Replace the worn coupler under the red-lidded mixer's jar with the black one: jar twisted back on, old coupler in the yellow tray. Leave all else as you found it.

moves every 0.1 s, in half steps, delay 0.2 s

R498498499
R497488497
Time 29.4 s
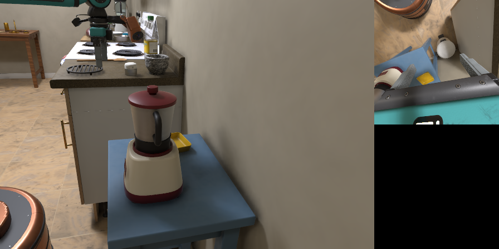C525 R420554502500600500488500599110

R498472496500502500497
R509450481500506500500
R521434460500514500494
R539438430500524500500
R553460405500534500495
R561482389500540500500
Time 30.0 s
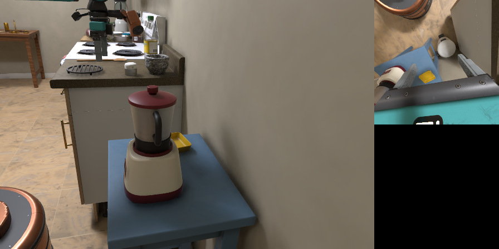C525 R421548499500600500491500600101

R565494382500542500495
R565498382498542499500
R565500382498542499495
R565500382498542499500
R565498382498542499495
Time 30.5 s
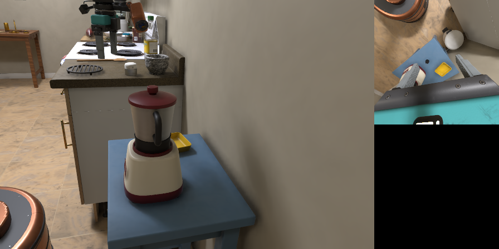C525 R434543477499600501518499598091

R566498380498542499500
R568500382498544499494
R568500382498544499500
R566498383498542499495
R566500383497542500500
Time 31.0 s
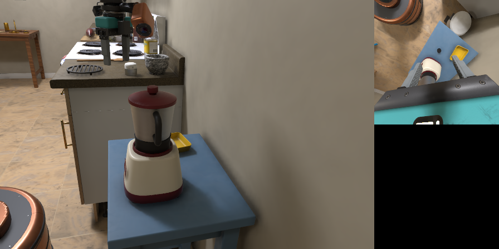C525 R448543452500600501548499588075

R565498382497542500495
R568500382499542502500
R565500382500542500495
R566500383498542499500
R565500382498544499494
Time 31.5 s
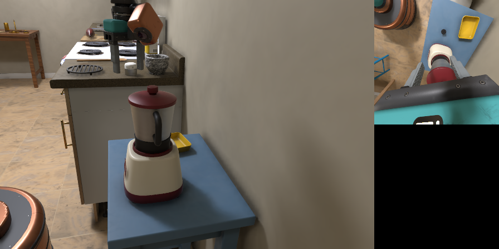C525 R462543427500600500573500568065

R565498385498544499500
R565498385500542500496
R563506390498540499500
R556520398497536500500
R541534425497528500500
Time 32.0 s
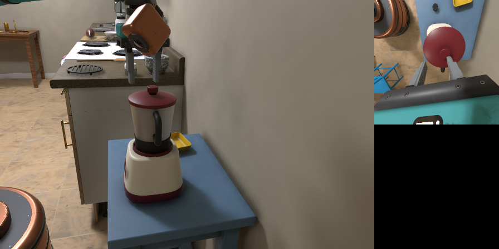C525 R476543402500600501591500541050

R522540456
R509532484500508500500
R500516497
hold
hold
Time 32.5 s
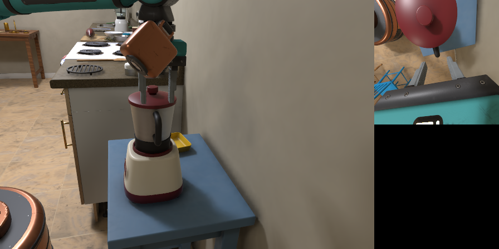C525 R485550387500600500597500524050

hold
hold
hold
R497496503
R495494503
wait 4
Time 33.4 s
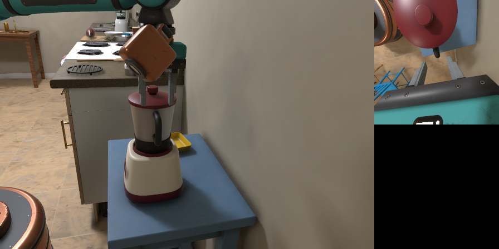C525 R485550387500600500597500523050

R499516504498498499497
R499536507498496499495
R499560510
R499570510500496500495
R499566507
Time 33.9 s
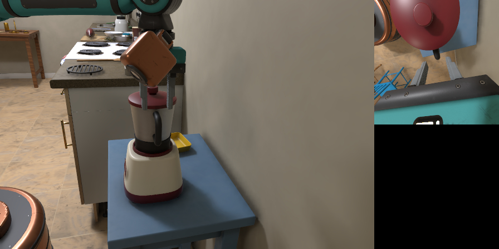C525 R485554387500600500597500525045

R499554504
R497530503
hold
hold
R499498502498500499460
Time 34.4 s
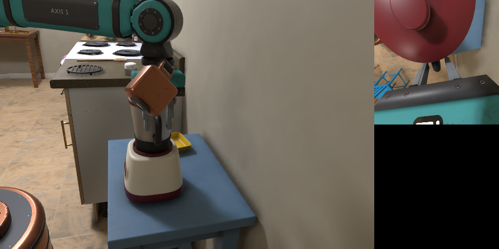C525 R485566388500600500597500526040

hold
hold
hold
hold
hold
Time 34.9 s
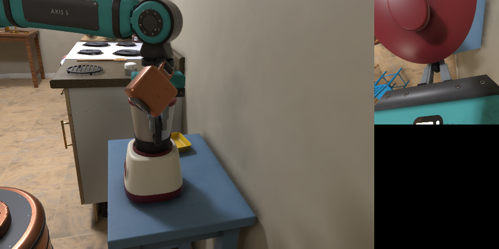C525 R485566388500600500597500526016

R500496503500494500500
R506496505500488500500
R515496507500476500500
R521496510498468499500
R525496514498462499500
R527496518498458499500
R528496519498454499500
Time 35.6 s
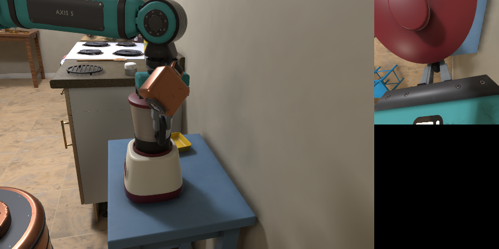C525 R488566389500600500592500538016

R527496524500454500500
R526496525500454500500
R525496527501454498500
R519496524501462498500
R514496520501470498524
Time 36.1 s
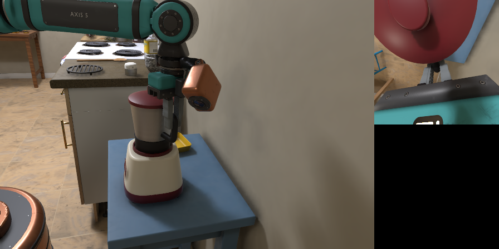C525 R494566393500600499574501567016

hold
hold
R499498502500498500500
hold
hold
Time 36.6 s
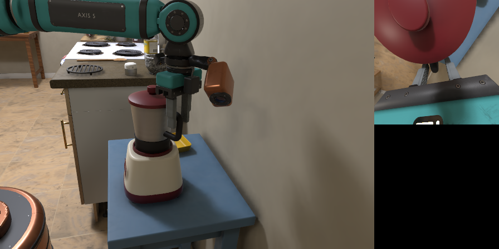C525 R497566396500600500562500579040

hold
R497480503
R497458503
R497424503500504500500
R493398505500510500500
R485388511500532500500
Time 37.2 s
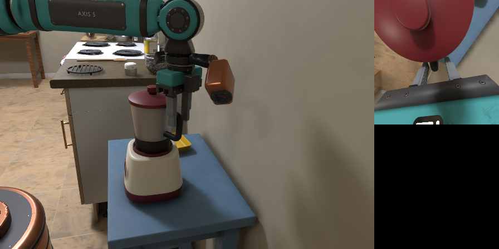C525 R497564396500600500561500579040

R473394519500556500500
R465426525500580500500
R461456530500592500503
R460484531500598500500
R458494533500598500500
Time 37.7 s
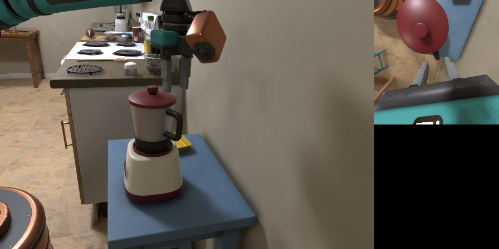C525 R494543399500600500581500559040

R460498531500598500500
R460496531500598500500
R460498531502598501500
R461500530502594501500
R467512527502580501500
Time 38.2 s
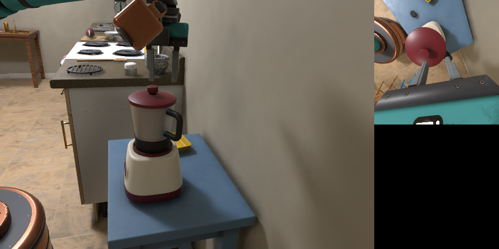C525 R486542405501600499600499490043

R475526520500560500500
R484538513500534500500
R493540505
R496528502
R497512500500500500460
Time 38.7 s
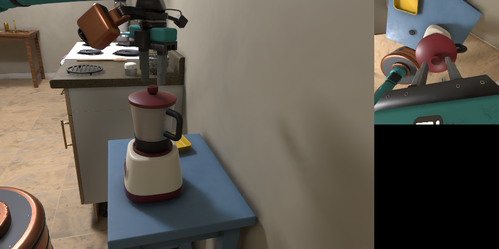C525 R480546410500600500580500440043

R497500500500500500460
R497496500500500500469
hold
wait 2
R496496502500480500500
R496494502500460500500
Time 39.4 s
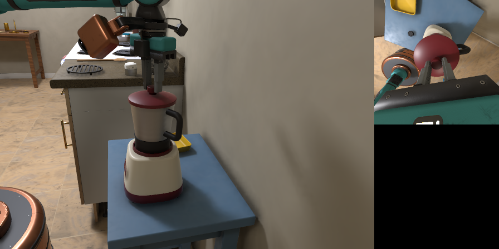C525 R480550410500600500579500438027

R496494502500444500500
R496494502500442500500
R496492502500442500500
R496492502500440500500
R496490502500440500500
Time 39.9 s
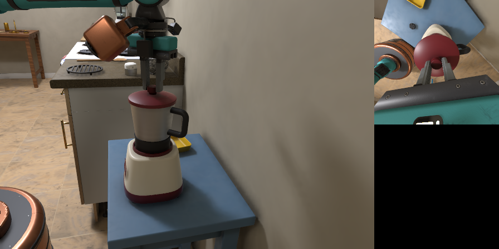C525 R480550410500600500594500465027

R496490502500440500500
R496490502500442500500
R496488502500442500500
R496488502500442500500
R496488502500444500500
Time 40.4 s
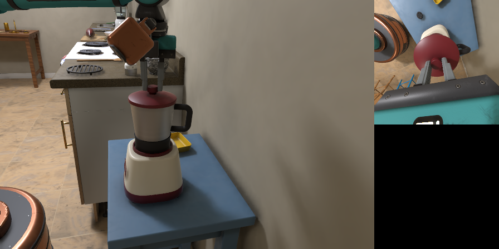C525 R479549410500600500600500508027

R496488502500460500500
hold
R499492502
hold
hold
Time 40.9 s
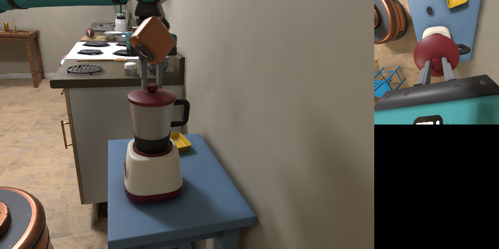C525 R479548410500600500592500538027

R499476502
R500458500498502499500
R519440493498508499500
R541434483498516499500
R577450469500528500500
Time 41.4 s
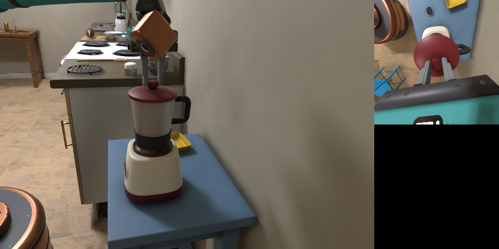C525 R480545410500600500593500538027

R603472457500538500500
R618492452500544500500
R622504450501544498500
R616522452501542498500
R606544457501538498500
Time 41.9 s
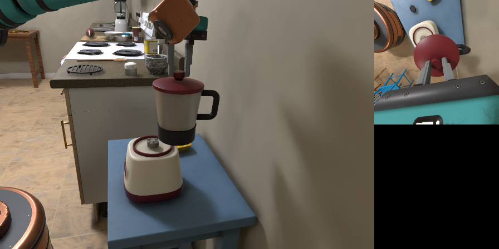C525 R499538402500600500599500515027

R584576467500532500500
R561600478500524500500
R532618488
R512624495
R501624498
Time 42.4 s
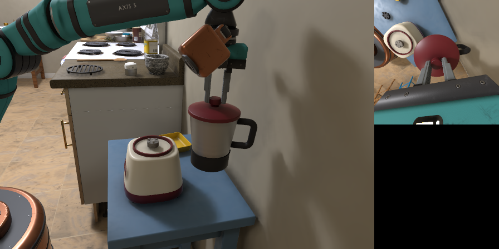C525 R519552394500600500599500490027

R496616502
R496592502
R496566502
R496542502
R496530502498500499515
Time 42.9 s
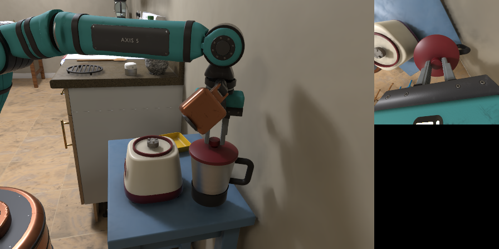C525 R520578393501600500599499489027

R496516502
hold
hold
hold
hold
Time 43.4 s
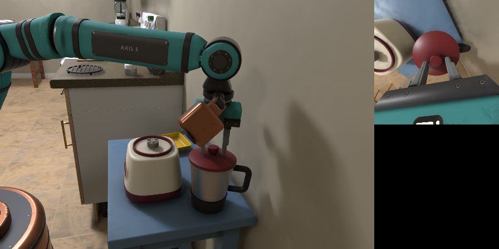C525 R519583393501600500599499489042

hold
hold
hold
hold
R497480503
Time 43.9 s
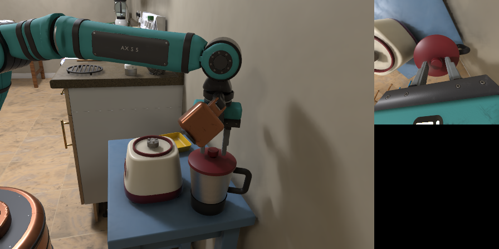C525 R520583393501600500599499489042

R492464503500504500500
R470456514500516500500
R444462523500528500503
R420476534500540500500
R409486538500546500500
R408496539502548501500
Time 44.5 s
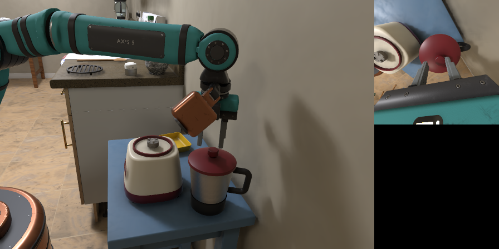C525 R516578395501600500598499481045

R405496540502548501500
R405498540502548501500
R405496540500548500503
R409496538500546500500
R415498535500544500500
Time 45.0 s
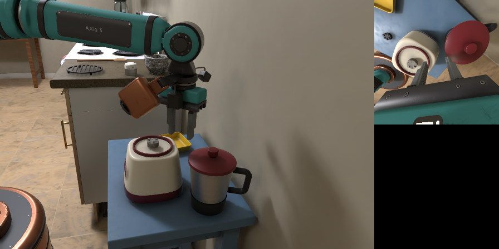C525 R497577403501600500586499449045

R433504529500534503500
R453512520500522503500
R477512512502510501500
R489506504500504500500
hold
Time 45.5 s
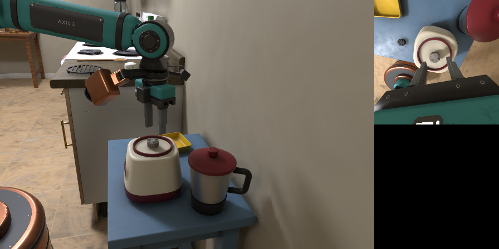C525 R480578410500600500567500426048

R497498500
hold
hold
hold
R499508502
R499522502500500500497
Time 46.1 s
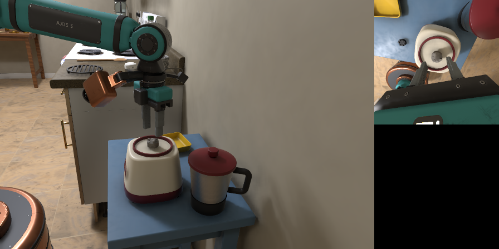C525 R479579410500600500566500425048

R499536502
R497542500
R497540500
R497534500
R499522502
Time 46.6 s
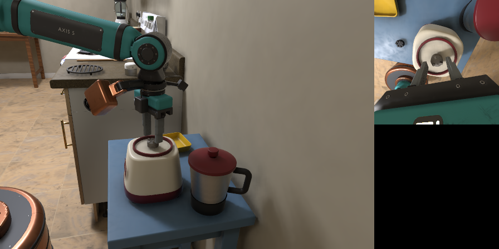C525 R479585410500600500566500425045

hold
hold
R497496500500500500460
R497496500500500500460
R497496500500500500463
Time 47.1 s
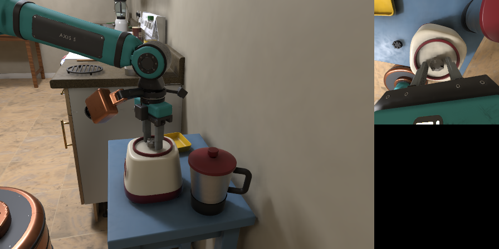C525 R479589410500600500566500425045

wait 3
R499496502500484500500
R499496502500468500500
R499496502500444500500
R499496502500426500500
R499496502500402500500
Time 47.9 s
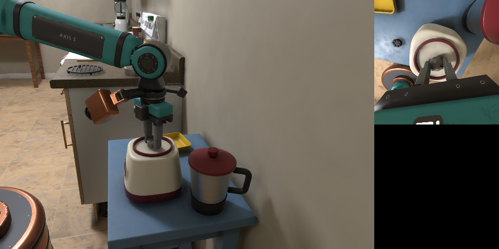C525 R480589410500600500571500429031

R499496502500384500500
R499496502500372500500
R499496502500366500500
R499496502500366500500
R499496502500366500500
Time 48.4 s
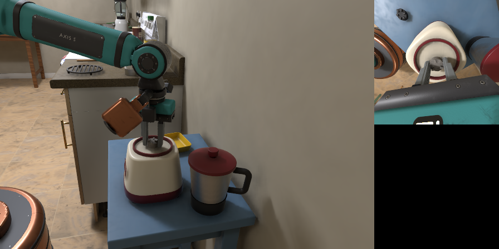C525 R480589410500600500600500493031

R499494502500366500500
R499494502500364500500
R499494502500364500500
R499494502498366499500
R499494502498366499500
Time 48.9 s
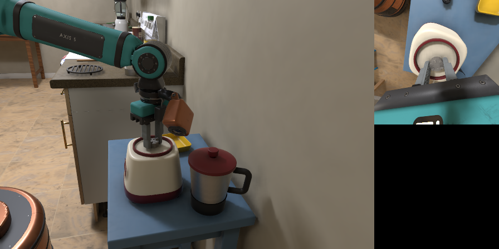C525 R479589410500600500559500581031

R499494502500366500500
R499494502500366500500
R499494502500366500500
R499492502501366498500
R499492502501364498500
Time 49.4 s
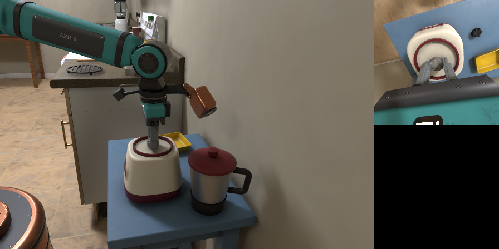C525 R479589410499600500464500593031

R499492502501364498500
R499492502500364500500
R499492502500366500500
R499492502500366500500
R499492502500366500500
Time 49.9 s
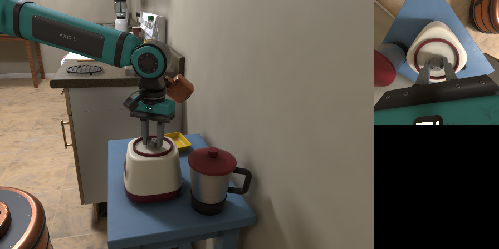C525 R479589410500600500402500519031

R499490502500366500500
R499490502500366500500
R499490502500372500500
R499490502500410500500
R499490502500452500500
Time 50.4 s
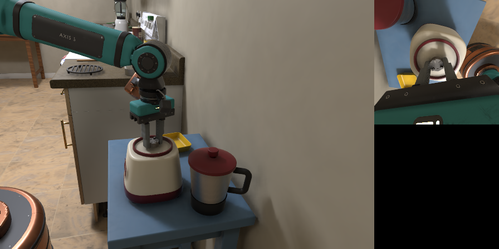C525 R480589410500600500431500428031

hold
hold
hold
R499498502
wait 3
R499498502500500500510
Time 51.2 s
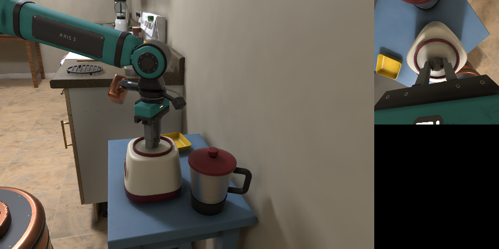C525 R480589410500600500464500407031

hold
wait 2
R497496500500502500500
R497494500500536500500
R497492500500580500500
R499492502498616499500
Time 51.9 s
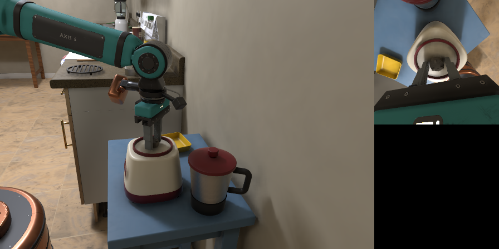C525 R480589410500600500464500407041

R499494502498632499500
R497496503500638500500
R497498500501640498500
R497498500501640498500
R497498500500638497500
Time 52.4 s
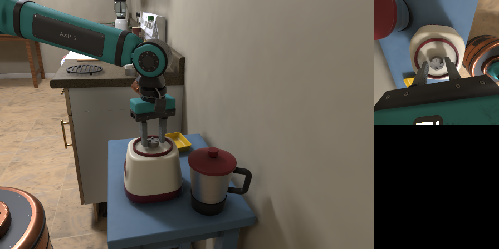C525 R480588410499600500410499457041

R499498502500638500500
R499498502500638500500
R499498502500640500500
R497498500498640499500
R496498502498638499500
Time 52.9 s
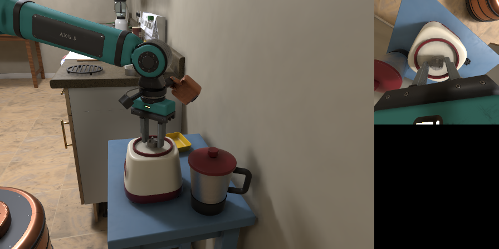C525 R480588410499600500417499556041

R499498502498638499500
R499498502498638499500
R499498502498640499500
R497498500500640500500
R496498502500638500500
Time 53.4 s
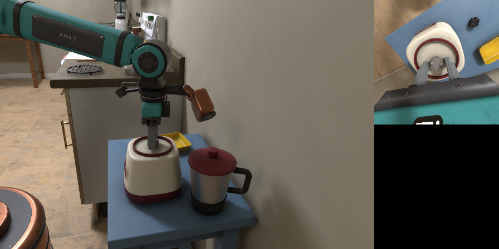C525 R480589410500600500506500600041

R499498502500638500500
R499498502500638500500
R499498502500640500500
R497498500500640500500
R499498502499638502500
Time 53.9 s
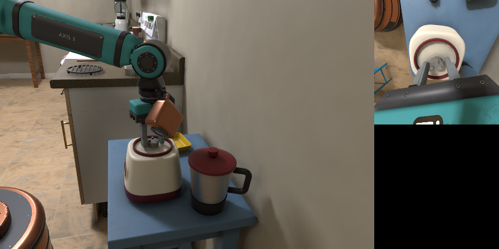C525 R480589410500600500589499545041

R499498502499638502500
R499498502502638501500
R497498500502640501500
R497498500502640501500
R499498502500638500500
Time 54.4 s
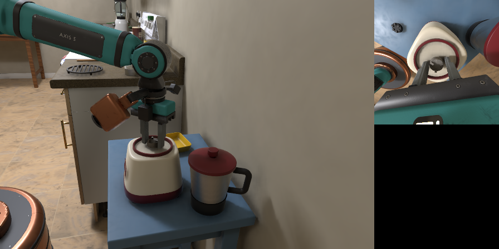C525 R480589410500600500585500447041

R499498502500606500500
R497496500500560500500
R497496500
R499498502500504500460
hold
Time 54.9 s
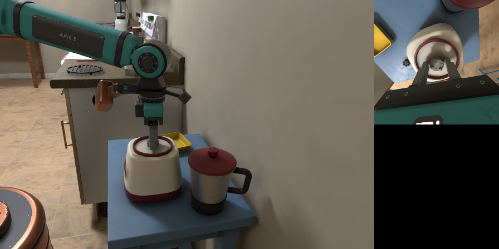C525 R480589410500600500513500401041

hold
hold
R499498502500498500500
R497498500500466500500
R497498500500422500500
R497498500500382500500
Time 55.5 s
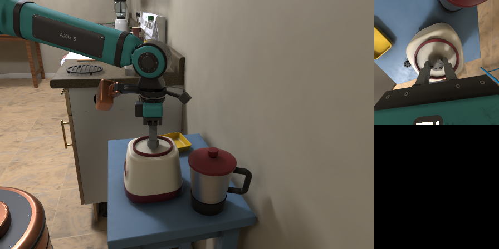C525 R480589410500600500511500401031

R499496502500366500500
R499496502500362500500
R499496502500362500500
R499496502500362500500
R499496502500362500500
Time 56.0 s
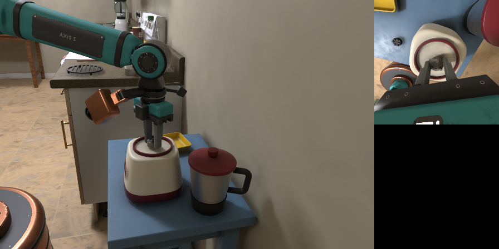C525 R480589410500600500577500437031

R499496502500360500500
R499496502500360500500
R499496502500360500500
R499494502500362500500
R499494502500362500500
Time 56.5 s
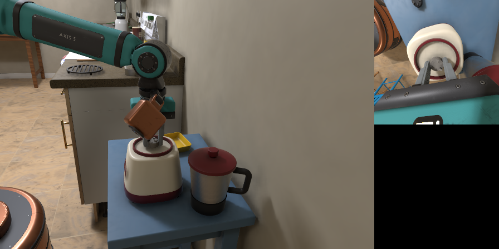C525 R479589410500600500594500534031

R499494502498362499500
R499494502498360499500
R499494502500360500500
R499494502500360500500
R499494502501362498500
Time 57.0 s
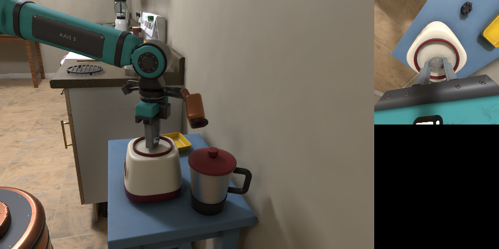C525 R479589410500600500519500598031

R499494502501362498500
R499494502501362498500
R499492502500360500500
R499492502500360500500
R499492502500362500500
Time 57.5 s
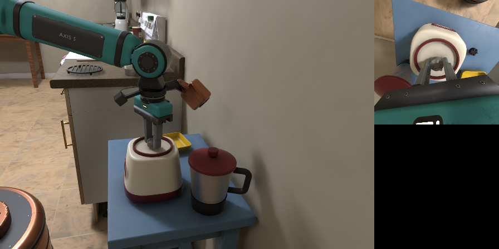C525 R479589410500600500425500566031

R499492502500362500500
R499492502500362500500
R499492502500360500500
R499492502500362500500
R497492503500362500500
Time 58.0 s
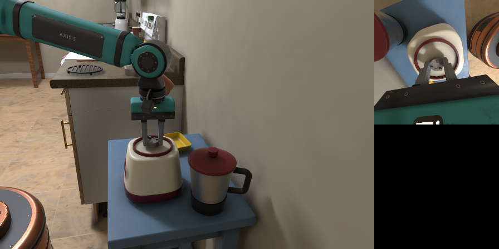C525 R480589410500600500405500469031

R497492503500394500500
R497492503500438500500
hold
hold
hold
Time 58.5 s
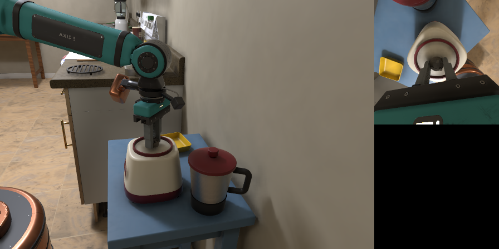C525 R480589410500600500462500407031

R499498502
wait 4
R499496502500500500510
hold
hold
hold
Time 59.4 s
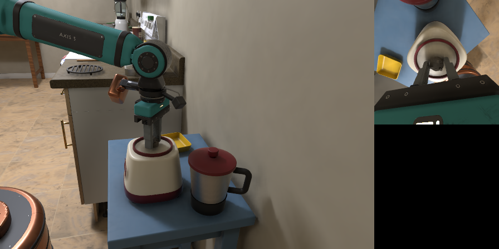C525 R480589410500600500464500407041

R496496502500524500500
R496494502500568500500
R497494500500610500500
R499494502500632500500
R499496502500638500500
R499498502501640498500
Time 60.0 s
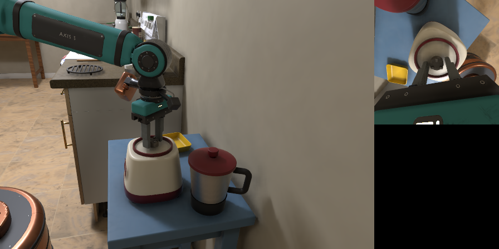C525 R479588410500600500437500422041

R497498500500640497500
R497498500500640497500
R497498500500638500500
R499498502500638500500
R499498502500638500500
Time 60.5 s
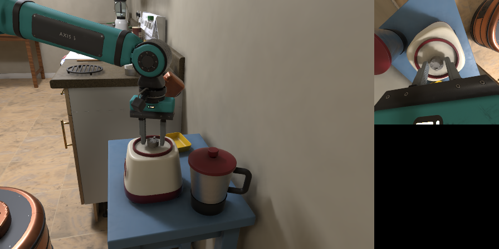C525 R479588410500600500401500515041

R499498502498638499500
R497498500498638499500
R497498500498638499500
R499498502500640500500
R497498503500640500500
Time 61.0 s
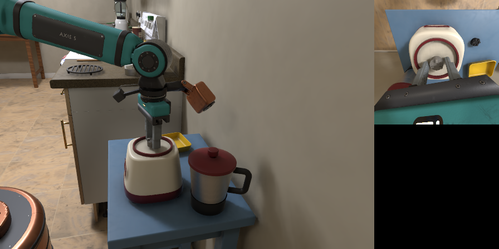C525 R480588410500600500462500592041

R499498502500638500500
R497498500498638499500
R497498500498638499500
R499498502500638500500
R499498502500638500500
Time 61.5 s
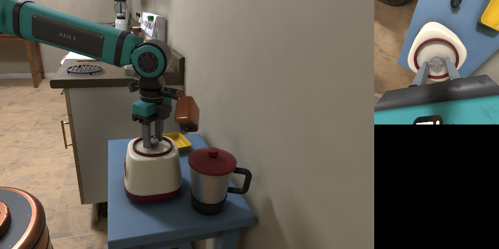C525 R480588410500600501560500580041

R499498502499638502500
R499498502499640502500
R497498503502640501500
R499498502502640501500
R497498500502638501500
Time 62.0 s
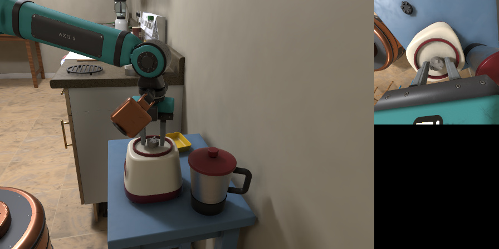C525 R480589410500600500599500490041

R497498500500638500500
R497498500500638500500
R497498500500614500500
R499498502502570501500
R499498502
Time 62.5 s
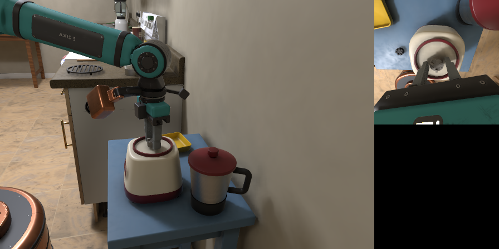C525 R479589410500600500542500409041

hold
R497496500500500500460
hold
hold
hold
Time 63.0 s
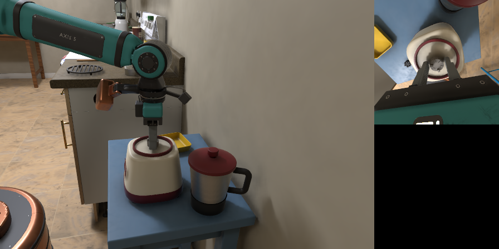C525 R480589410500600500512500401031

R499496502498474499500
R499496502498430499500
R499496502498390499500
R499496502498368499500
R499496502498364499500
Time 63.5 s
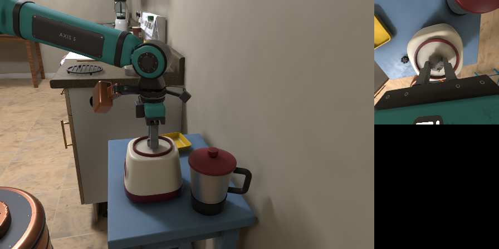C525 R480589410500600500534500406031

R499496502498362499500
R499496502498362499500
R499496502498360499500
R499494502500360497500
R499494502501360498500
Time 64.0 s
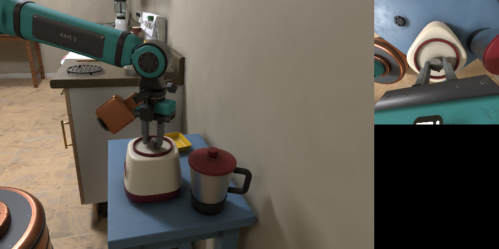C525 R479589410499600500598501479031

R499494502501362498500
R499494502500362497500
R499494502500362497500
R499494502501362498500
R499494502501360498500
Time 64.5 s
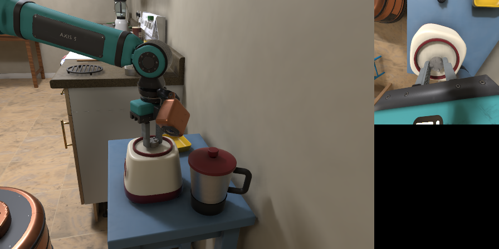C525 R479589410499600500568501574031

R499494502501360498500
R499494502501360498500
R499492502501362498500
R499492502500362500500
R499492502500362500500
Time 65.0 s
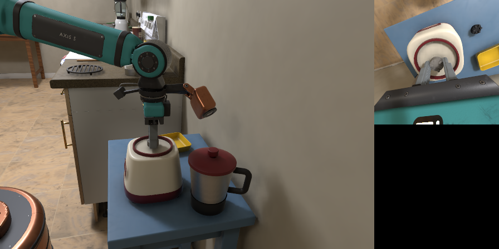C525 R479589410500600499471500596031

R499492502500362500500
R499492502502362501500
R499492502502360501500
R499492502500360500500
R499492502500360500500
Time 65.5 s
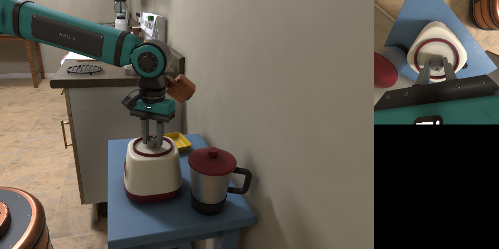C525 R479589410500600500403500525031

R499490502500362500500
R499490502500362500500
R499490502500362500500
R499490502499386502500
R499490502499430502500
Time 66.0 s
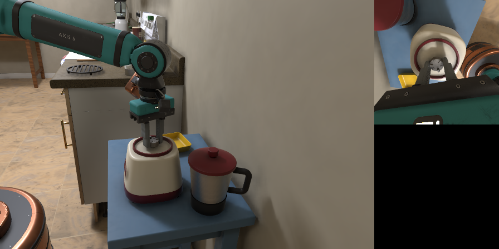C525 R480589410500600500430501429031

hold
hold
hold
R499490502500500500500
hold
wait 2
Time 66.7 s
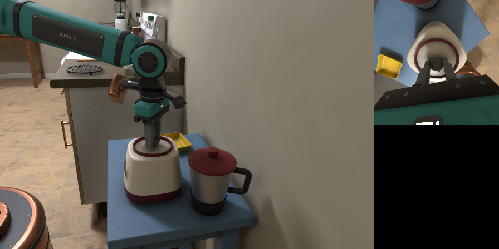C525 R480589410500600500464500407031

R499498502500500500500
hold
hold
hold
R499498502500500500510
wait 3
R497496500498516499500
R497492500498556499500
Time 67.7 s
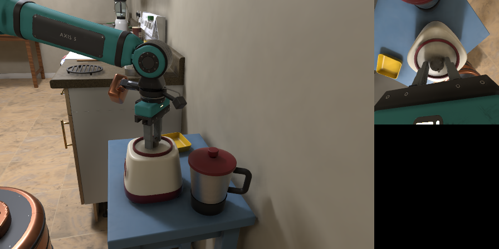C525 R480589410499600500465500406041

R497490500498596499500
R497492503500622500500
R499496502501634498500
R499498502501638498500
R497498500501640498500
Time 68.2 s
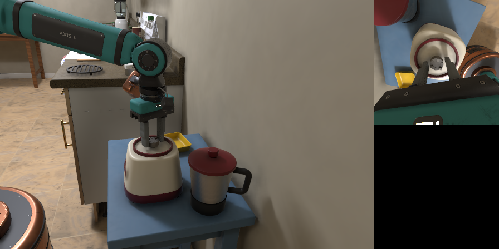C525 R480588410500600500421499438041

R497498500500638500500
R497498500500638500500
R499498502500638500500
R499498502500640497500
R499498502500640497500
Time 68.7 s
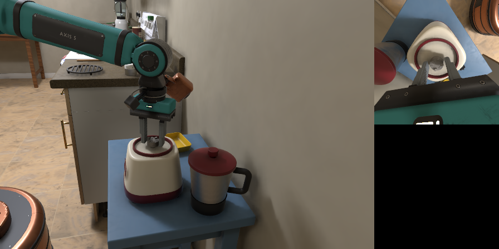C525 R480588410499600500407499536041

R497498500498640499500
R496498502500638500500
R499498502500638500500
R499498502500638500500
R499498502500638500500
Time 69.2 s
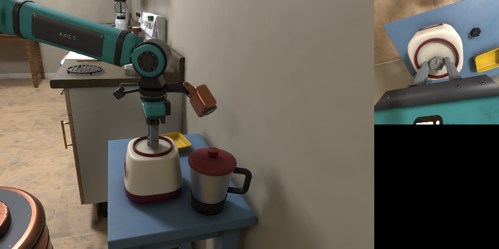C525 R479588410500600500484500599041

R497498500500638500500
R497498500497638500500
R497498500499640502500
R497498503499640502500
R497498503500640500500
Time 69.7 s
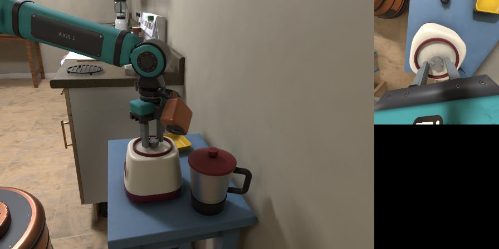C525 R479588410500600500576500564041

R499498502500638500500
R499498502500638500500
R499498502500638500500
R499498502502638501500
R497498500502640501500
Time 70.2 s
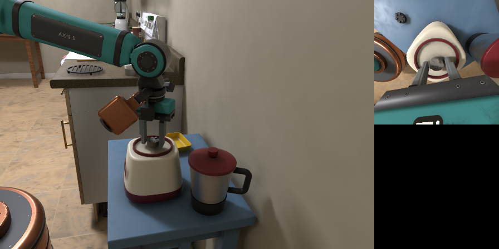C525 R480588410501600500594499467041

R497498500502640501500
R497498500500628500500
R499498502500588500500
R499498502500544500500
hold
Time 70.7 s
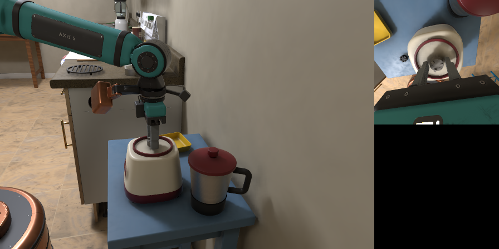C525 R479589410500600500523500403041

R497496500500502500460
R497496500
hold
hold
R499496502500488500500
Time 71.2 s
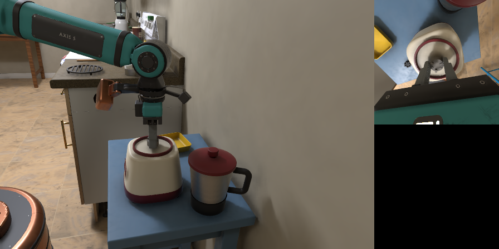C525 R480589410500600500511500401031

R499496502500448500500
R499496502500404500500
R499496502500374500500
R499496502500364500500
R499496502500362500500
R499496502500362500500
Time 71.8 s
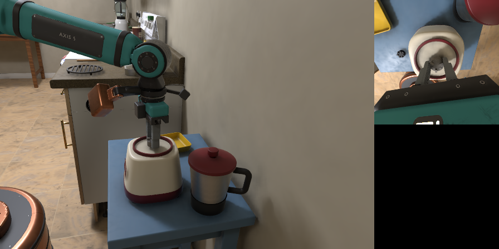C525 R480589410500600500553500415031

R499496502500362500500
R499494502500362500500
R499494502500360500500
R499494502498360499500
R499494502498360499500
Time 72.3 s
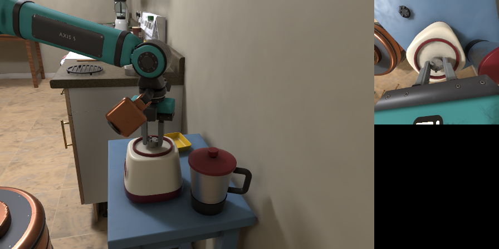C525 R479589410500600500600500501031

R499494502498362499500
R499494502500362500500
R499494502500362500500
R499494502500360500500
R499494502498360499500
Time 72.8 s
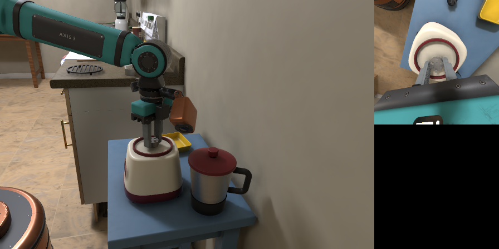C525 R479588410500600500550500587031

R499492502500360497500
R499492502501362498500
R499492502500362500500
R499492502500362500500
R499492502500360500500
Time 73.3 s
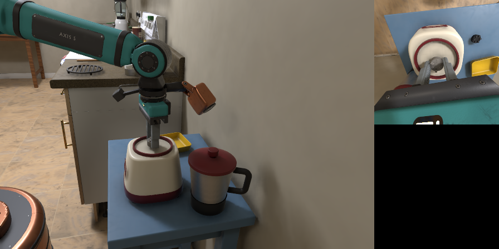C525 R479588410500600500451500587031

R499492502501360498500
R499492502501362498500
R499492502500362500500
R499490502500362500500
R499490502500360500500
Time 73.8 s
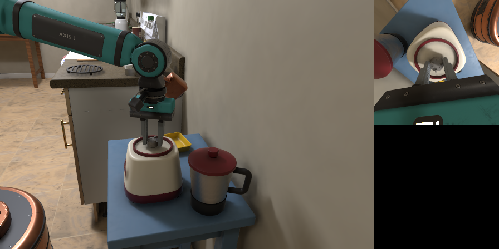C525 R479588410500600500400500502031

R499490502500360500500
R499490502500372500500
R499490502500412500500
R499490502500456500500
hold
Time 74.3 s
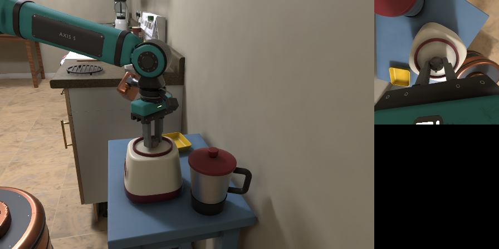C525 R480588410500600500446500416031

hold
hold
R499498502500500500500
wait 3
R499498502500500500510
hold
hold
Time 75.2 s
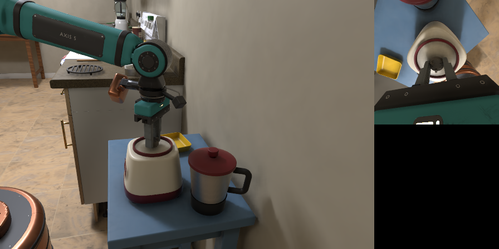C525 R480588410499600500464500407031

hold
R497496500500506500500
R497494500501542498500
R497492500501586498500
R499492502501622498500
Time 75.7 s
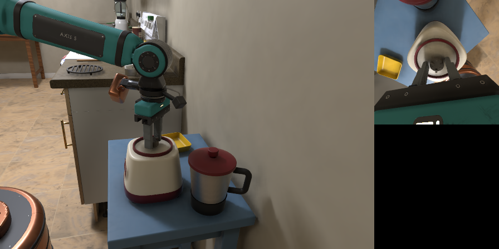C525 R480588410499600500462500408041

R497494503500636500500
R499496502500638500500
R497498500500638500500
R497498500498638499500
R497498500498640499500
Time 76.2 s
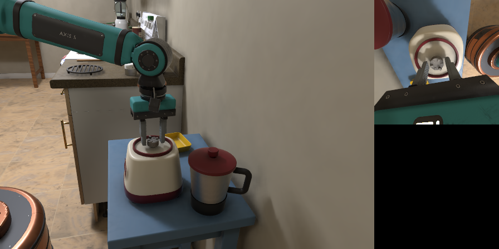C525 R480588410499600500404500472041

R497498503498640499500
R499498502501638498500
R499498502501638498500
R497498500500638497500
R497498500498638499500
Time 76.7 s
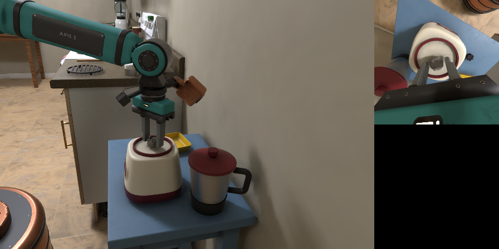C525 R480588410499600500427499568041

R499498502498638499500
R499498502500638500500
R499498502500640500500
R496498502500640500500
R496498502500638500500
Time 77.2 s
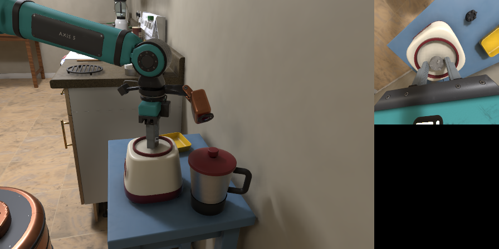C525 R480588410500600500521500598041

R499498502500638500500
R499498502499638502500
R499498502499638502500
R499498502499638502500
R499498502500638500500
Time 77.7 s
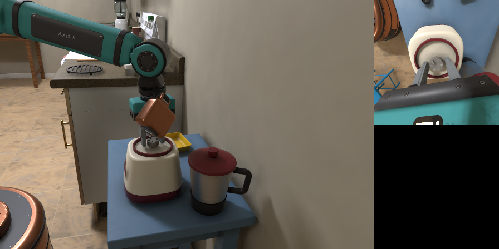C525 R480588410500600500595500532041

R497498500500640500500
R497498500500640500500
R497498500502638501500
R499498502502638501500
R499498502502634501500
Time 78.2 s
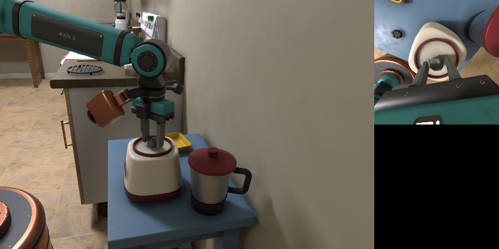C525 R479588410500600500576499435041

R499498502500598500500
hold
R497498500500516500500
R497496500500502500460
hold
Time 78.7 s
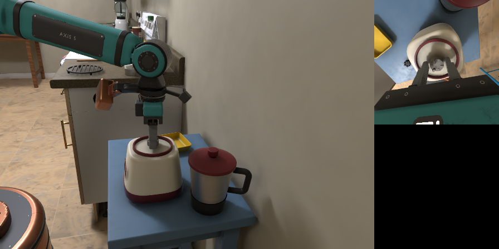C525 R480588410500600500512500401041

hold
hold
R499496502500494500500
R499496502500458500500
R499496502500414500500
R499494502501378498500
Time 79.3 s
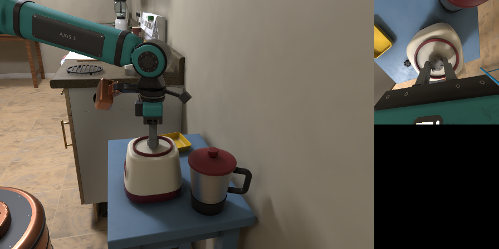C525 R479588410500600500514500401031

R499494502500364500500
R499494502500362500500
R499492502500362500500
R499492502500362500500
R499492502500360500500
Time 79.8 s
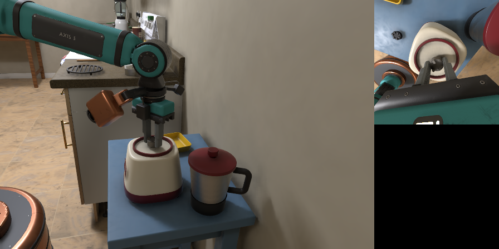C525 R479588410500600500586500449031

R499492502500360500500
R499490502500360500500
R499490502500362500500
R499490502500362500500
R499488502500362500500
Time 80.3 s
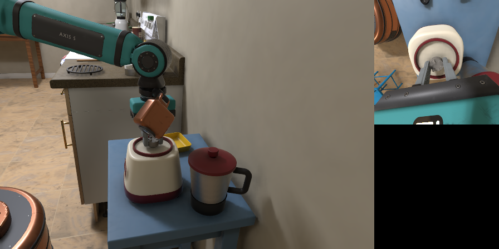C525 R480588410500600500588500548031

R499488502500366500500
R499488502498402499500
hold
R497498500501484498500
R497498500
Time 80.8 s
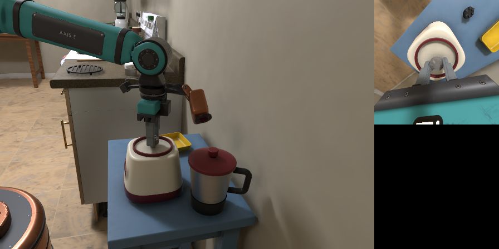C525 R480587410500600500515500599031

hold
R499496502
R499482502
R499466504
R504456530500496494500
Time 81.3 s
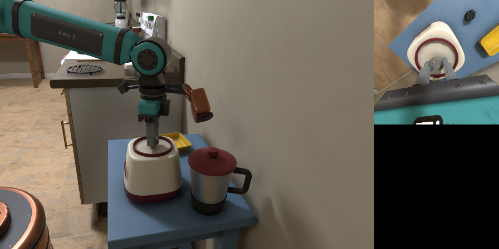C525 R480587410500600500512500599031

R510456562500490484500
R517468597500484476500
R522480619502482470500
R524492632502480467500
R524496637503480466500
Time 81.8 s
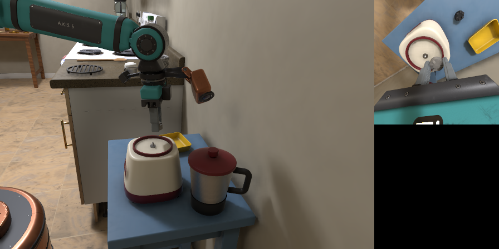C525 R482580420509600500506499600031

R524500637503480466500
R523506636503480466500
R524522632503480469500
R524540626503480469500
R519566609502482473500
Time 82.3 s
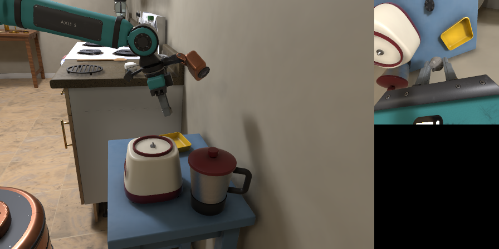C525 R488580449532595504491499600031

R515586592502486476500
R509604566503490484500
R507610543502494489500
R503594521502496494500
R499570510
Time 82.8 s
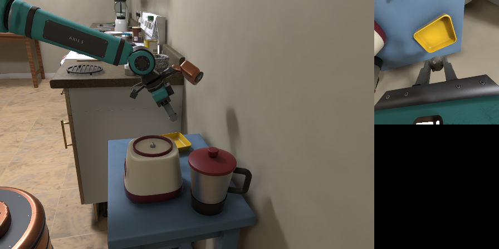C525 R492596470547588509480500598031

R497538503
hold
hold
hold
hold
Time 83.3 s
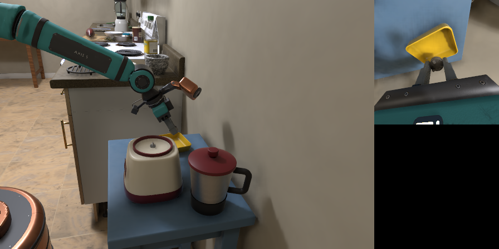C525 R492608472549587511479500598031

hold
R498498499
R500498497
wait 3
R504514501
R510532503
R513548503
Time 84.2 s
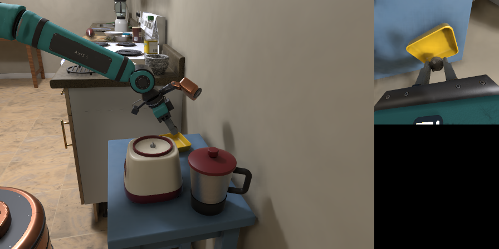C525 R492608471549587511479500598031

R510550503
R504544501
R500538500498500499514
R498526499
hold
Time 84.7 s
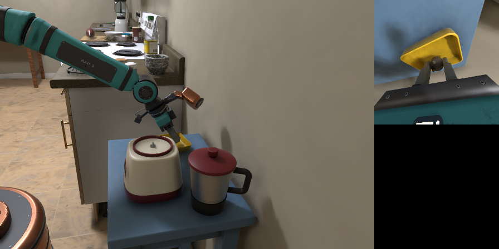C525 R495618472549587511479500598031

hold
hold
hold
hold
R500480500
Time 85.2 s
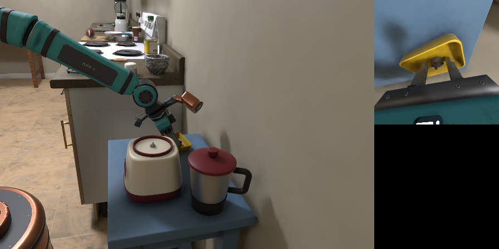C525 R495621472549587510479501598045

R498462499
R490442494497494503500
R479438487495486506500
R469454478492474512500
R460476470490466515500
R455494464487462518500
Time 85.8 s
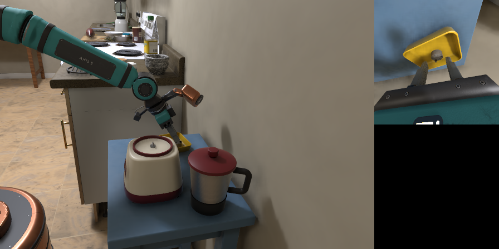C525 R493613471548587510476502597045

R450498463484462518503
R450500463484462518500
R450500463484462518500
R452500461486460519500
R452500461486460519500
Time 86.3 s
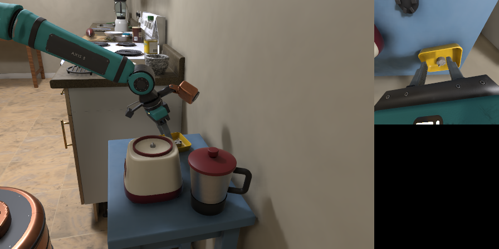C525 R484611464533593512451506587048

R452498461484460518500
R452498461484462518500
R450498463484462518500
R452498461486462519503
R453498462486462519500
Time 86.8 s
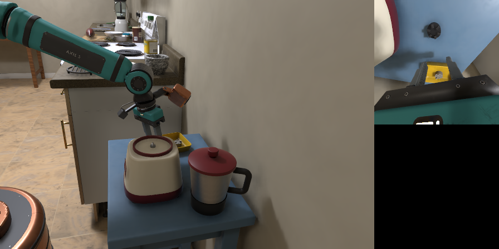C525 R474611456517598509427506568048

R458498463486466517500
R465498470488472514500
R474498478492480509500
R484498488495488506500
hold
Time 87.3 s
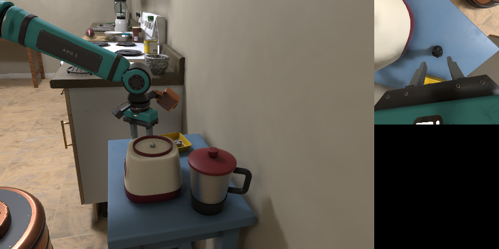C525 R465611448503600502411502546051

hold
hold
hold
R500512500
R500528500500500500497
R500544500
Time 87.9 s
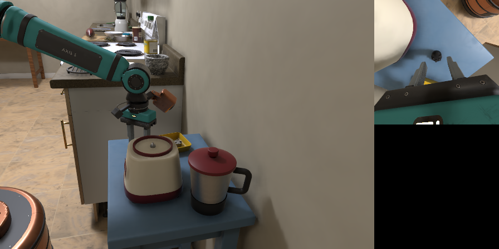C525 R463611447500600500409500541051

R500550500
R499548502
R499544502
R499528502
hold
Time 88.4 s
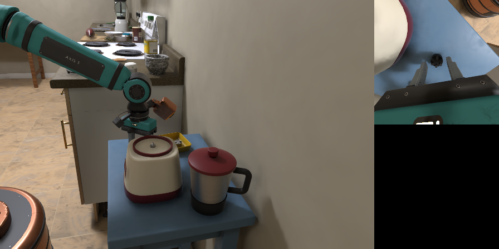C525 R463620447500600500409500541048

hold
R498498499502500501460
R500498500502500501460
R500498500500500500461
hold
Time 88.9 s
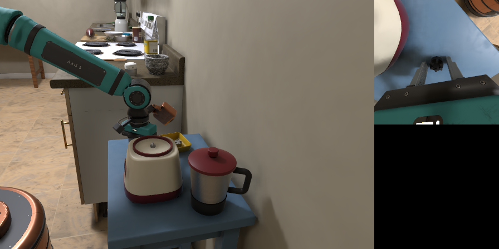C525 R463624447500600500409500541039

hold
hold
R498482499
R498462499
R498430499
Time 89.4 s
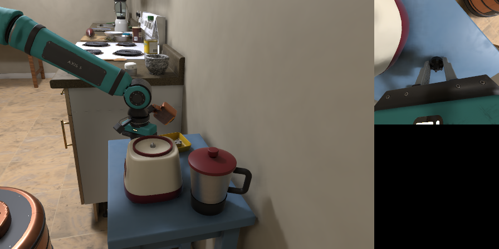C525 R464624447500600500409500541031

R497406500
R498386499
R500376497500502500500
R503372487502506501500
R511374475502512501500
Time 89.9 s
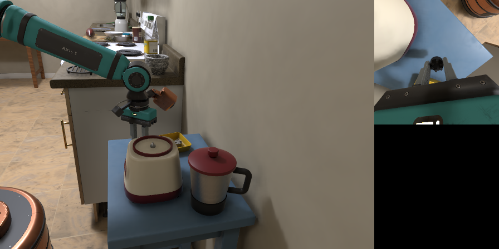C525 R463607447500600500409500541031

R519386453500522500500
R528402434500530500500
R532432417500538500500
R537456408500542500500
R537478405498544499500
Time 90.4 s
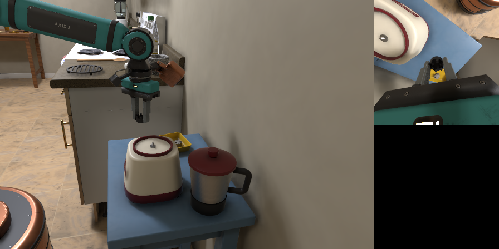C525 R467583439500600501415499553031

R540490405498544499500
R538496406497544500500
R536500409499542502500
R530512425497536500500
R520526446498526499500
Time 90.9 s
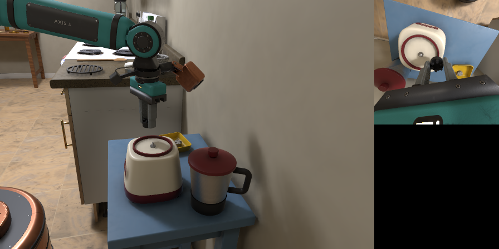C525 R476579419500600501437499578031

R511532472
R503530487
R500520497
hold
hold
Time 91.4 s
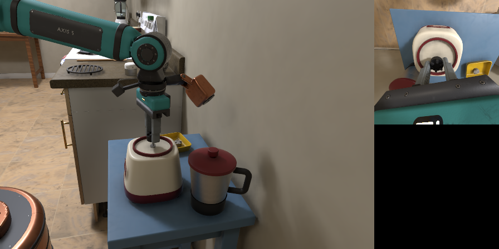C525 R479585409500600500449500586031

hold
hold
hold
R497496503
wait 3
R499498502
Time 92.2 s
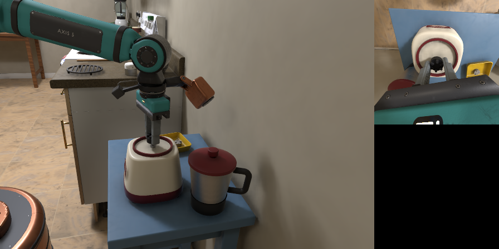C525 R479585410500600500449500586031

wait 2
R499498502
R497500503
R499504504
R497508503
R499510502
R497510500
R499508502
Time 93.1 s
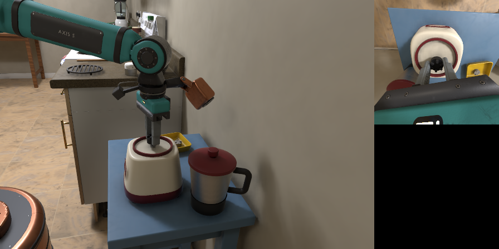C525 R479586410500600500449500586031

hold
hold
R499500502500516500500
R499500502500536500500
R499500502500570500500
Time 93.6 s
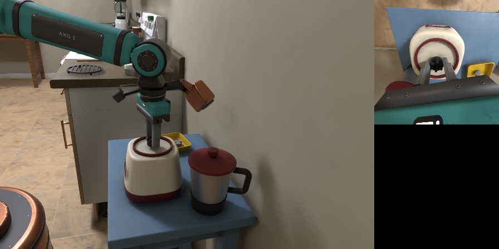C525 R479588410500600500449500586031

R497500503500600500500
R497500503500620500500
R497500503500626500500
R497500503500628500500
R497500503500628500500
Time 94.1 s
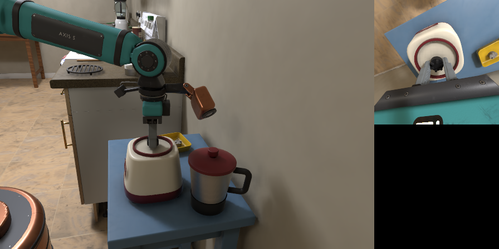C525 R479588410500600500498500600031

R497500503500630500500
R497500503500628500500
R497500503500628500500
R497500503500628500500
R499500502500630500500
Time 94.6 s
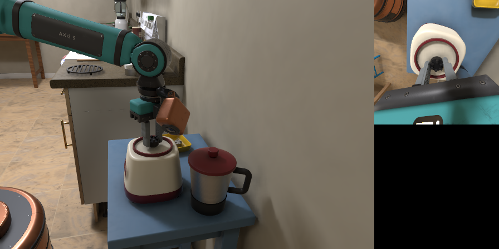C525 R479588410500600500580500560031

R499500502500630500500
R499500502501628498500
R500500503501628498500
R500500503501628498500
R499500502500630500500
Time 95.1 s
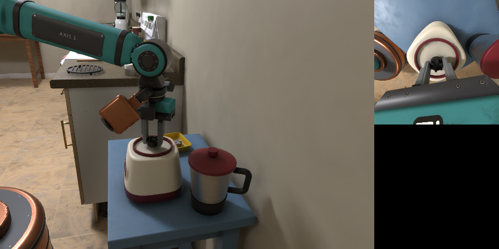C525 R479588410500600500595500470031

R499500502500630500500
R499500502500622500500
R499500502500586500500
hold
R499500502500514500500
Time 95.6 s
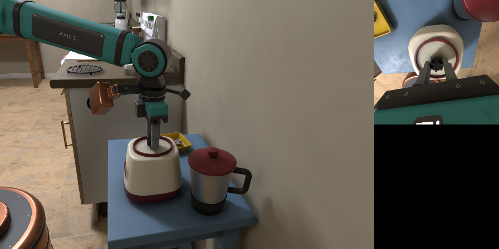C525 R480588410500600500531500405031

hold
hold
R499498502
hold
hold
hold
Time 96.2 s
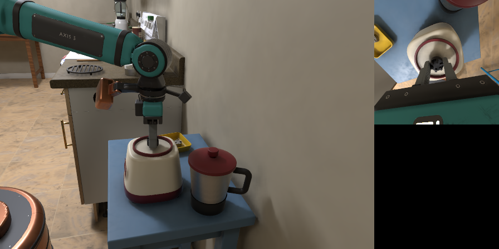C525 R480588410500600501512501401031

R499498502500500500510
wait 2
R497496500
R497496500498496499500
R497498500498464499500
R499500502498418499500
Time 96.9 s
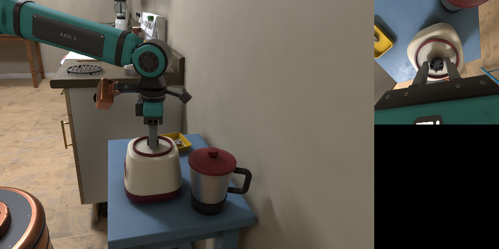C525 R480588410499600501512501401041

R497500503498382499500
R497498503500366500500
R497496503500362500500
R499496502500360500500
R499498502498360499500
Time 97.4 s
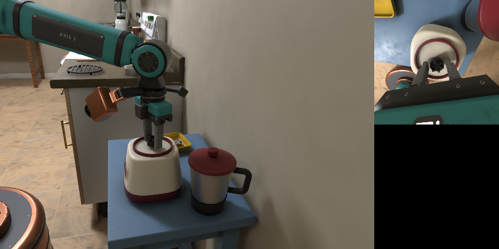C525 R480588410500600500572500430041

R497498500498362499500
R497496500498362499500
R497496500501362498500
R497496500501360498500
R497498500501362498500
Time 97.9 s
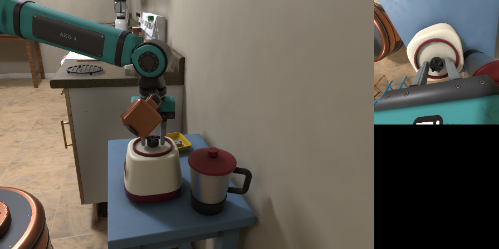C525 R480588410499600500597501526041

R497496500498362499500
R499496502498362499500
R499496502500360497500
R499498502501360498500
R497498500501362498500
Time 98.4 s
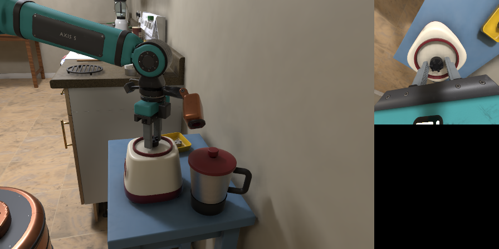C525 R480588410499600500527500596041

R497498500500362500500
R497496500500362500500
R499496502500362500500
R499496502500362500500
R499498502500362500500
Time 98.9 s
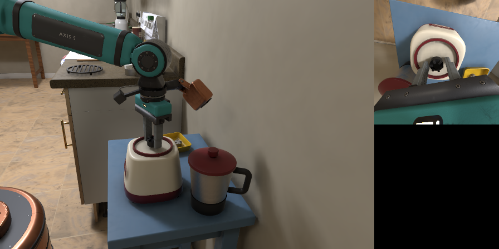C525 R479588410500600500431500572041

R497498500500360500500
R497498500502360501500
R497496500502362501500
R499496502500362500500
R499496502500362500500
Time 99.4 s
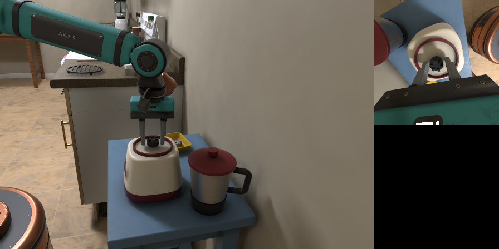C525 R479588410500600500403500477041

R499498502500364500500
R499498502499398502500
hold
hold
R497496500500498500460
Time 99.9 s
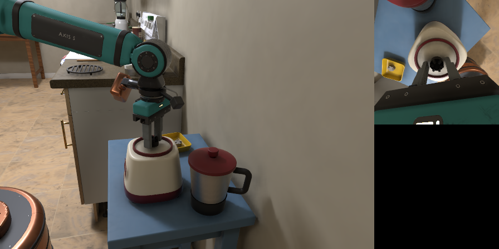C525 R480588410500600501460501408041

hold
hold
hold
R499498502500502500500
R499498502500536500500
R499498502500582500500
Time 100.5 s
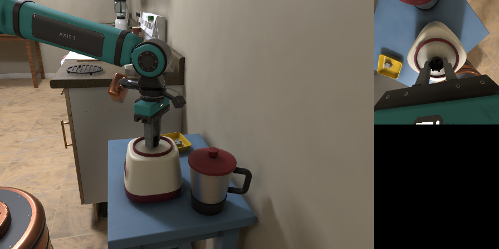C525 R480588410500600500463500407031

R499498502500620500500
R499498502500636500500
R499498502500638500500
R499498502500638500500
R499498502500638500500
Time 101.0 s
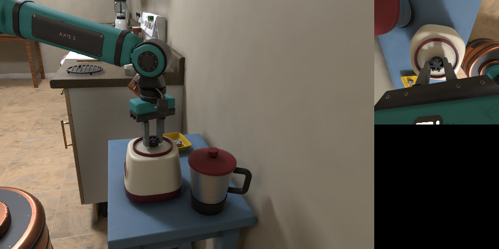C525 R480588410500600500413500451031

R499498502500638500500
R499498502500640500500
R499498502500640500500
R499498502500640500500
R499498502500638500500
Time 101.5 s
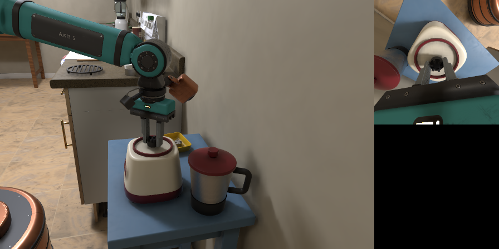C525 R479588410500600500413500550031

R499498502500638500500
R499498502500638500500
R499498502500638500500
R499498502500640500500
R499498502500640500500
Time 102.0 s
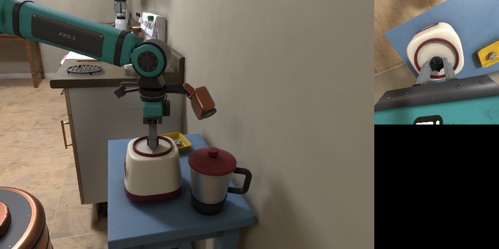C525 R479588410500600500498500600031

R499498502500640500500
R499498502500638500500
R499498502500638500500
R499498502500638500500
R499498502500640500500
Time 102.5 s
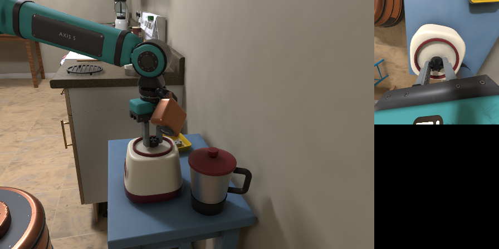C525 R479588410500600500585500552031

R499498502500640500500
R499498502500638500500
R499498502500638500500
R499498502501638498500
R499498502501640498500
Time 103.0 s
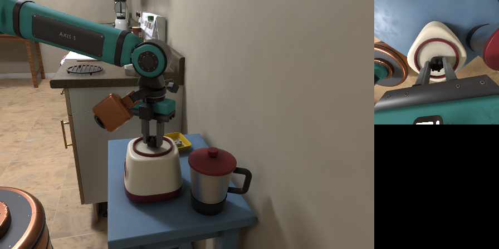C525 R480588410500600500589500454031

R499498502501636498500
R499498502500602500500
R499498502500556500500
hold
hold
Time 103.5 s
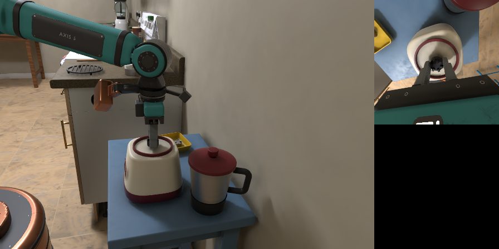C525 R480588410500600500516500401031

hold
R499498502500500500511
hold
hold
hold
R496496502501498498500
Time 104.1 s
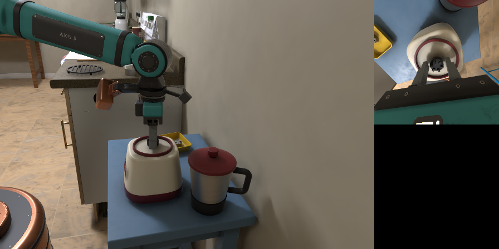C525 R480588410500600500512500401042

R497496500501464498500
R497496500500418500500
R499498502498380499500
R499498502498364499500
R499498502498362499500
R497496500498360499500
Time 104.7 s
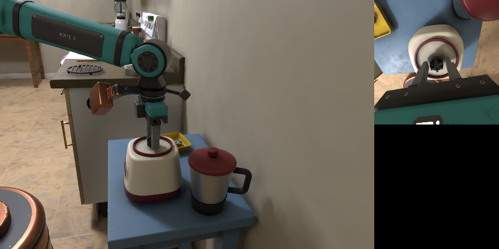C525 R480588410500600501547501412042

R499498502498360499500
R497496503500360500500
R496496502500362500500
R497496500498362499500
R497498500500362497500
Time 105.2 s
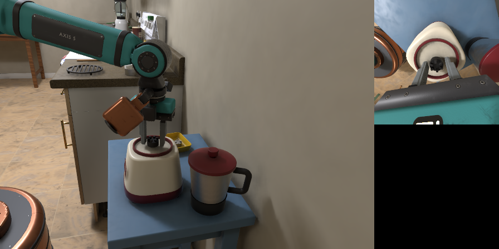C525 R480588410500600500600500496042

R499498502500362497500
R499498502500362500500
R499498502500360500500
R497496500500360500500
R497496500501360498500
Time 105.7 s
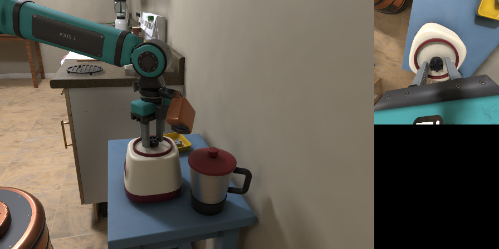C525 R480588410500600500555500583042

R497496500501362498500
R499498502501362498500
R499498502501362498500
R499498502501362498500
R497496500500362500500
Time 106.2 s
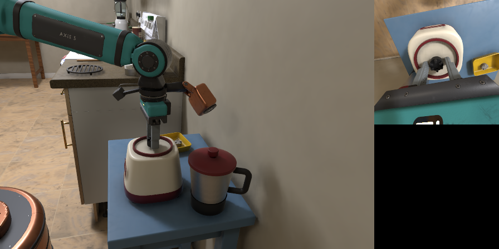C525 R479588410500600500456500590042

R497498500500360500500
R497498500500360500500
R499498502500360500500
R499496502500362500500
R499496502500362500500
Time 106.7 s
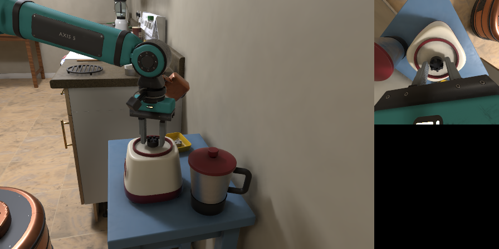C525 R479588410500600500400500508042

R497498500500362500500
R497498500500364500500
R499498502499398502500
R499498502499442502500
R499498502
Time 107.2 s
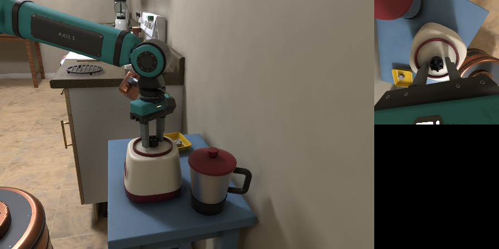C525 R479588410501600501442501419042

R497498500500498500460
R497496500
hold
hold
R499496502500502500500
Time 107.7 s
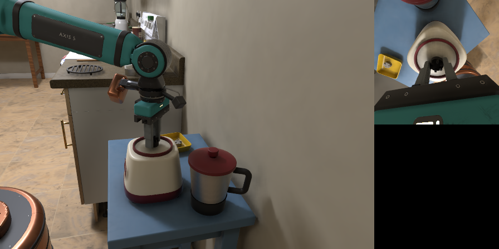C525 R480588410500600500464500407031

R499496502500536500500
R499496502500582500500
R499496502500620500500
R499496502500636500500
R499496502500638500500
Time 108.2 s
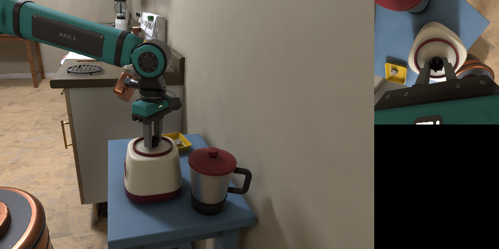C525 R480588410500600500440500420031

R499496502500638500500
R499496502500638500500
R499496502500640500500
R499496502500640500500
R499496502500640500500
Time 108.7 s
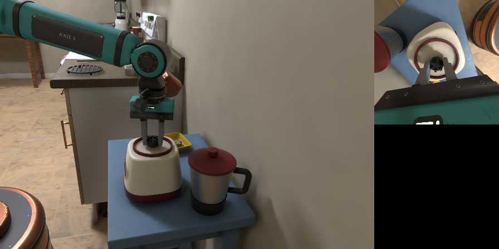C525 R479588410500600500400500510031

R499496502500638500500
R499496502500638500500
R499496502500638500500
R499496502500640500500
R499496502500640500500
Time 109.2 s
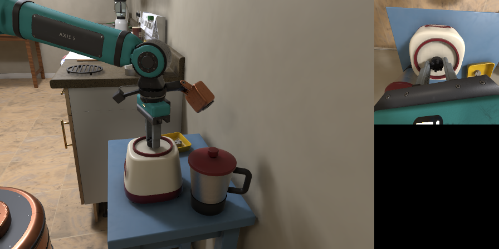C525 R479589410500600500458500591031

R499496502500638500500
R499496502500638500500
R499496502500638500500
R499496502500640500500
R499496502500640500500
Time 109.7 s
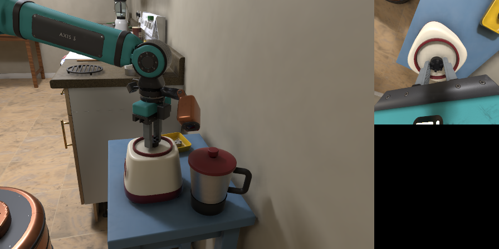C525 R479589410500600500556500583031

R499496502500640500500
R499496502500638500500
R499496502500638500500
R499496502500638500500
R499496502500638500500
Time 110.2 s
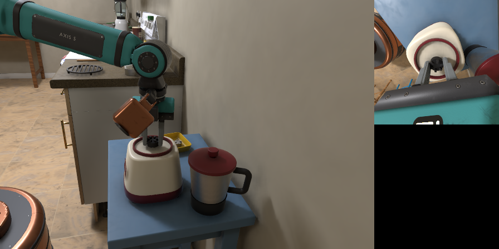C525 R479589410500600500600500493031

R499496502500640500500
R499496502500640500500
R499496502500636500500
R499496502500602500500
hold
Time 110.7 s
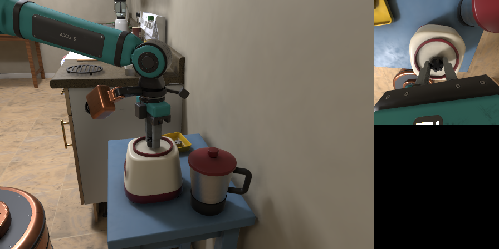C525 R480589410500600500545500411031

hold
hold
hold
R499496502500500500510
hold
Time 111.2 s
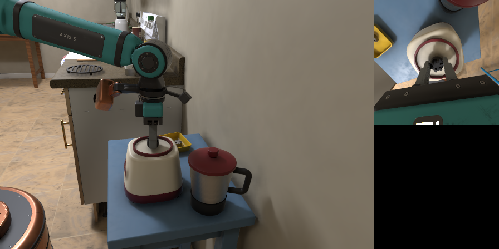C525 R480589410500600500512500401031

hold
hold
R497498500498484499500
R497498500498442499500
R497498503500398500500
R497498503500370500500
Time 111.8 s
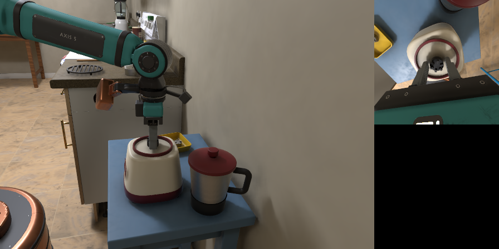C525 R480589410500600500514500401041

R499498502500362500500
R497496500498362499500
R497496500498362499500
R497496500498362499500
R499498502500360500500
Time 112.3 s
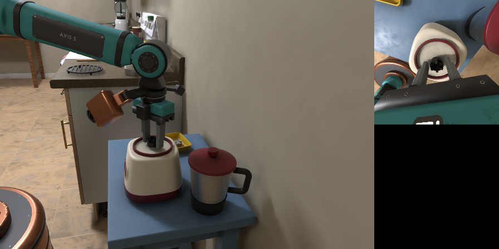C525 R480589410500600500585501447041

R499498502500360500500
R499498502500360500500
R497496500501362498500
R497496500501362498500
R497496500501362498500
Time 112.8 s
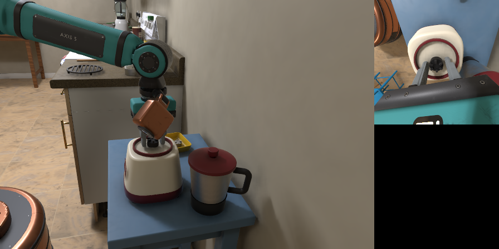C525 R480589410499600500589501546041

R499498502500362497500
R499498502500362497500
R499498502501362498500
R497498500500360500500
R497498500500360500500
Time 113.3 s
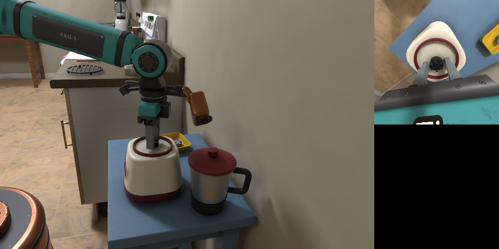C525 R480589410500600500506500600041

R497496500500362500500
R499496502500362500500
R499496502500362500500
R499498502500362500500
R497498500502362501500
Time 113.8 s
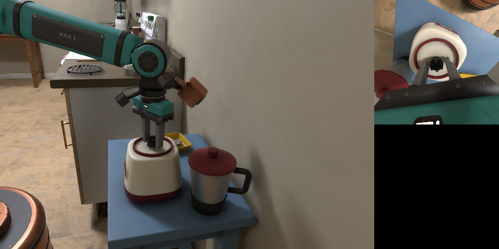C525 R480588410500600500417500556041

R497498500502362501500
R497498500502360501500
R499498502500360500500
R499496502500360500500
R499498502500378500500
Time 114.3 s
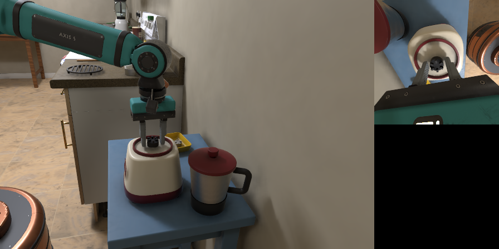C525 R480589410500600500409500458041

R499498502500422500500
hold
hold
R497496500499500502460
hold
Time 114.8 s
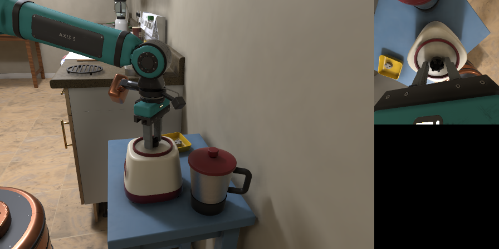C525 R480589410500600501463501407041

R497496500500500500500
hold
R497496503498516499500
R497498503500560500500
R497498503500602500500
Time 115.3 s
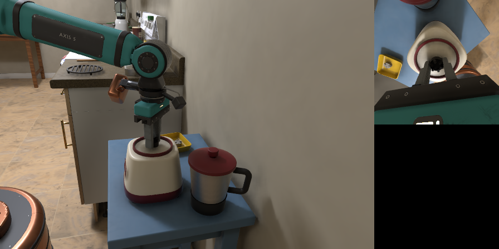C525 R480589410500600501463500407031

R499498502500630500500
R499498502500638500500
R499498502500638500500
R497498503500638500500
R497498503500638500500
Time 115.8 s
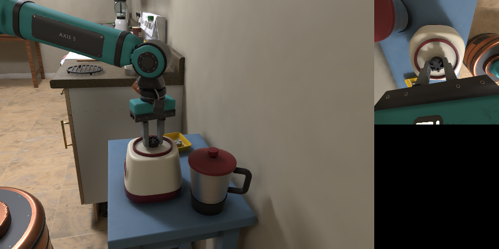C525 R480589410500600500408500460031

R497498503500640500500
R497498503500640500500
R499498502500640500500
R499498502500638500500
R499498502500638500500
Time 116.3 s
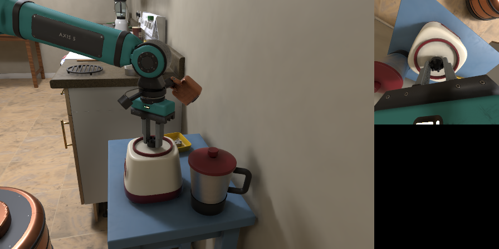C525 R479589410500600500419500558031

R499498502500638500500
R499498502500640500500
R499498502500640500500
R499498502500640500500
R499498502500638500500
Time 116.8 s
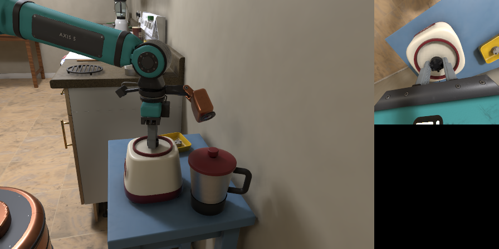C525 R479589410500600500509500600031

R499498502501638498500
R499498502501638498500
R499498502501640498500
R499496502500640500500
R499496502500638500500
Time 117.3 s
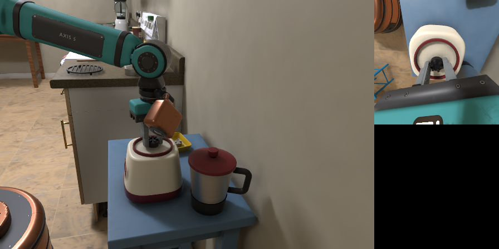C525 R479589410500600500590500544031

R499496502500638500500
R499498502500638500500
R499498502500640500500
R499498502500640500500
R499496502500640500500
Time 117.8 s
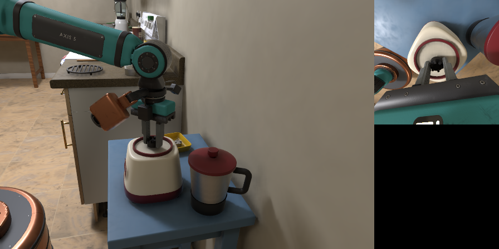C525 R480589410500600500583500445031

R499496502501622498500
R499496502501578498500
R499496502501536498500
hold
hold
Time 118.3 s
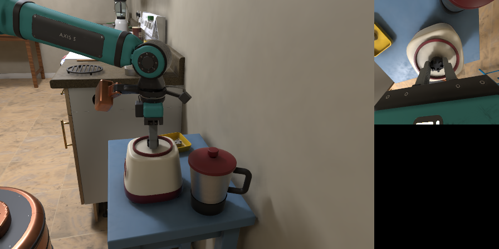C525 R480589410500600500513500401031

R499496502500500500500
hold
hold
R497496503500500500511
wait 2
R497498500
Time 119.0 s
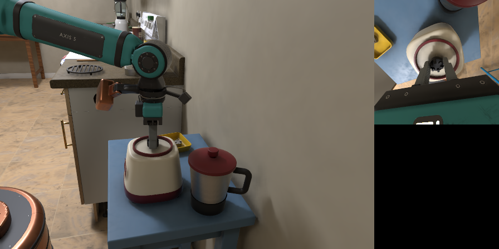C525 R480589410500600500512500401041

R497498500500482500500
R497498500500440500500
R499498502500398500500
R499498502500370500500
R499498502500362500500
R497496500500360500500
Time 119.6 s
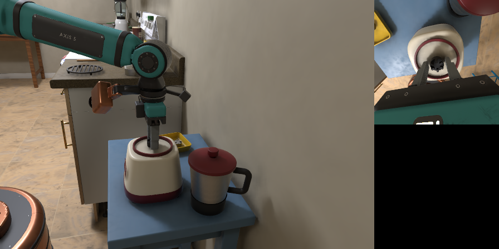C525 R479589410500600500538500408042

R497496500500362497500
R497496500500362497500
R499498502500362497500
R499498502498360499500
R499498502498360499500
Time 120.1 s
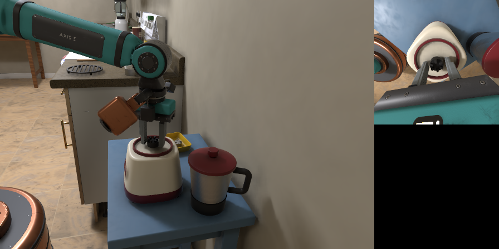C525 R479589410500600501599500485042

R497496500498360499500
R497496500500362500500
R497498500500362500500
R499498502501362498500
R499498502501360498500
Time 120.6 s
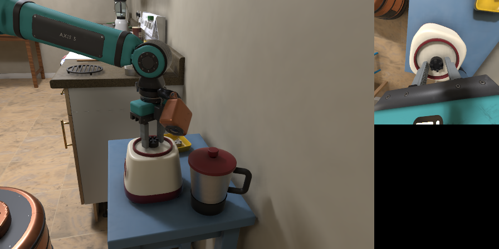C525 R479589410500600500563500578042

R499496502501360498500
R497498500500360500500
R497498500501362498500
R497498500501362498500
R499496502501362498500
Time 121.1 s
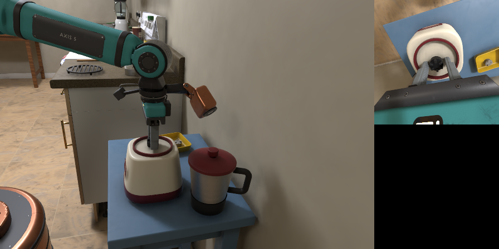C525 R480589410500600500465500594042

R499496502500362500500
R499498502500362500500
R497498500500360500500
R497498500500360500500
R499496502500360500500
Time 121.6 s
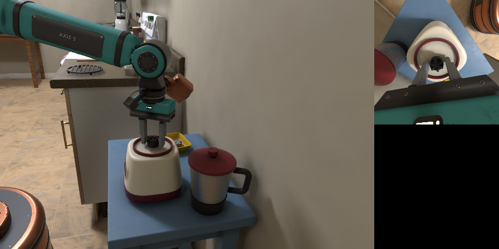C525 R480589410500600500402500518042

R499496502500362500500
R499498502500362500500
R497498500499378502500
R497498500499420502500
hold
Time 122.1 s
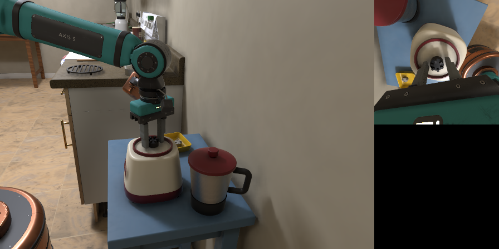C525 R480589410500600501434501425042

hold
R499496502500500500460
hold
hold
hold
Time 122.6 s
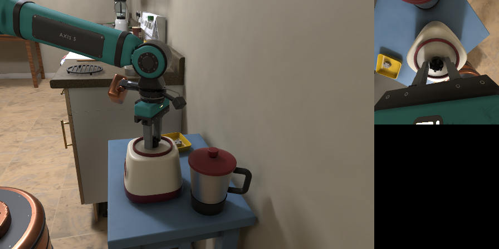C525 R480589410500600500465500406033

R499498502500518500500
R499498502500560500500
R499498502500602500500
R499498502500628500500
R499498502500634500500
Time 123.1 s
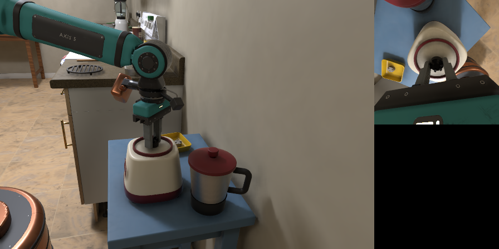C525 R480589410500600500448500415031

R499498502500636500500
R499498502500636500500
R499498502500638500500
R499498502500638500500
R499498502500638500500
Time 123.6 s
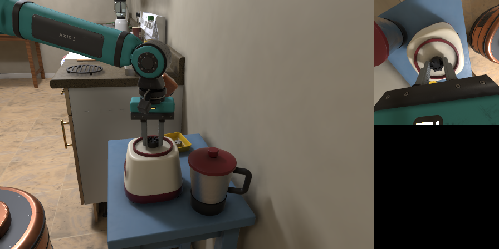C525 R480589410500600500400500498031

R499498502500636500500
R499498502500636500500
R499498502500636500500
R499498502500638500500
R499498502500638500500
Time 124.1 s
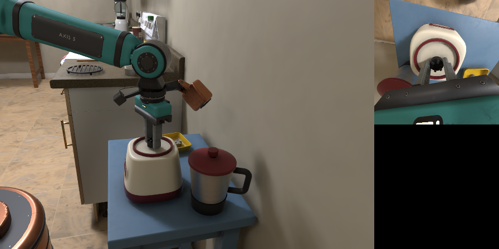C525 R479589410500600500446500584031

R499498502502638501500
R499498502502636501500
R499498502500636500500
R499498502500636500500
R499498502500638500500
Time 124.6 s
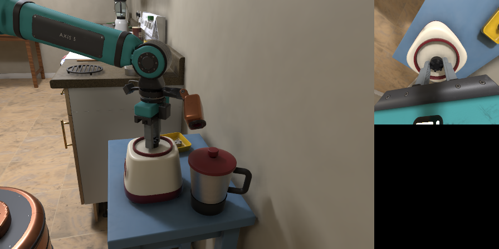C525 R479589410500600500544500590031

R499498502500632500500
R499498502500616500500
R499498502500600500500
R499498502500592500500
R499498502500580500500
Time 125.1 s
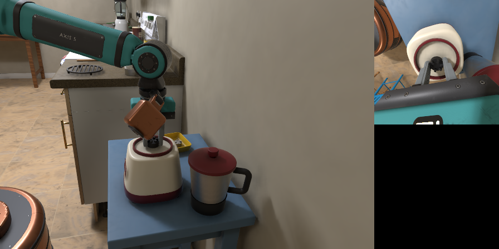C525 R479589410500600500599500517031

R499498502500554500500
hold
hold
hold
R499496502500502500515
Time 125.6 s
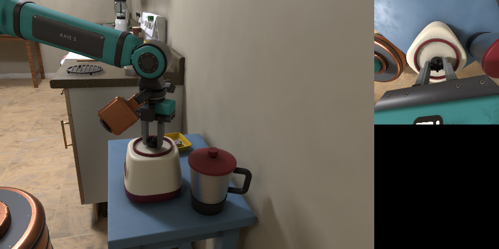C525 R480589410500600500597500475031

hold
hold
R497498500
hold
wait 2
R499478502
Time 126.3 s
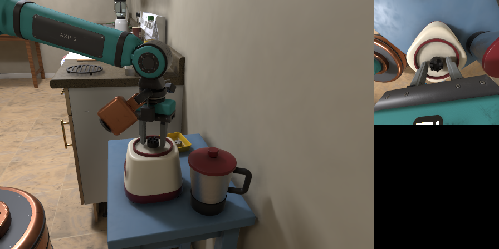C525 R480589410500600500597500474046

R500456500
R511424496
R528406489498498499500
R562418474500496500500
R595446460500494500503
R620476450500492500500
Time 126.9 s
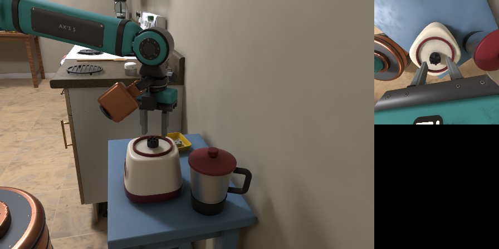C525 R481579409500600500597500474046

R631492446500492500500
R628498447501492498500
R620500450501494498500
R598500460
R570498474498496499500
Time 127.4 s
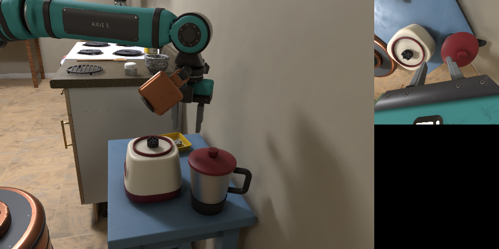C525 R505572399499600500598501479049

R539498486
R515498495
hold
hold
hold
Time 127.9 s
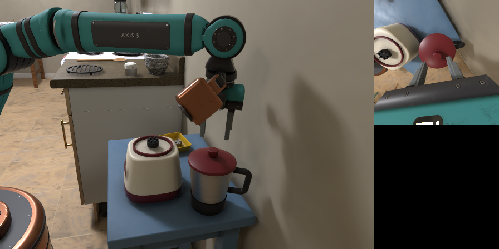C525 R519572393500600500598500482049

R497510500
R497524500500500500496
R497540500
R497546500500500500497
R497544500
R497536500
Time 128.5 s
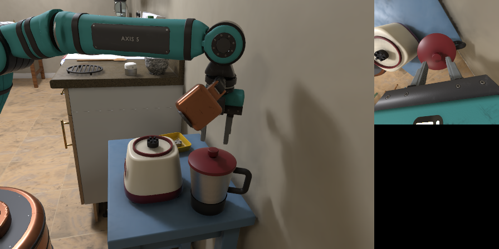C525 R519576393500600500598500482045

R497522500
R499510502
hold
R499498502500500500460
R499498502500500500460
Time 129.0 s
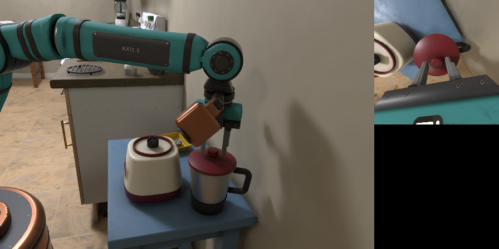C525 R519583393500600500598500482042

R497496500500500500470
hold
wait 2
R499482502
R499464502
R497430503
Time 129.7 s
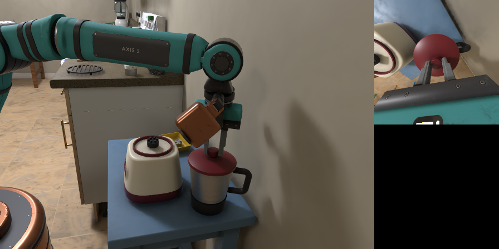C525 R519584393500600500598500482027

R496400502
R496376502
R496368502
R489368506500498497500
R477372512500494497500
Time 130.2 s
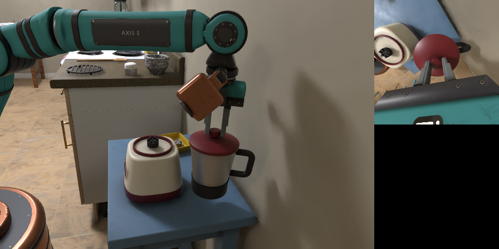C525 R519567392499600500598501482027

R453382520501486498500
R430398529500478500500
R408426539500470500500
R391450546498466499500
R383472550500464500500
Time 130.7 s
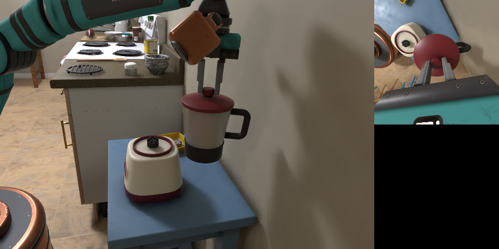C525 R512543396500600500600500491027

R380486550500464500500
R384494548500464500500
R396500545500468500500
R422510533500476500500
R453520520500486500500
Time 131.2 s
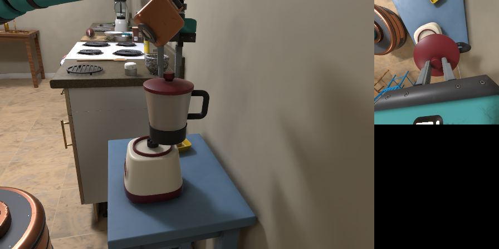C525 R488539406500600500598500518027

R481518510
hold
R496496502
hold
hold
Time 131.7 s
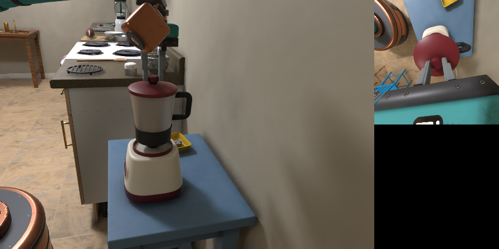C525 R480543410500600500597500526027

hold
hold
R497506503
R497516503
R497524503
R499524502
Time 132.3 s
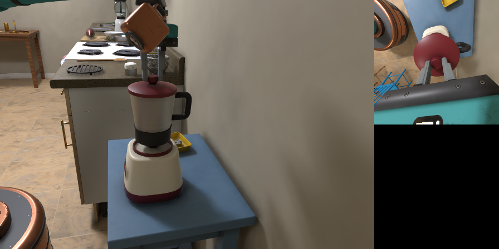C525 R480544410500600500597500526027

R499520502
R496518502
hold
hold
hold
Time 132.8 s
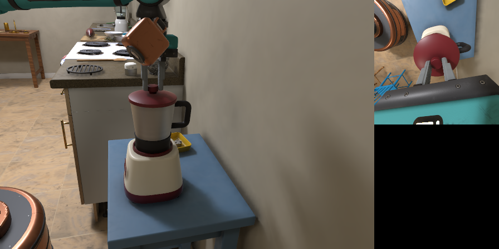C525 R480549410499600500597501526027

R497498503500526500500
R497498503500550500500
R497498503500572500500
R499498502500576500500
R499498502500578500500
R499498502500576500500
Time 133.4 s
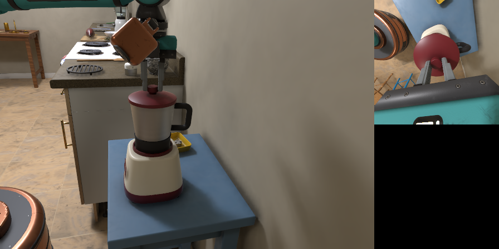C525 R480549410500600500600500503027

R499498502500576500500
R499498502500572500500
R499498502500552500500
R499500502500528500517
hold
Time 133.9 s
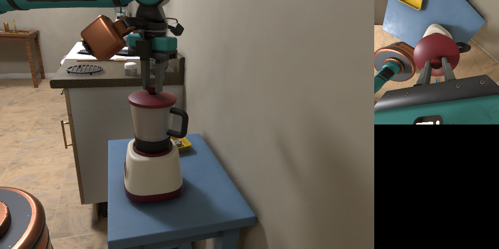C525 R479550410500600500586500449027

hold
hold
hold
hold
R499480502
R500464500500494500500
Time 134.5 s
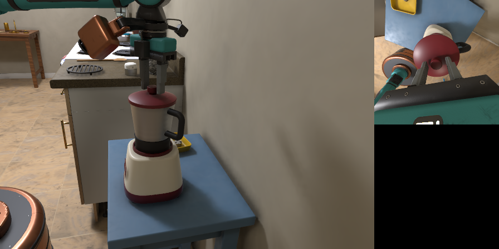C525 R480550410500600500579500438044

R508456494500470500500
R519464484500444500500
R531478476500420500500
R536490473500408500500
R536496473501402498500
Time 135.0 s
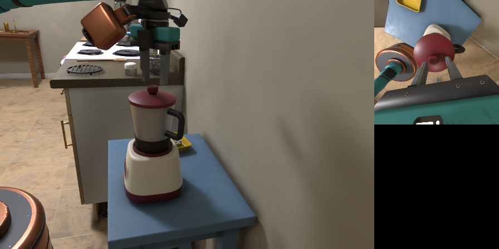C525 R482544408499600500589501455044

R535498472500402497500
R535498472500402497500
R535498472498402499500
R536500473498402499500
R536508473498404499497
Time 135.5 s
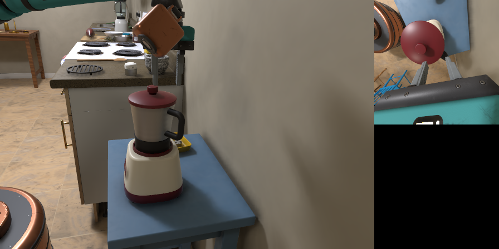C525 R490543402500600500597500526044

R530540478501418498497
R523576483501436498500
R511600491500464500500
R504600495498484499500
R497580500
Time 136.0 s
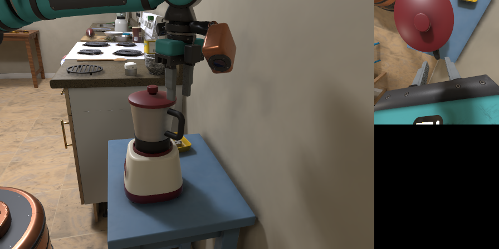C525 R497552396500600501564500577041

R497558503
R497532503
R499512502500500500460
hold
hold
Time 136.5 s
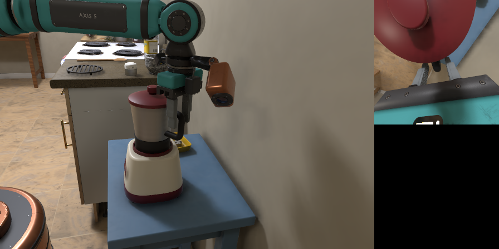C525 R497566396500600500561500579041

hold
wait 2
R494498498500506500500
R492500493500512500500
R488500487500522500500
R483500483500528500500
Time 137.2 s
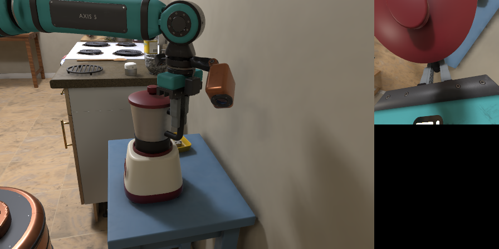C525 R497567396500600500562500578016

R479500482500534500500
R476500482500538500500
R473500482500540500500
R473500482500540500500
R472500484500540500500
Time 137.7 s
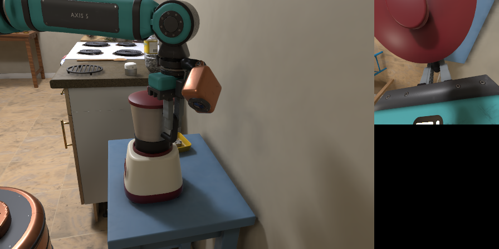C525 R493567392500600500579500561016

R471500485500538500500
R469500487500540500500
R468500488500538500500
R471500491500534500500
R474500493500528500500
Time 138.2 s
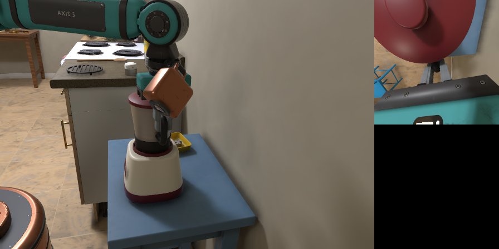C525 R488567389500600500594500535016

R483500496500518500500
hold
hold
R493500502
hold
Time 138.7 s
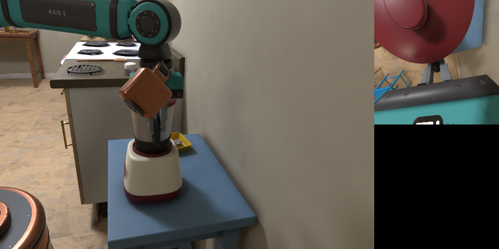C525 R485567388501600501598499521016

R497496503500500500500
hold
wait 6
R497498503500500500528
hold
hold
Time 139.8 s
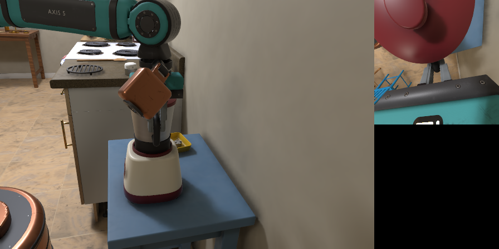C525 R484567388501600501598499521016

hold
hold
R497488500
R496474502499502502500
R493450502
R492424503500502500503
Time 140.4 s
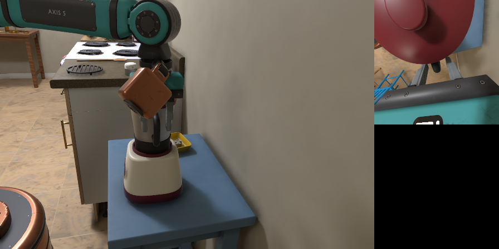C525 R484566388501600501598499521044

R486402504498500493500
R479388506497500485504
R465396510494500476500
R453418512492500467504
R443448514490500460500
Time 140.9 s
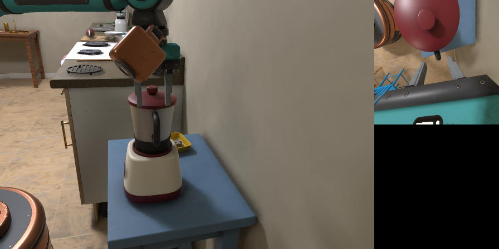C525 R482549388505600499598495520051

R442472516490500457504
R443486514490500460500
R449492514490500462500
R455494512491500468500
R465494510494500476500
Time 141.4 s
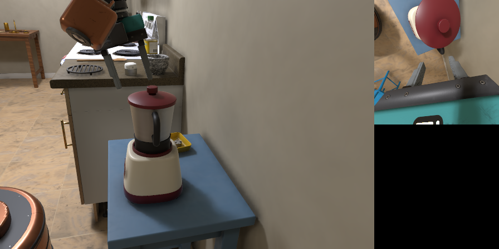C525 R471540391532594492593470521059

R476496506497500485500
hold
hold
R497496500498500499500
hold
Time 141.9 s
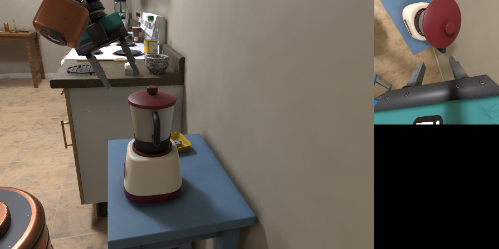C525 R466540392545588489588458522059

hold
hold
hold
hold
hold
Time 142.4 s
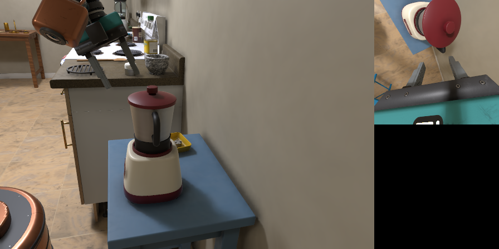C525 R466540392546588489588457523059

hold
hold
hold
hold
hold
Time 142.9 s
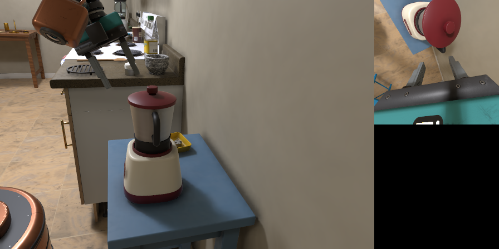C525 R466540392546588489588458523059

done
